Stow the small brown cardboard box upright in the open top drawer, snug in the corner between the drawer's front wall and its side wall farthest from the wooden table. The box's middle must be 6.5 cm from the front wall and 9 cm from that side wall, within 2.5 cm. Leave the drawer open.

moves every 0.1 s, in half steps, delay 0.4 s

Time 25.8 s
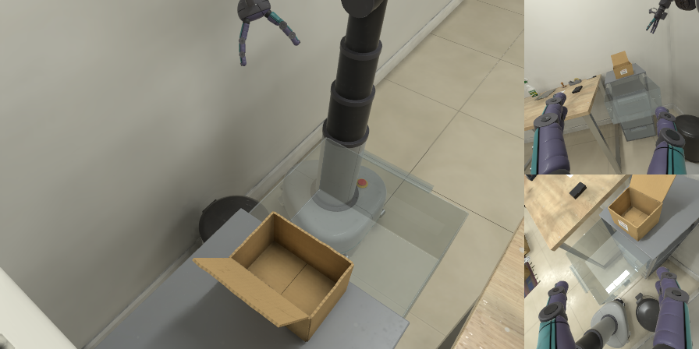C550 R503615417534576445406526477083t500450596i508549597m492549597e537556436 L649629490438507421429539559083t500550596i508451597m492451597e659585557

hold
R500504500 L500504500
R500516500e500516500 L500516500e500516500
R500530500e501532502 L500530500e498532501
R500542500e500544500 L500544500e500544500
R500552500e495546497 L500554500e502550496
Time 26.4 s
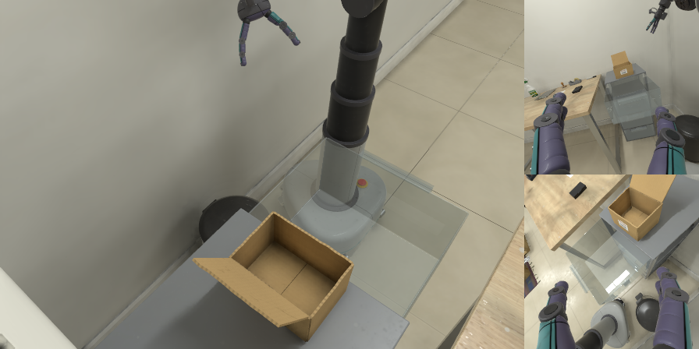C550 R503615417534576445406526477083t500450596i508549597m492549597e536556436 L649629490438507421429539559083t500550596i508451597m492451597e659585557

R500550500e496544498 L500548500e500546497
R500544500e499544498 L500544500e500542500
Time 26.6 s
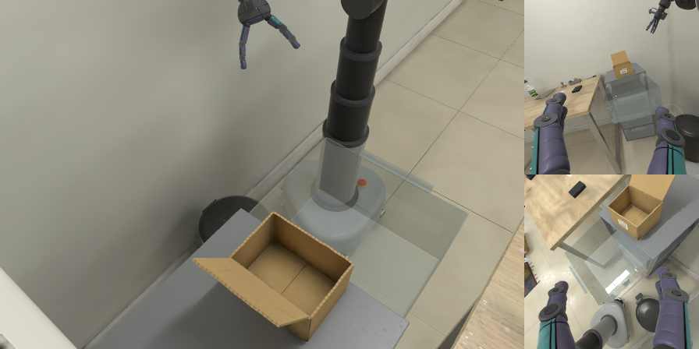C550 R503619417534576445406526477083t500450596i508549597m492549597e536559436 L649632490438507421429539559083t500550596i508451597m492451597e659588557

R498540501e500542500 L498540501e500542500
R498542501e500542500 L500542500e500542500
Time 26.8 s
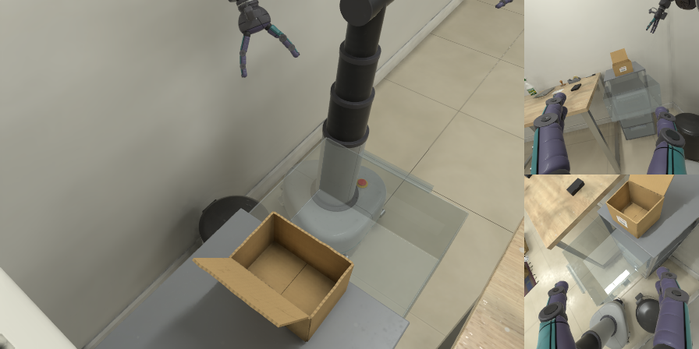C550 R503623417534576445406526477083t500450596i508549597m492549597e536562436 L650637490438507421429539559083t500550596i508451597m492451597e659591557

R500542500e500542500 L500540500e500542500
R500540500e500542500 L500540500e500540500
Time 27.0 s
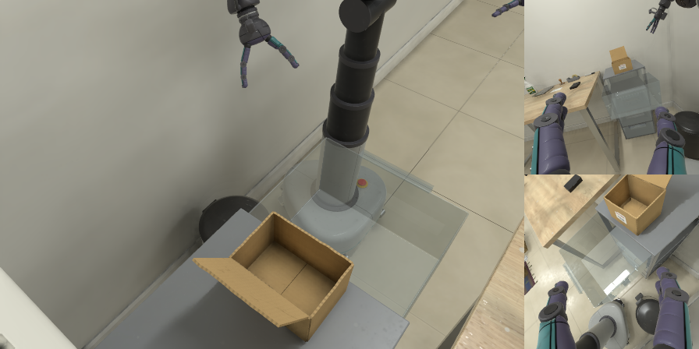C550 R503629417534576445406526477083t500450596i508549597m492549597e536569436 L649643490438507421429539559083t500550596i508451597m492451597e660598557

R500538500e501540502 L500540500e498540501
R500532500e504540502 L500532500e498536504
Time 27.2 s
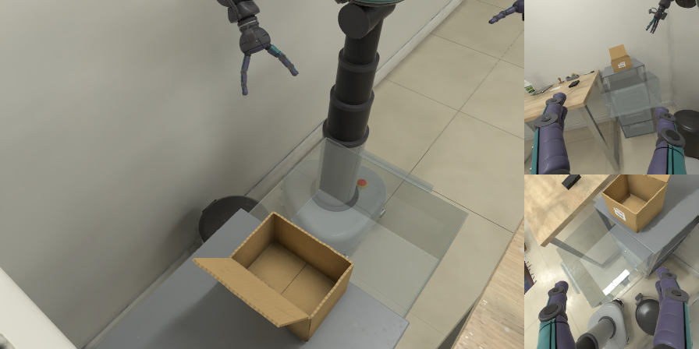C550 R503634417534576445406526477083t500450596i508549597m492549597e536573436 L649647490438507421429539559083t500550596i508451597m492451597e660603557

R500520500e505528503 L500518500e497524505
hold
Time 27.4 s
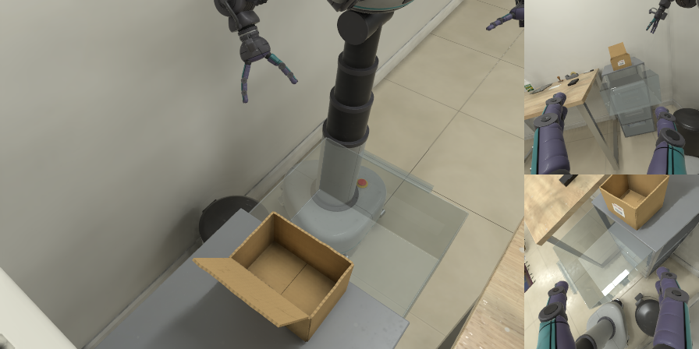C550 R503638417534576445406526477083t500450596i508549597m492549597e536578436 L649652490438507421429539559083t500550596i508451597m492451597e660607557

hold
hold
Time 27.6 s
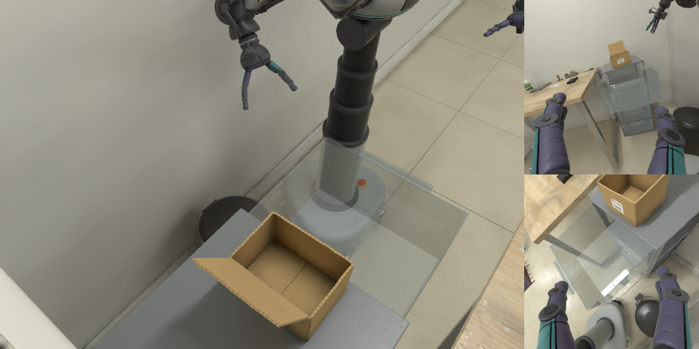C550 R503641417534576445406526477083t500450596i508549597m492549597e536580436 L649655490438507421429539559083t500550596i508451597m492451597e660610557

hold
hold
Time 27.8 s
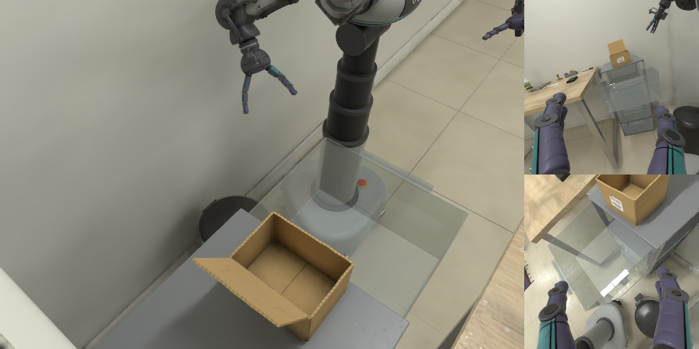C550 R503643417534576445406526477083t500450596i508549597m492549597e537584436 L650656490438507421429539559083t500550596i508451597m492451597e659613557

R500510497501508502500t500503500i500497500m500497500
R501520492503516503500t500507500i500493500m500493500
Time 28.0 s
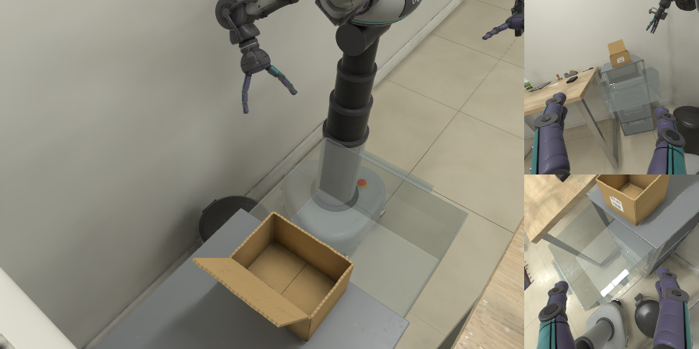C550 R503643417534576445406526477083t500450596i508549597m492549597e537583436 L650656490439507421429539559083t500550596i508451597m492451597e659613557

R500530484502526506500t500510500i500491500m500491500
R500536477503532507500t500511500i500490500m500490500
R499538473503536507500t500509500i500490500m500490500
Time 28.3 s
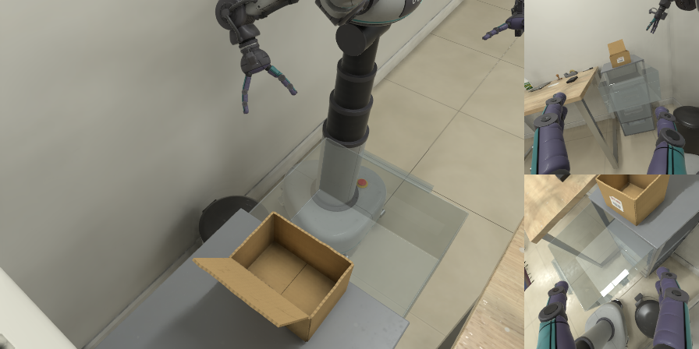C550 R503643417534576444406526478083t500450596i508549597m492549597e537584436 L649656490438507421429539559083t500550596i508451597m492451597e659613557

R499540467503536507500t500507500i500489500m500489500
R500538462503538507500t500505500i500489500m500489500
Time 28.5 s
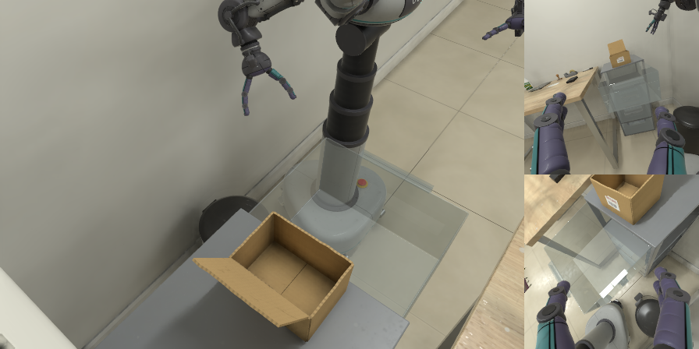C550 R503646416529577443404524485078t500455596i508544597m492544597e539585435 L649656490438507421429539559083t500550596i508451597m492451597e659613557

R499536454503538507500t500505500i500489500m500489500
R499532444503538507500t500506500i500489500m500489500e530516489
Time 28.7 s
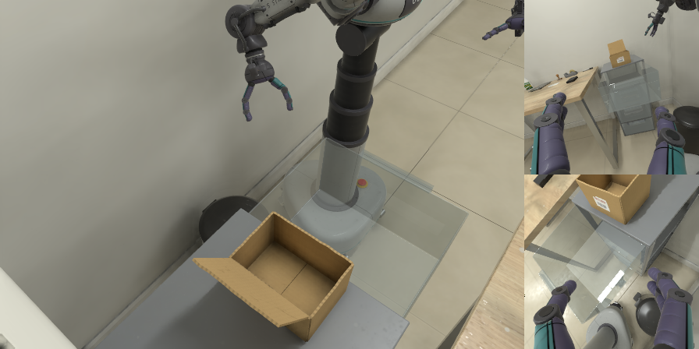C550 R503650413519578441402522497065t500462596i508538597m492538597e542586433 L649656490438507421429539559083t500550596i508451597m492451597e659613557

R497528436505536509500t500507500i500495500m500495500e496488508
R495522421505534509500t500508499i500496499m500496499e441458532
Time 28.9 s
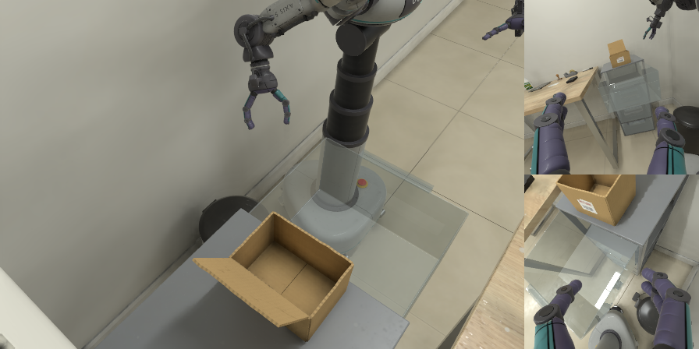C550 R502654409509580440402519511054t500466597i508531597m492531597e545588431 L649656490438507421429539559083t500550596i508451597m492451597e659613557

R494512407503534507500t500508499e399462538
R494500397502530506500i500492499m500492499e376490531
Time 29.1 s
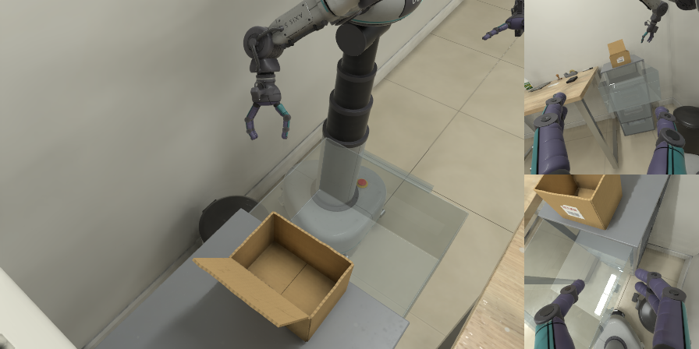C550 R502657405501580440404517522048t500468597i508527597m492527597e547590431 L649656490438507421429539559083t500550596i508451597m492451597e659613557

R493488393502524506500t500501500i500499500m500499500e382526513
R491480397502518506500t500501500e423548491
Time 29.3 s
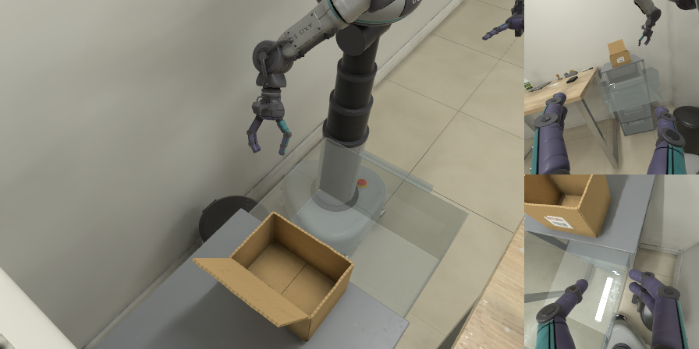C550 R502660398490581442407514535039t500472597i508521597m492521597e547589431 L650656489438507421429539559083t500550596i508451597m492451597e659612557

R491478407503512503500t500501500e467554472
R493480428501506502500e493546469
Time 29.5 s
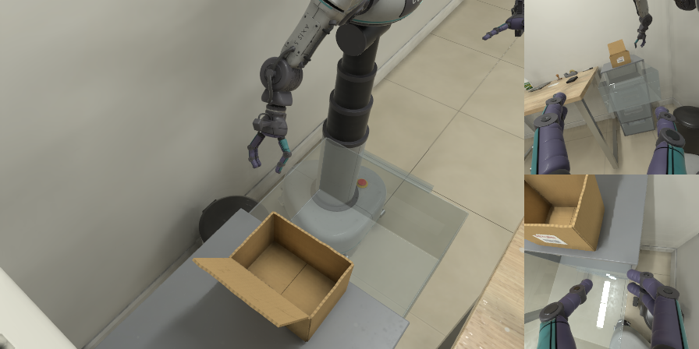C550 R501662386480581446413511548031t500478596i508520596m492520596e529584437 L649656490438507421429539559083t500550596i508451597m492451597e659613557

R497484451501504502500e502534477
R497490474e504518486
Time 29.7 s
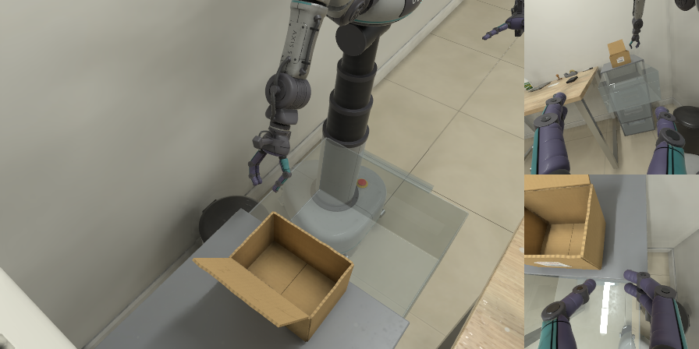C550 R501661377475581447416509553027t500479596i508517596m492517596e523587437 L649656490438507421429539559083t500550596i508451597m492451597e659613557

hold
hold
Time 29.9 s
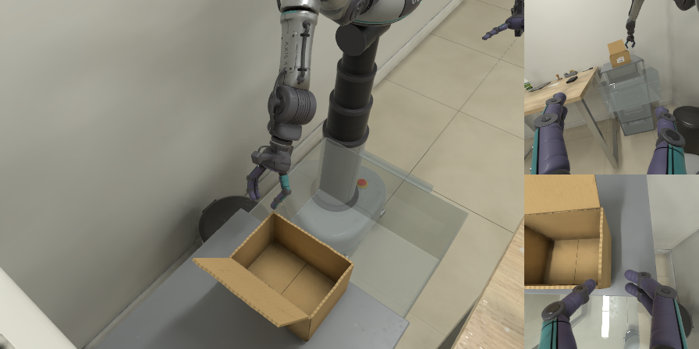C550 R500659367472582449419508558028t500479596i508518596m492518596e519593434 L649656490438507421429539559083t500550596i508451597m492451597e659613557

hold
R495518497t500501500i500499500m500499500
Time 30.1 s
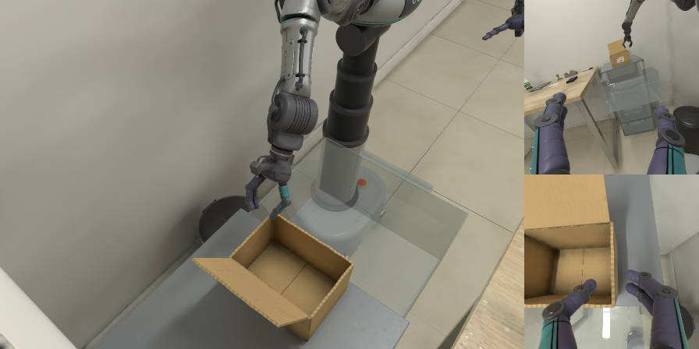C550 R500657361471582450419507559028t500479596i508519596m492519596e519596431 L650656489438507421429539559083t500550596i508451597m492451597e659613557

R488536489t500504500i500496500m500496500e503530485
R483552483t500504500e504546476
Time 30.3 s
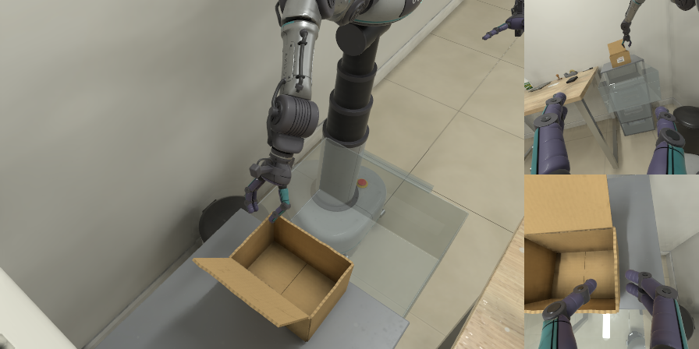C550 R500657360471582451420507559028t500480596i508519596m492519596e519597431 L649656490438507421429539559083t500550596i508451597m492451597e659613557

R482558478t500504500i500496500m500496500e500558477
R485550481t500504500i500496500m500496500
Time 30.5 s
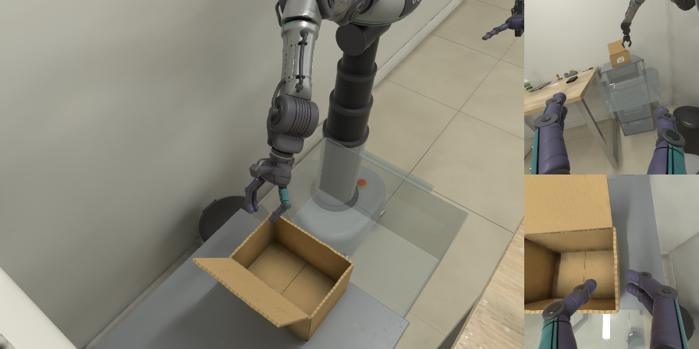C550 R500657360471582450420507559028t500480596i508519596m492519596e519598430 L649656490438507421429539559083t500550596i508451597m492451597e659613557

R488536489t500504500i500496500m500496500
R493518495t500504500i500496500m500496500
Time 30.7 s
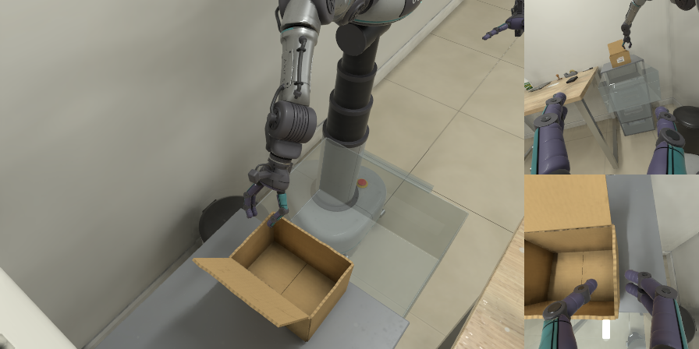C550 R499660359471582450420507559026t500481596i508518596m492518596e520600429 L649656490438507421429539559083t500550596i508451597m492451597e659613557

Rt500504500i500496500m500496500
Rt500504500i500496500m500496500
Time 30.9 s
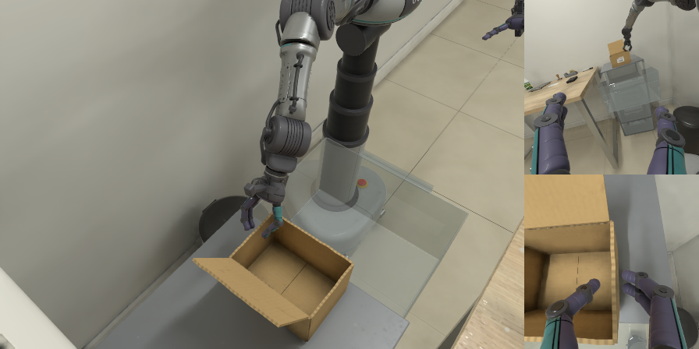C550 R496668356471582451420507559020t500484596i508515596m492515596e519609426 L650656490438507421429539559083t500550596i508451597m492451597e659613557

R500500500t500504500i500496500m500496500
Rt500504500i500495500m500495500
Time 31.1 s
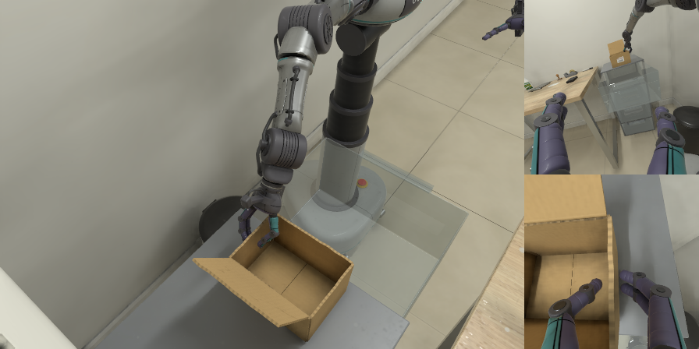C550 R495671355471582451420507559015t500486596i508512597m492512597e519612425 L649656490438507421429539559083t500550596i508451597m492451597e659613557

Rt500504500i500495500m500495500
Rt500504500i500495500m500495500
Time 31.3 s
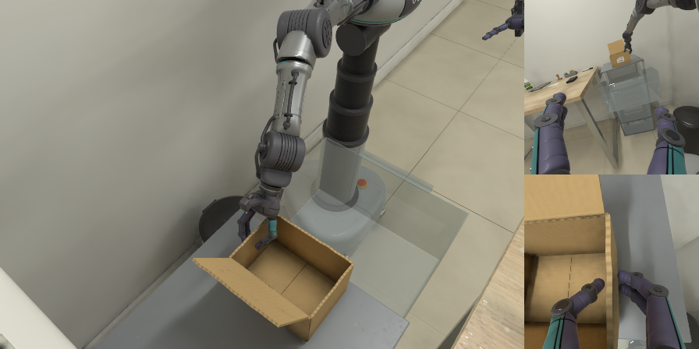C550 R495672355471582450420507559010t500489596i508510597m492510597e519612425 L649656490438507421429539559083t500550596i508451597m492451597e659613557

Rt500501500i500499500m500498500
Rt500513493i500490495m500490495
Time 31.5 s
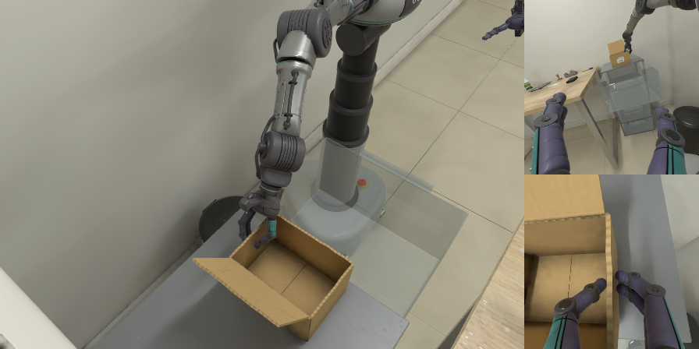C550 R495672355471582450420507559006t500491596i508508597m492508597e519612425 L649656490438507421429539559083t500550596i508451597m492451597e659613557

Rt500524482i500481487m500481487
Rt500529474i500475482m500476482
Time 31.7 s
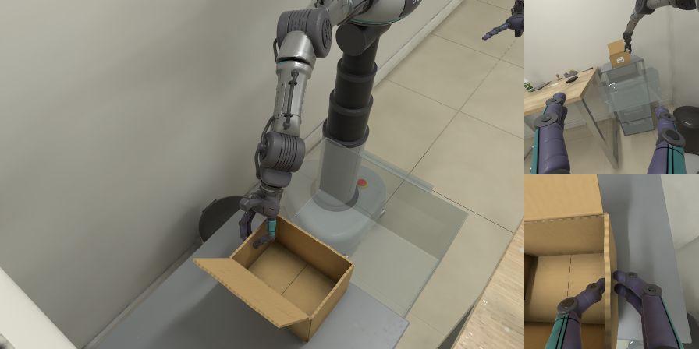C550 R495672355471582450420507559003t500492596i508506597m492506597e519612425 L649656490438507421429539559083t500550596i508451597m492451597e659613557

R501496502i500477483
R503476503i500477484
R506456508
R520452525
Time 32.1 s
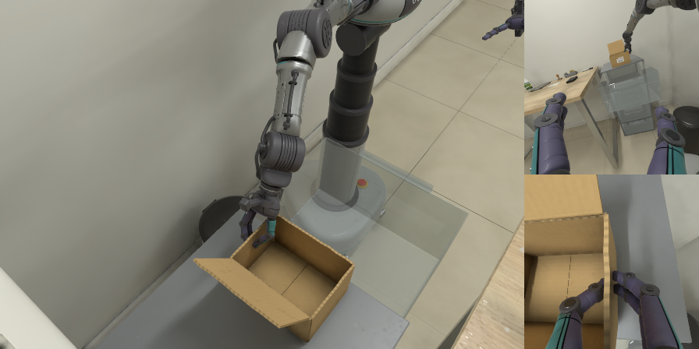C550 R495672355471582450420507559000t500494595i508504596m492504596e519612425 L649656490438507421429539559083t500550596i508451597m492451597e659613557

R535458543 L500500503
R550474562
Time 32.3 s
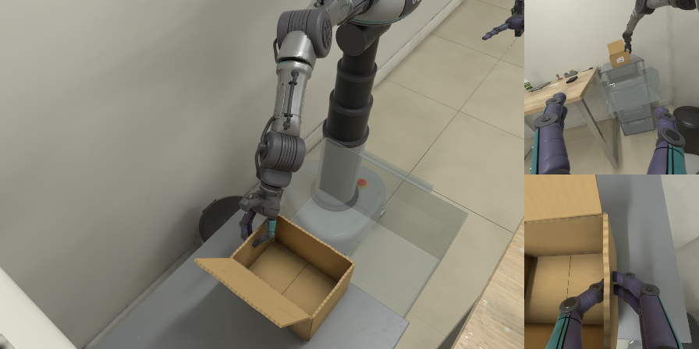C550 R495672355471582450420507559000t500495595i508504596m492504596e519612425 L649656490438507421429539559083t500550596i508451597m492451597e659613557

R560490575499500498500
R565500584
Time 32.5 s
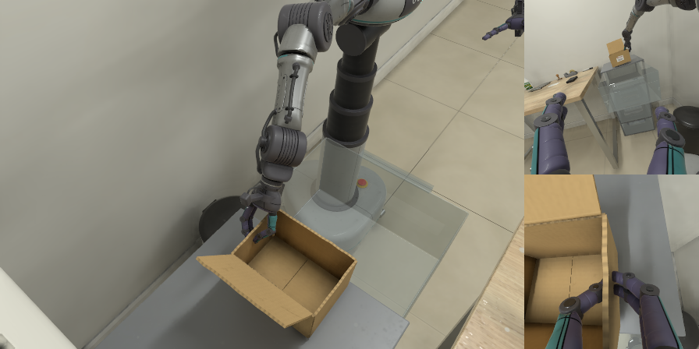C550 R496666356471582450420507559000t500495595i508504596m492504596e521604427 L649656490438507421429539559083t500550596i508451597m492451597e659613557

R568502587
R568502587
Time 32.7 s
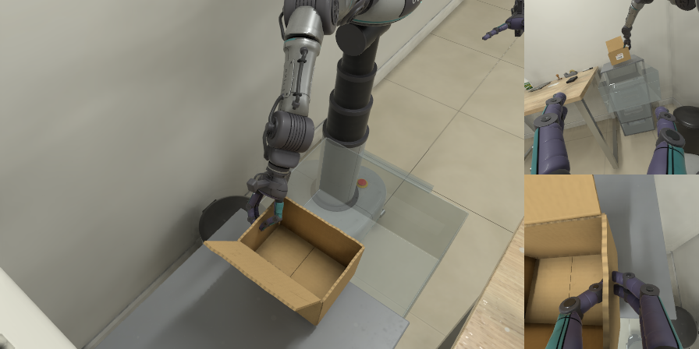C550 R501662361471582450419507559000t500495595i508504596m492504596e526595429 L649656490438507421429539559083t500550596i508451597m492451597e659613557

R568502587e589474533
R566512585e583486533
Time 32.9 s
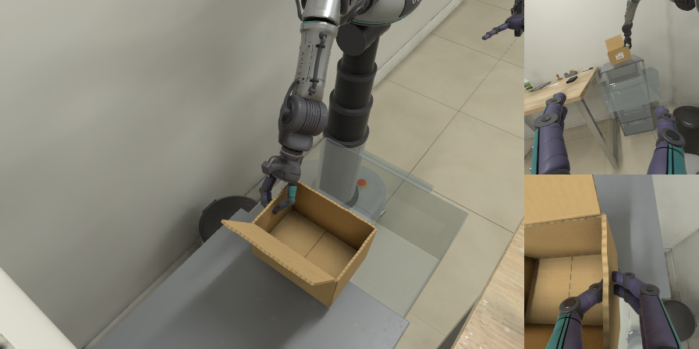C550 R506661368471581450419507559000t500495595i508504596m492504596e530591431 L649656490438507421429539559083t500550596i508451597m492451597e659613557

R561528579e577504522
R546552560e563530495
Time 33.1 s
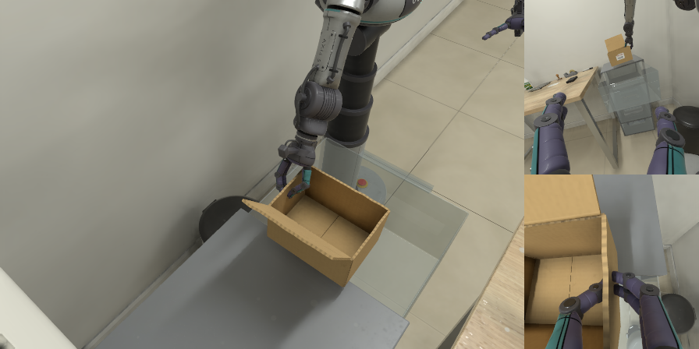C550 R515661379471581449419508559000t500495595i508504596m492504596e546584435 L649656490438507421429539559083t500550596i508451597m492451597e659613557

R530570537e547550475
R515564519e523550468
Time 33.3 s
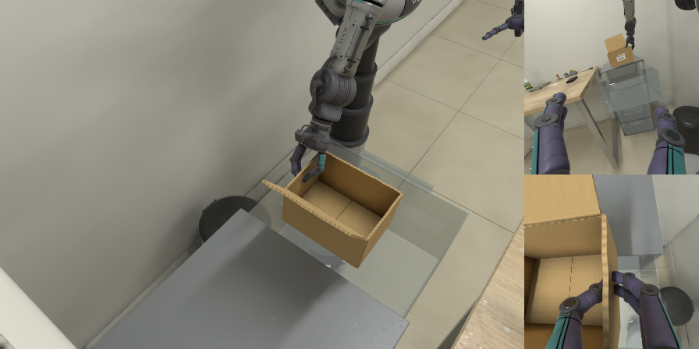C550 R522662388471581449420508559000t500495595i508504596m492504596e555583439 L649657490438507421429539559083t500550596i508451597m492451597e659613557

R506546508e504536473
R500524503e497518484
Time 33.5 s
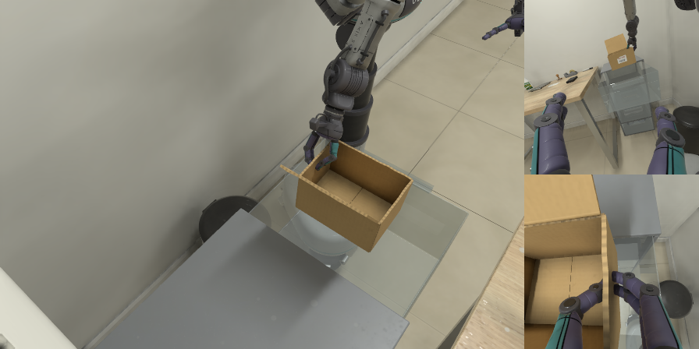C550 R528666396471581450419508559000t500495595i508504596m492504596e563585439 L649656490438507421429539559083t500550596i508451597m492451597e659613557

Re498506494
R500500500
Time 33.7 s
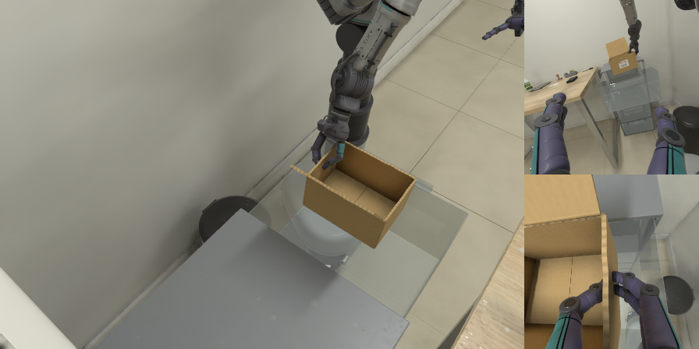C550 R530672399471581450419507559000t500495595i508504596m492504596e565589437 L650656490438507421429539559083t500550596i508451597m492451597e659613557

hold
R500502500
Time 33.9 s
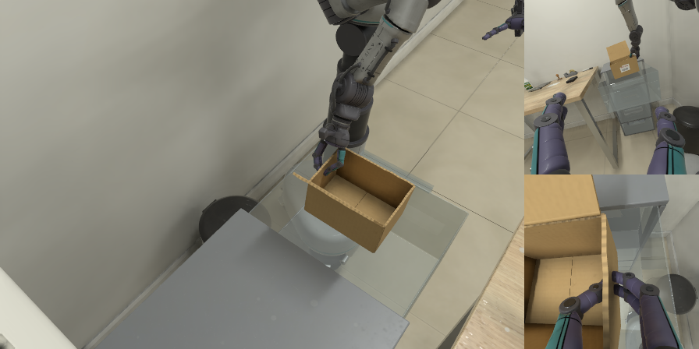C550 R531677400471581450420507559000t500495595i508504596m492504596e566593434 L649656490438507421429539559083t500550596i508451597m492451597e659613557

R500520500
R500542500
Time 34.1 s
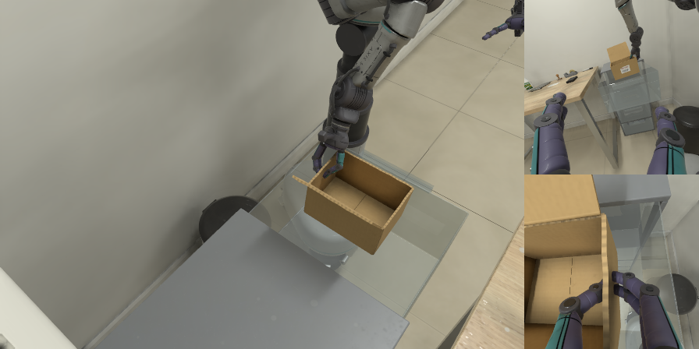C550 R531678400471582450419507559000t500495595i508504596m492504596e566594433 L649656490438507421429539559083t500550596i508451597m492451597e659613557

R500568500
R502586499500502500500
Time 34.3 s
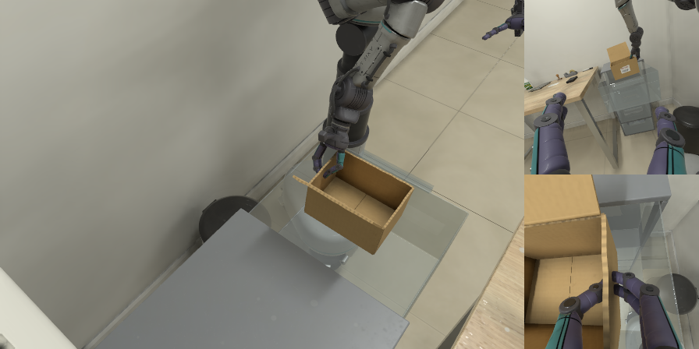C550 R531678400471582450419507559000t500495595i508504596m492504596e566594433 L649656490438507421429539559083t500550596i508451597m492451597e659613557

R502596499
R500600500
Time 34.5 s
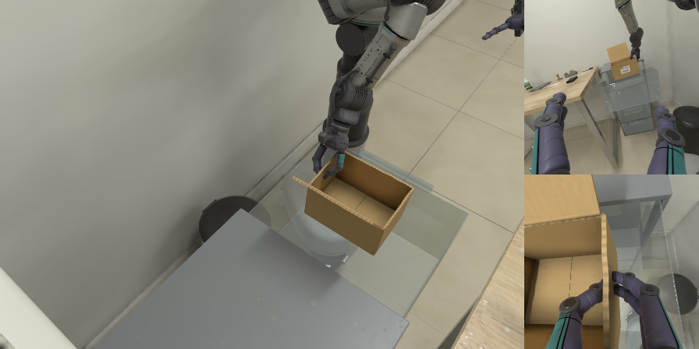C550 R531680400471581450419507559000t500495595i508504596m492504596e566595432 L649656490438507421429539559083t500550596i508451597m492451597e659613557

R498602501
R500598500
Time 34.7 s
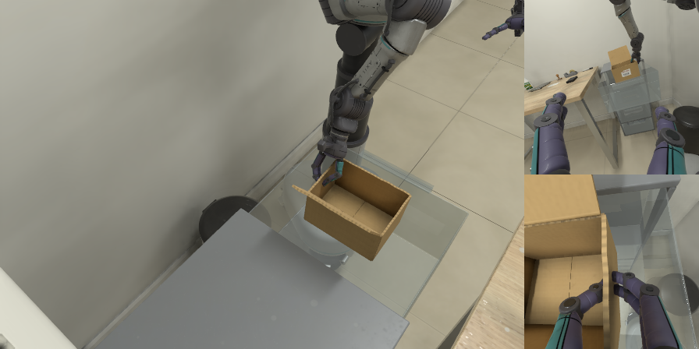C550 R531689400471582450420507559000t500495595i508504596m492504596e567607427 L649656490438507421429539559083t500550596i508451597m492451597e659613557

R500584500
R501566502
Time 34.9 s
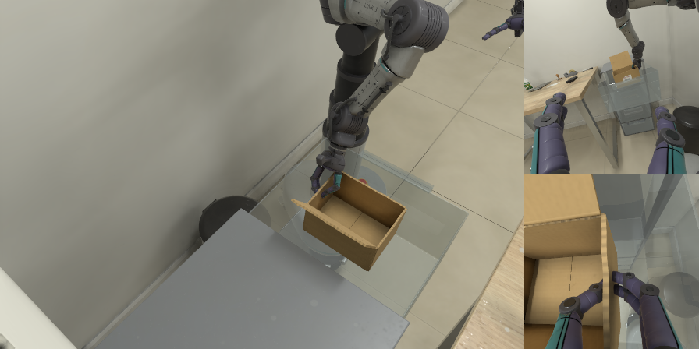C550 R531697399470582450420507560000t500495595i508504596m492504596e568612426 L649656490438507421429539559083t500550596i508451597m492451597e659613557

R501548502
R500534500
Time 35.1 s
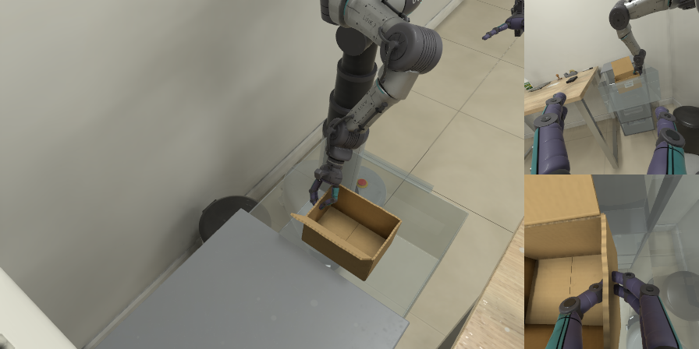C550 R531711399470582450420507560000t500495595i508504596m492504596e567628424 L649656490438507421429539559083t500550596i508451597m492451597e659613557

R500518500
hold
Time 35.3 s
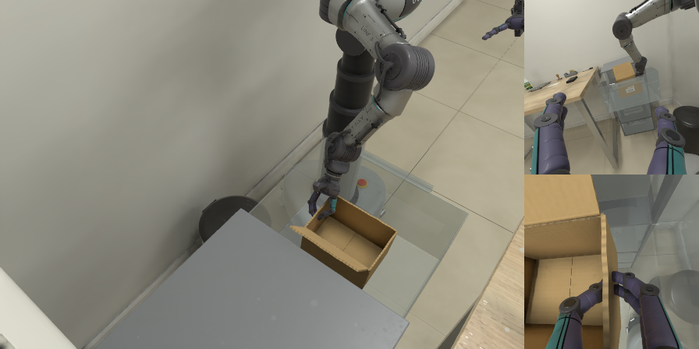C550 R531718399470581450420507560000t500495595i508504596m492504596e567632424 L649656490438507421429539559083t500550596i508451597m492451597e659613557

hold
hold
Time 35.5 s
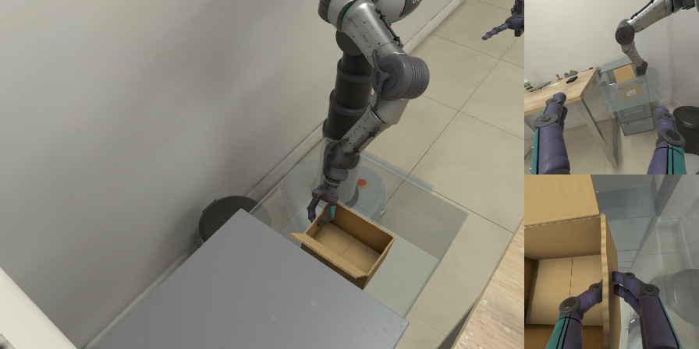C550 R531723400470582450420507560000t500495595i508504596m492504596e566638425 L649656490438507421429539559083t500550596i508451597m492451597e659613557

Rt500516490i500487494m500487493
Rt500499500i500499500m500499500
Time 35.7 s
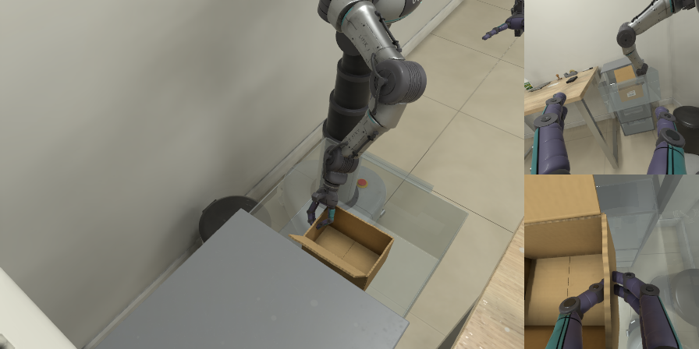C550 R531726399470581450420507560000t500495595i508504596m492504596e566640425 L649656490438507421429539559083t500550596i508451597m492451597e659613557

Ri500501500m500501500
hold
Rt500500499i500501500m500501500
hold
Rt500496500i500505500m500505500
Rt500491501i500509500m500509500
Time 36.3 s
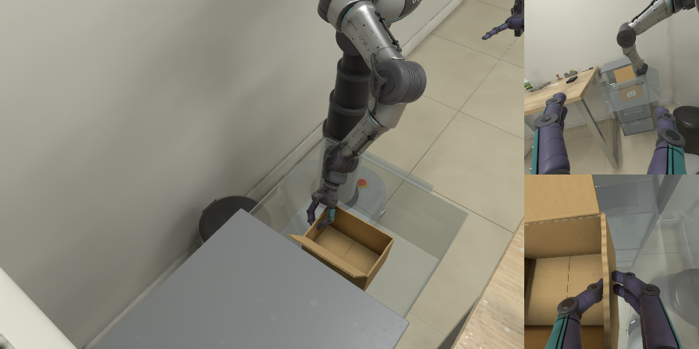C550 R531726400470581450420507560002t500492595i508506596m492506596e566640425 L649657490438507421429539559083t500550596i508451597m492451597e659613557

hold
Rt500496500
Rt500499500
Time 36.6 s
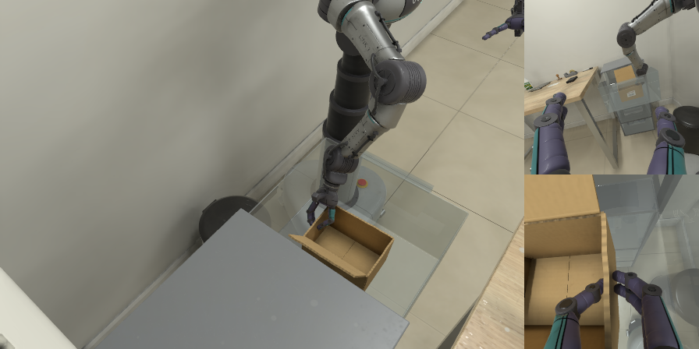C550 R531726400470582450420507560003t500492595i508506596m492506596e566640425 L649656490438507421429539559083t500550596i508451597m492451597e659613557

hold
R500488500502500499500
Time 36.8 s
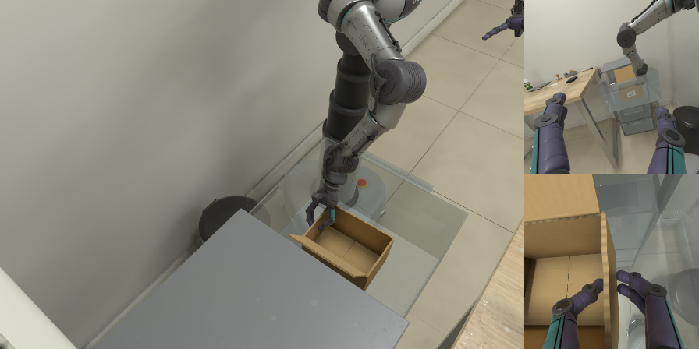C550 R531726400470582450420507560016t500485596i508512596m492513596e566640425 L649656490438507421429539559083t500550596i508451597m492451597e659613557

R501468502503498495500
R501450502504498492500
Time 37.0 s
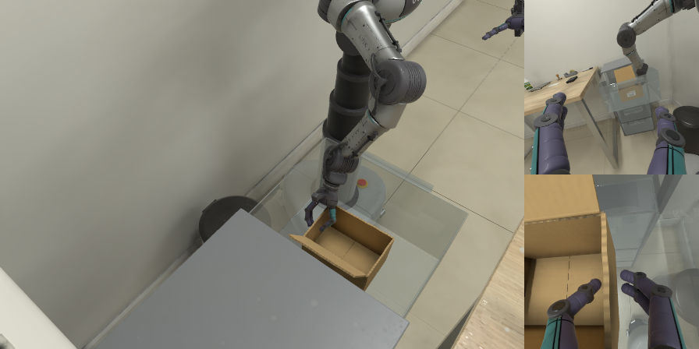C550 R531726400470582450420507560019t500484596i508515596m492515596e566640425 L649656490438507421429539559083t500550596i508451597m492451597e659613557

R504438502505498491500
R516444492508498488500
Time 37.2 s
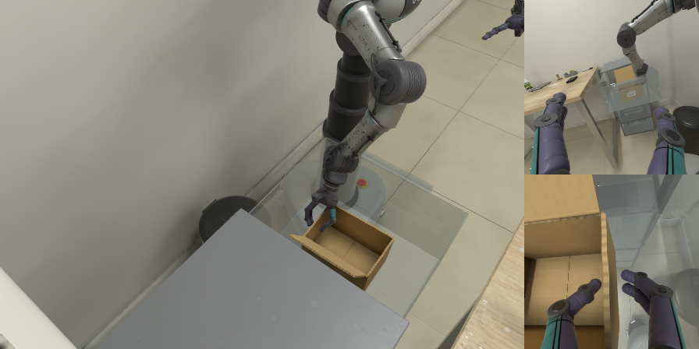C550 R531725399471582451420507560020t500484596i508515596m492515596e566639425 L649656490438507421429539559083t500550596i508451597m492451597e659613557

R533462474510496484500
R549480455510496481500
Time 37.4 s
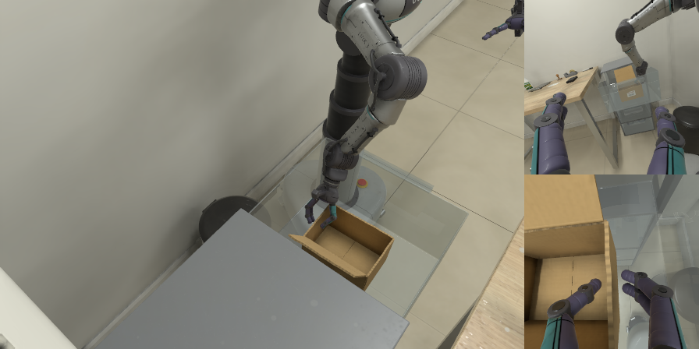C550 R532721400473583451420508559020t500484596i508515596m492515596e565636424 L649656490438507421429539559083t500550596i508451597m492451597e659613557

R561492442512496480500
R571498435512496480500
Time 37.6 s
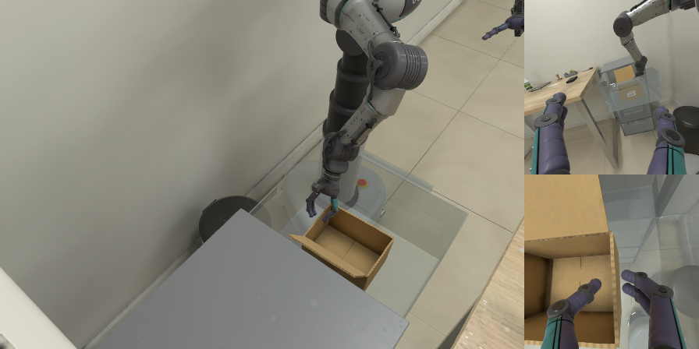C550 R533713399477586454420511559020t500484596i508515596m492515596e561624422 L649656490438507421429539559083t500550596i508451597m492451597e659613557

R575500431512494477500
R572500434512494477500
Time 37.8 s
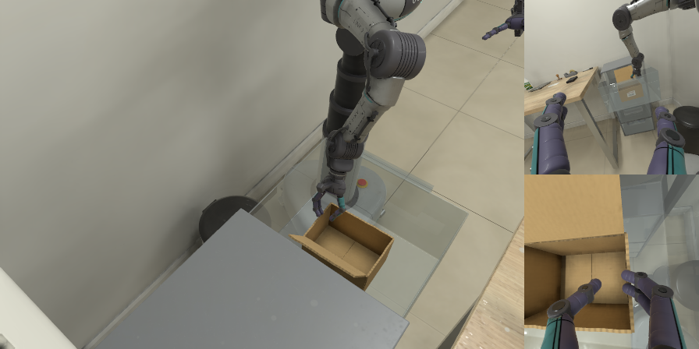C550 R537712396482588456420513558020t500484596i508515596m492515596e560621421 L649656490438507421429539559083t500550596i508451597m492451597e659613557

R565498437512496480500
R554498449509496482500
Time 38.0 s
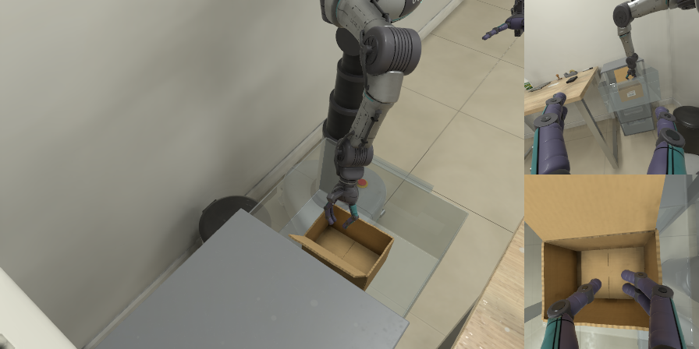C550 R544711390490591460420516557020t500484596i508515596m492515596e557619421 L649656490438507421429539559083t500550596i508451597m492451597e659613557

R539498463506498488500
R524498478504498492500
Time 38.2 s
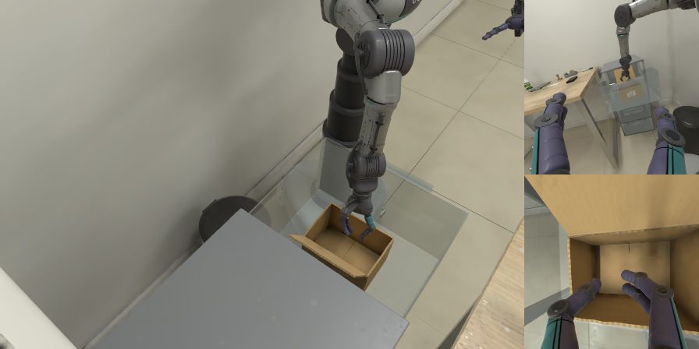C550 R552711382498593464420520557020t500484596i508515596m492515596e554620420 L650657490438507421429539559083t500550596i508451597m492451597e659613557

hold
R502498499500500500500
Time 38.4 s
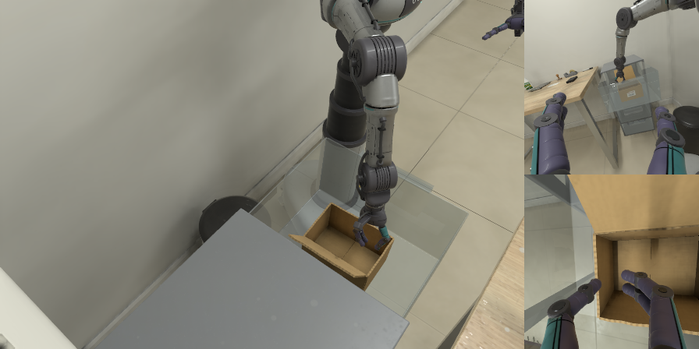C550 R559711376505595468421523557020t500484596i508515596m492515596e552623419 L649656490438507421429539559083t500550596i508451597m492451597e659613557

R500500500
hold
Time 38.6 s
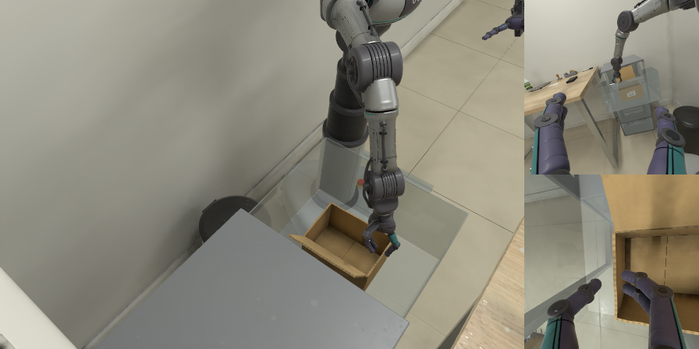C550 R563711373509595470421525556020t500484596i508515596m492515596e551626419 L649656490438507421429539559083t500550596i508451597m492451597e659613557

R498500501
R498508501t500503500i500497500m500497500
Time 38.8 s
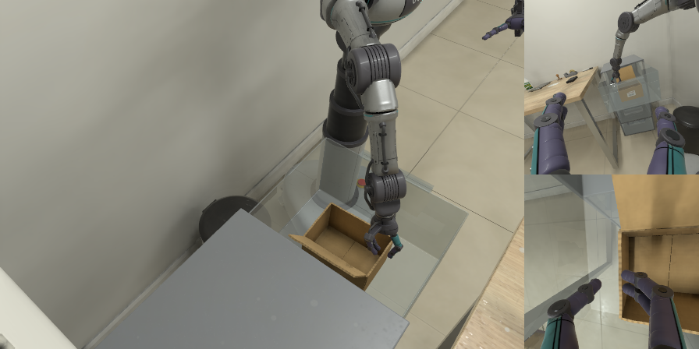C550 R563711372510595471421526556020t500484596i508515596m492515596e551627419 L649656490438507421429539559083t500550596i508451597m492451597e659613557

R497524500t500504500i500496500m500496500
R499540498t500504500i500496500
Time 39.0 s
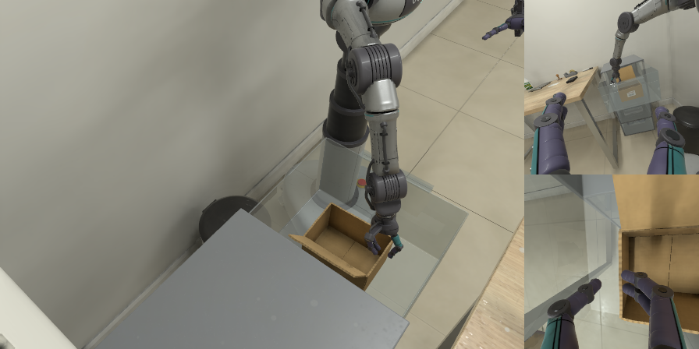C550 R564711372510595471421525556020t500484596i508515596m492515596e551627419 L649656490438507421429539559083t500550596i508451597m492451597e659613557

R497550497t500504500i500496500m500496500
R497548497t500504500i500496500m500496500
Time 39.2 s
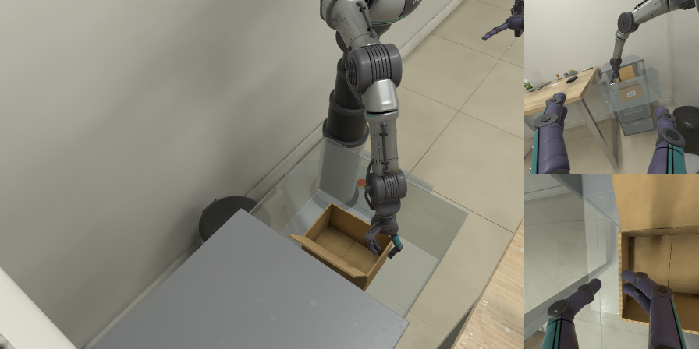C550 R563712372510595471421525556019t500485596i508514596m492515596e551628419 L649656490438507421429539559083t500550596i508451597m492451597e659613557

R497538497t500504500i500496500m500496500
R499524498t500504500i500496500m500496500
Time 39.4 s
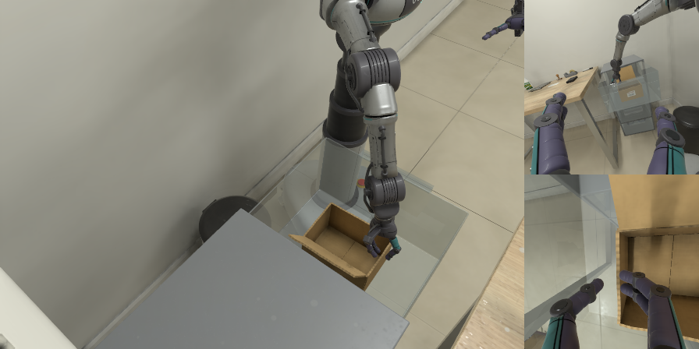C550 R563714372510595471421525556014t500487596i508512596m492513596e551630419 L649656490438507421429539559083t500550596i508451597m492451597e659613557

R500512500t500504500i500496500m500496500
R500502500t500504500i500495500m500496500
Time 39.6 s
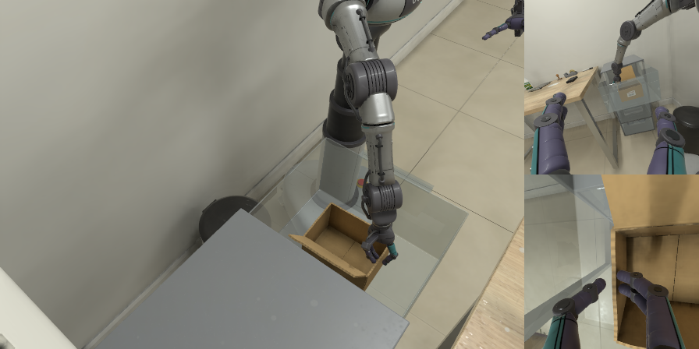C550 R563720372510595471421525556010t500489596i508510596m492511596e551636420 L649656490438507421429539559083t500550596i508451597m492451597e659613557

Rt500501500i500499500m500499500
Rt500513492i500490495m500491495
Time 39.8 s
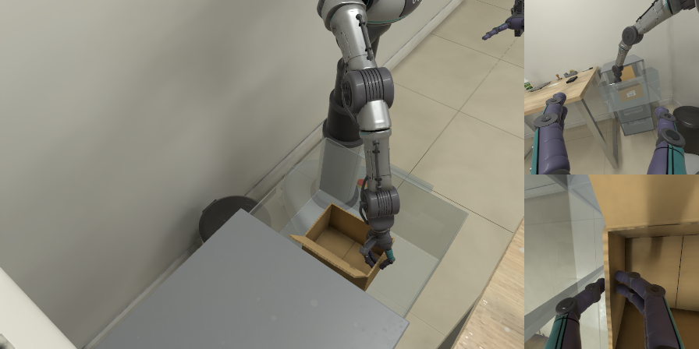C550 R563724371510595471421525556006t500492596i508508597m492509596e551642422 L649656490438507421429539559083t500550596i508451597m492451597e659613557

Rt500524482i500481488m500481489
R499500508500502500500t500529473i500476482m500476483
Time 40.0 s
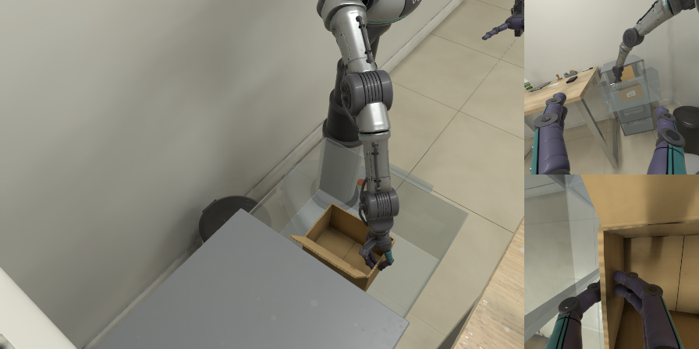C550 R563725371510595471421525556003t500493596i508507597m492507597e551644422 L649656490438507421429539559083t500550596i508451597m492451597e659613557

R497500525t500527475i500477484m500477485
R496500542500502500500t500528475
R494500556499504498500
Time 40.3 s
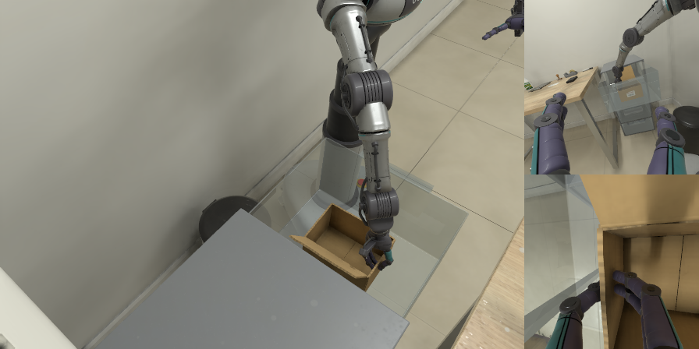C550 R563724371510595471421525556000t500494596i508505596m492505596e551644422 L649656490438507421429539559083t500550596i508451597m492451597e659613557

R492498563
R492498566500504500500
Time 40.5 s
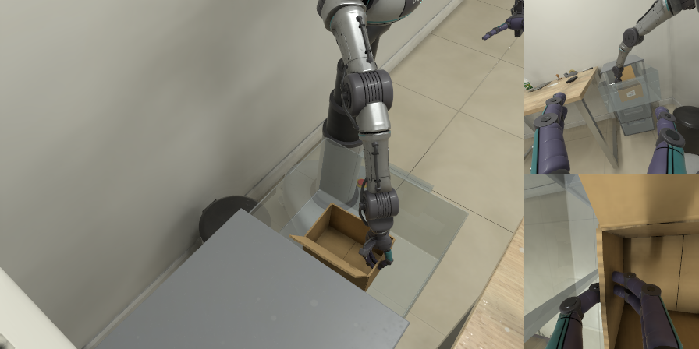C550 R563725373509595471422525557000t500495595i508504595m492505595e551641422 L649656490438507421429539559083t500550596i508451597m492451597e659613557

R492500563500504500500
R494500559500504500500e510480500
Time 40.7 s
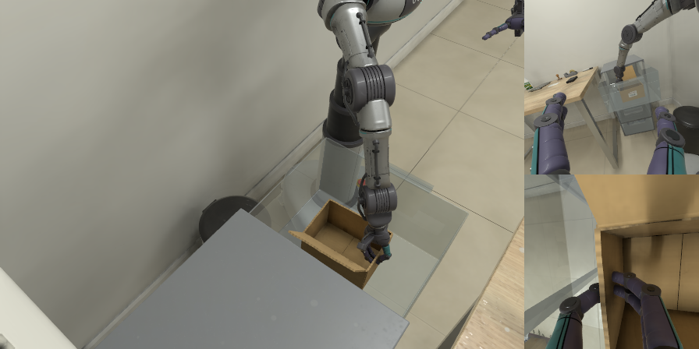C550 R562725378509595471422525557000t500495595i508504595m492505595e551636420 L649656490438507421429539559083t500550596i508451597m492451597e659613557

R495500551500504500500e514484501
R496500539
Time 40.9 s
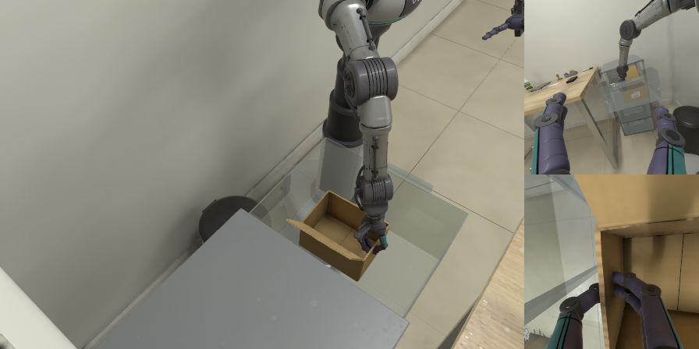C550 R561725383509595470423526558000t500495595i508504595m492505595e551634420 L649656490438507421429539559083t500550596i508451597m492451597e659613557

R497500525500502500500
R499500511
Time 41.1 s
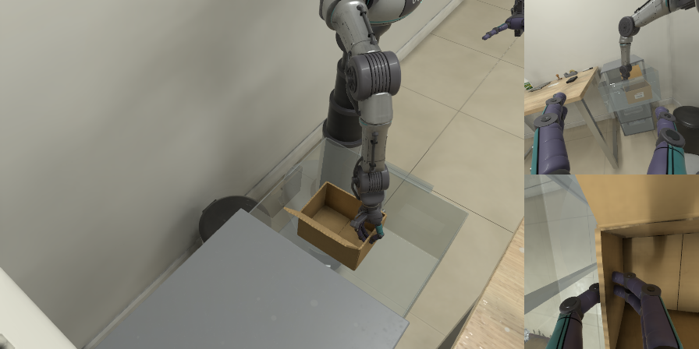C550 R560725391509595470424526560000t500495595i508504595m492505595e552630420 L649657490438507421429539559083t500550596i508451597m492451597e659613557

hold
hold
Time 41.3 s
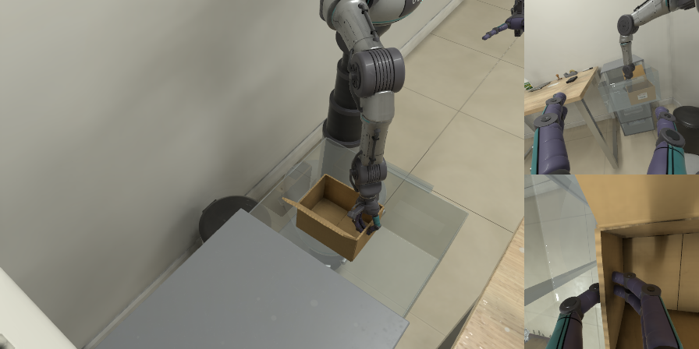C550 R560724396508595470425525561000t500495595i508504595m492505595e554629420 L649657490438507421429539559083t500550596i508451597m492451597e659613557

Rt500517490i500488494m500488494
Rt500499500i500499500m500499500
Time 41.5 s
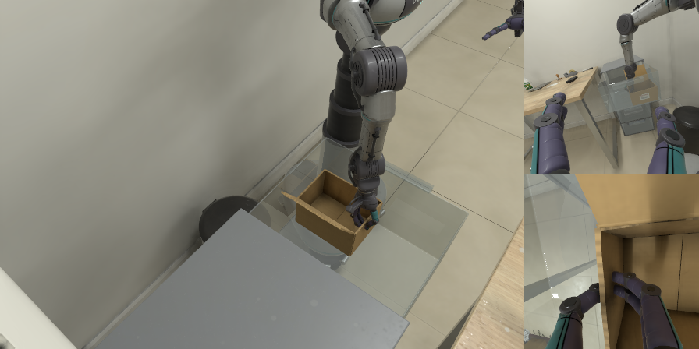C550 R560725399508595470425525561000t500495595i508504595m492505595e554629420 L649656490438507421429539559083t500550596i508451597m492451597e659613557

Ri500501500m500501500
hold
Rt500500499i500501499m500501499
Rm500501500
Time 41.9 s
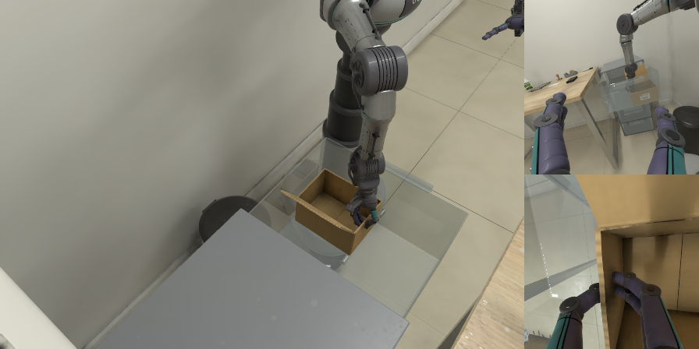C550 R560725399508595470425525561000t500495595i508505595m492505596e554629420 L649656490438507421429539559083t500550596i508451597m492451597e659613557

Rt500496499i500505500m500505500
Rt500491500i500508501m500509501
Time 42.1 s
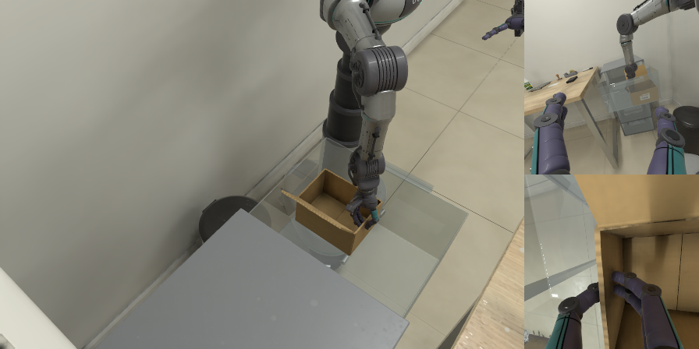C550 R560725399508595470425525561002t500492596i508506596m492506596e554629420 L649656490438507421429539559083t500550596i508451597m492451597e659613557

Ri500508501
Ri500506501
Rt500498501
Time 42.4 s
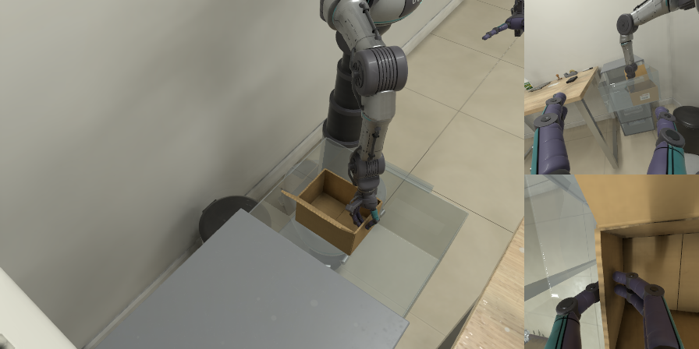C550 R560725399508595470425525561005t500491595i508507595m492508596e554629420 L649656490438507421429539559083t500550596i508451597m492451597e659613557

hold
R500488500
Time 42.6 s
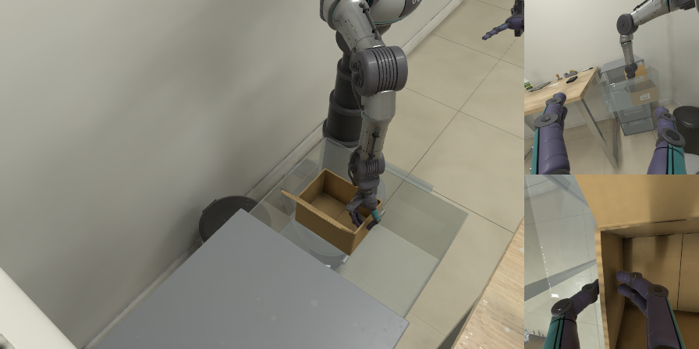C550 R560725399508595470425525561017t500485595i508513596m492513596e554629420 L649656490438507421429539559083t500550596i508451597m492451597e659613557

R501470502
R501448502
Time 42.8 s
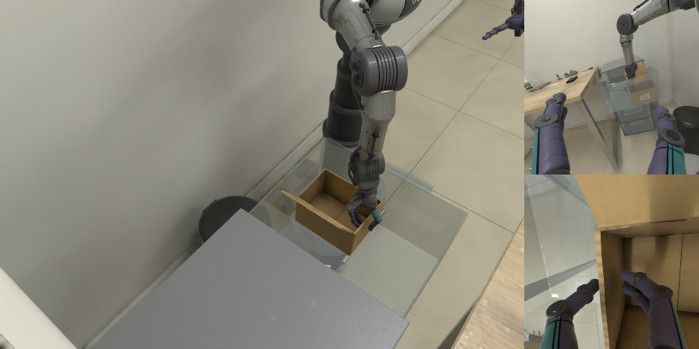C550 R560725399508595470425525561020t500483595i508515596m492515596e554629420 L649656490438507421429539559083t500550596i508451597m492451597e659613557

R503428503
R501414504495500504500
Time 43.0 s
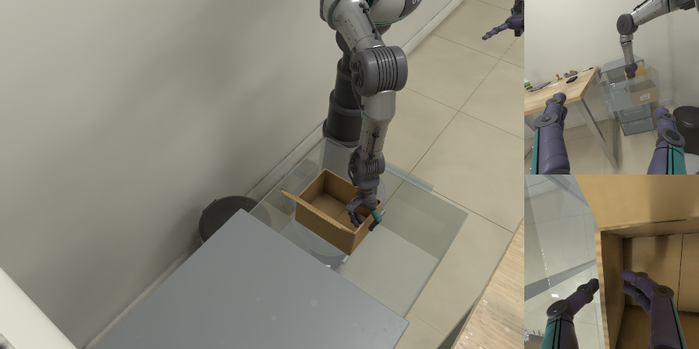C550 R560724399508595470425525561021t500483596i508516597m492516596e554629420 L649656490438507421429539559083t500550596i508451597m492451597e659613557

R498406504489498509500
R497402505483496514500
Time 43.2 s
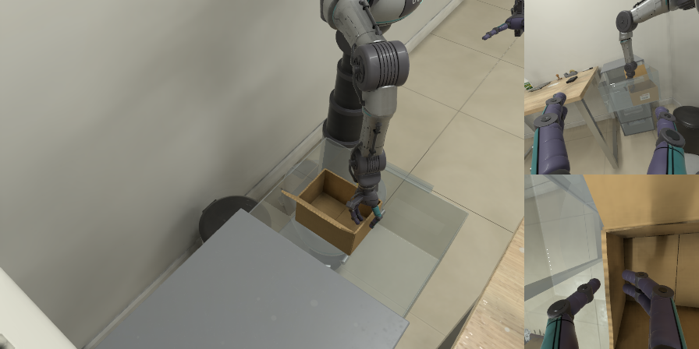C550 R560720399508595470425525561021t500483596i508516597m492516596e554626420 L649656490438507421429539559083t500550596i508451597m492451597e659613557

R494402505480498519500e557418551
R491406505478498520500e565430561
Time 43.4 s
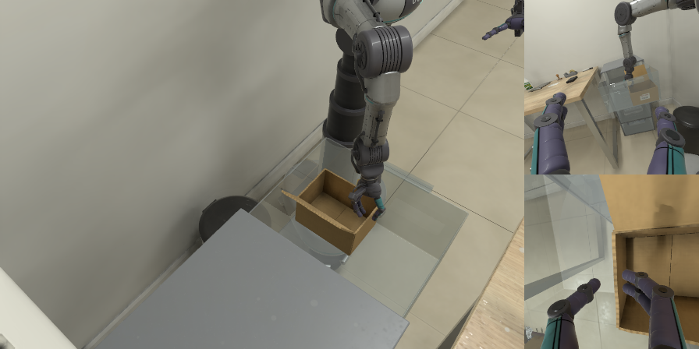C550 R560712399508595470425526561021t500483596i508516597m492516596e554619420 L649656490438507421429539559083t500550596i508451597m492451597e659613557

R493414503478496520500e555440561
R495432504481496515500e540456553
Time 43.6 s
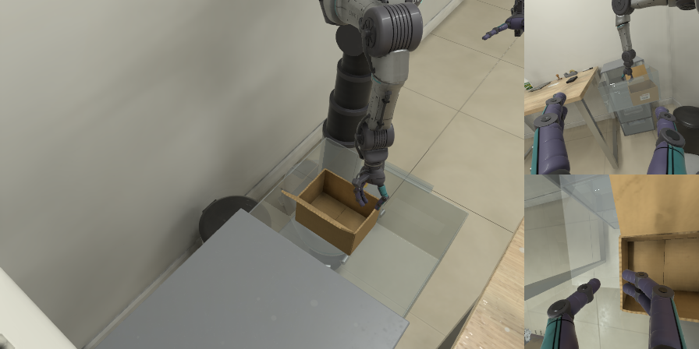C550 R560702399504594465423526559021t500483596i508516597m492516596e556609423 L649656490438507421429539559083t500550596i508451597m492451597e659613557

R497450503486498511500e528472541
R498470501492500506500
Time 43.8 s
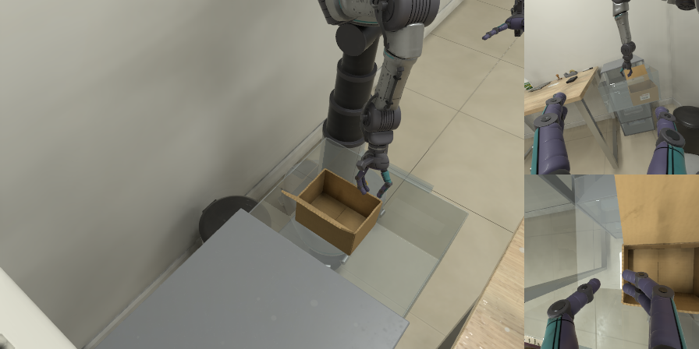C550 R559691400498590457421525556021t500483596i508516597m492516596e561600428 L649656490438507421429539559083t500550596i508451597m492451597e659613557

hold
R500498500
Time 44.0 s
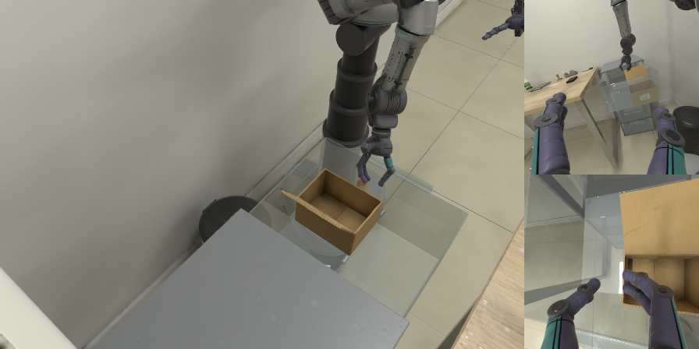C550 R558682400493586450418523553021t500483596i508516597m492516596e567593434 L650656490438507421429539559083t500550596i508451597m492451597e659613557

hold
hold
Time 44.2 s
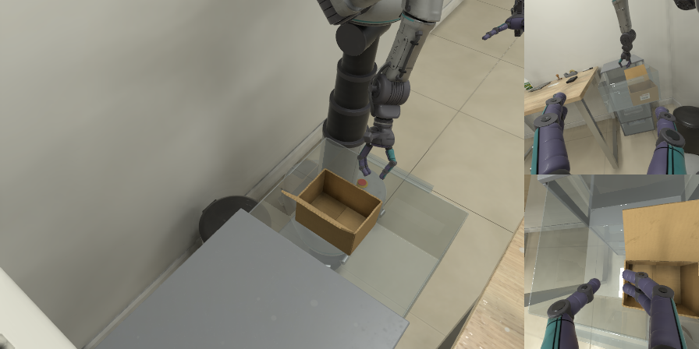C550 R558677400490584446417523551021t500483596i508516597m492516596e571589440 L649657490438507421429539559083t500550596i508451597m492451597e659613557

hold
hold
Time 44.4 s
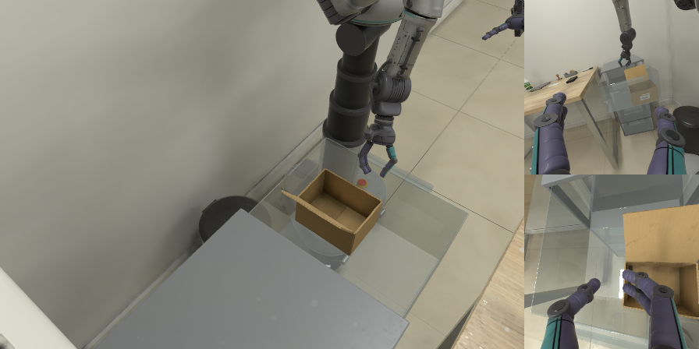C550 R558677400490584446417523552021t500483596i508516597m492516596e571589440 L649656490438507421429539559083t500550596i508451597m492451597e659613557

hold
hold
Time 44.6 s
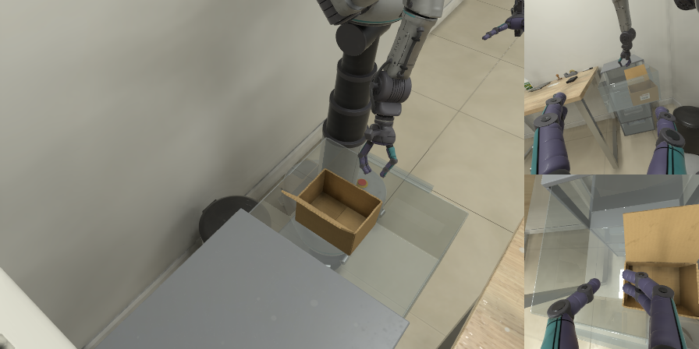C550 R558677400490584446417523552021t500483596i508516597m492516596e571589440 L649656490438507421429539559083t500550596i508451597m492451597e659613557

hold
hold
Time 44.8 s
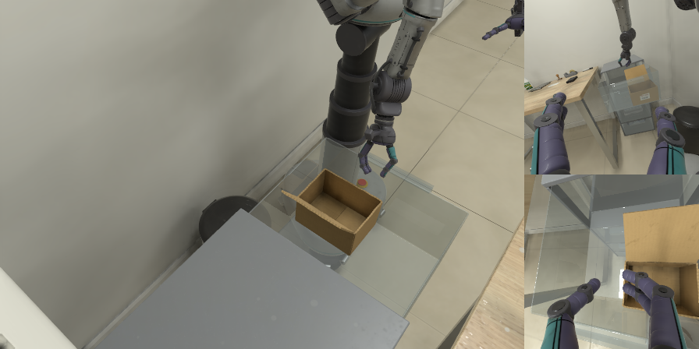C550 R558677400490584446417523552021t500483596i508516597m492516596e571589440 L649656490438507421429539559083t500550596i508451597m492451597e659613557

hold
hold
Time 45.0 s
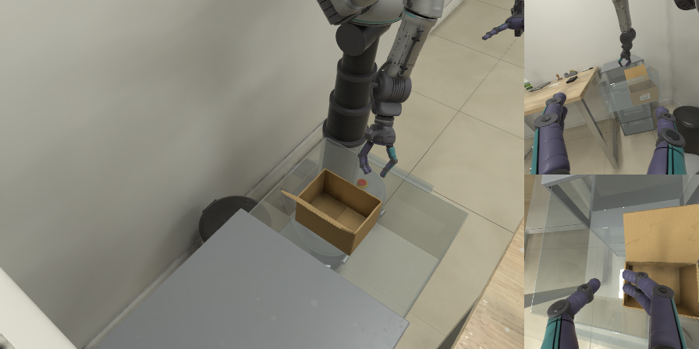C550 R558677400490584446417523552021t500483596i508516597m492516596e571589440 L649656490438507421429539559083t500550596i508451597m492451597e659613557

done
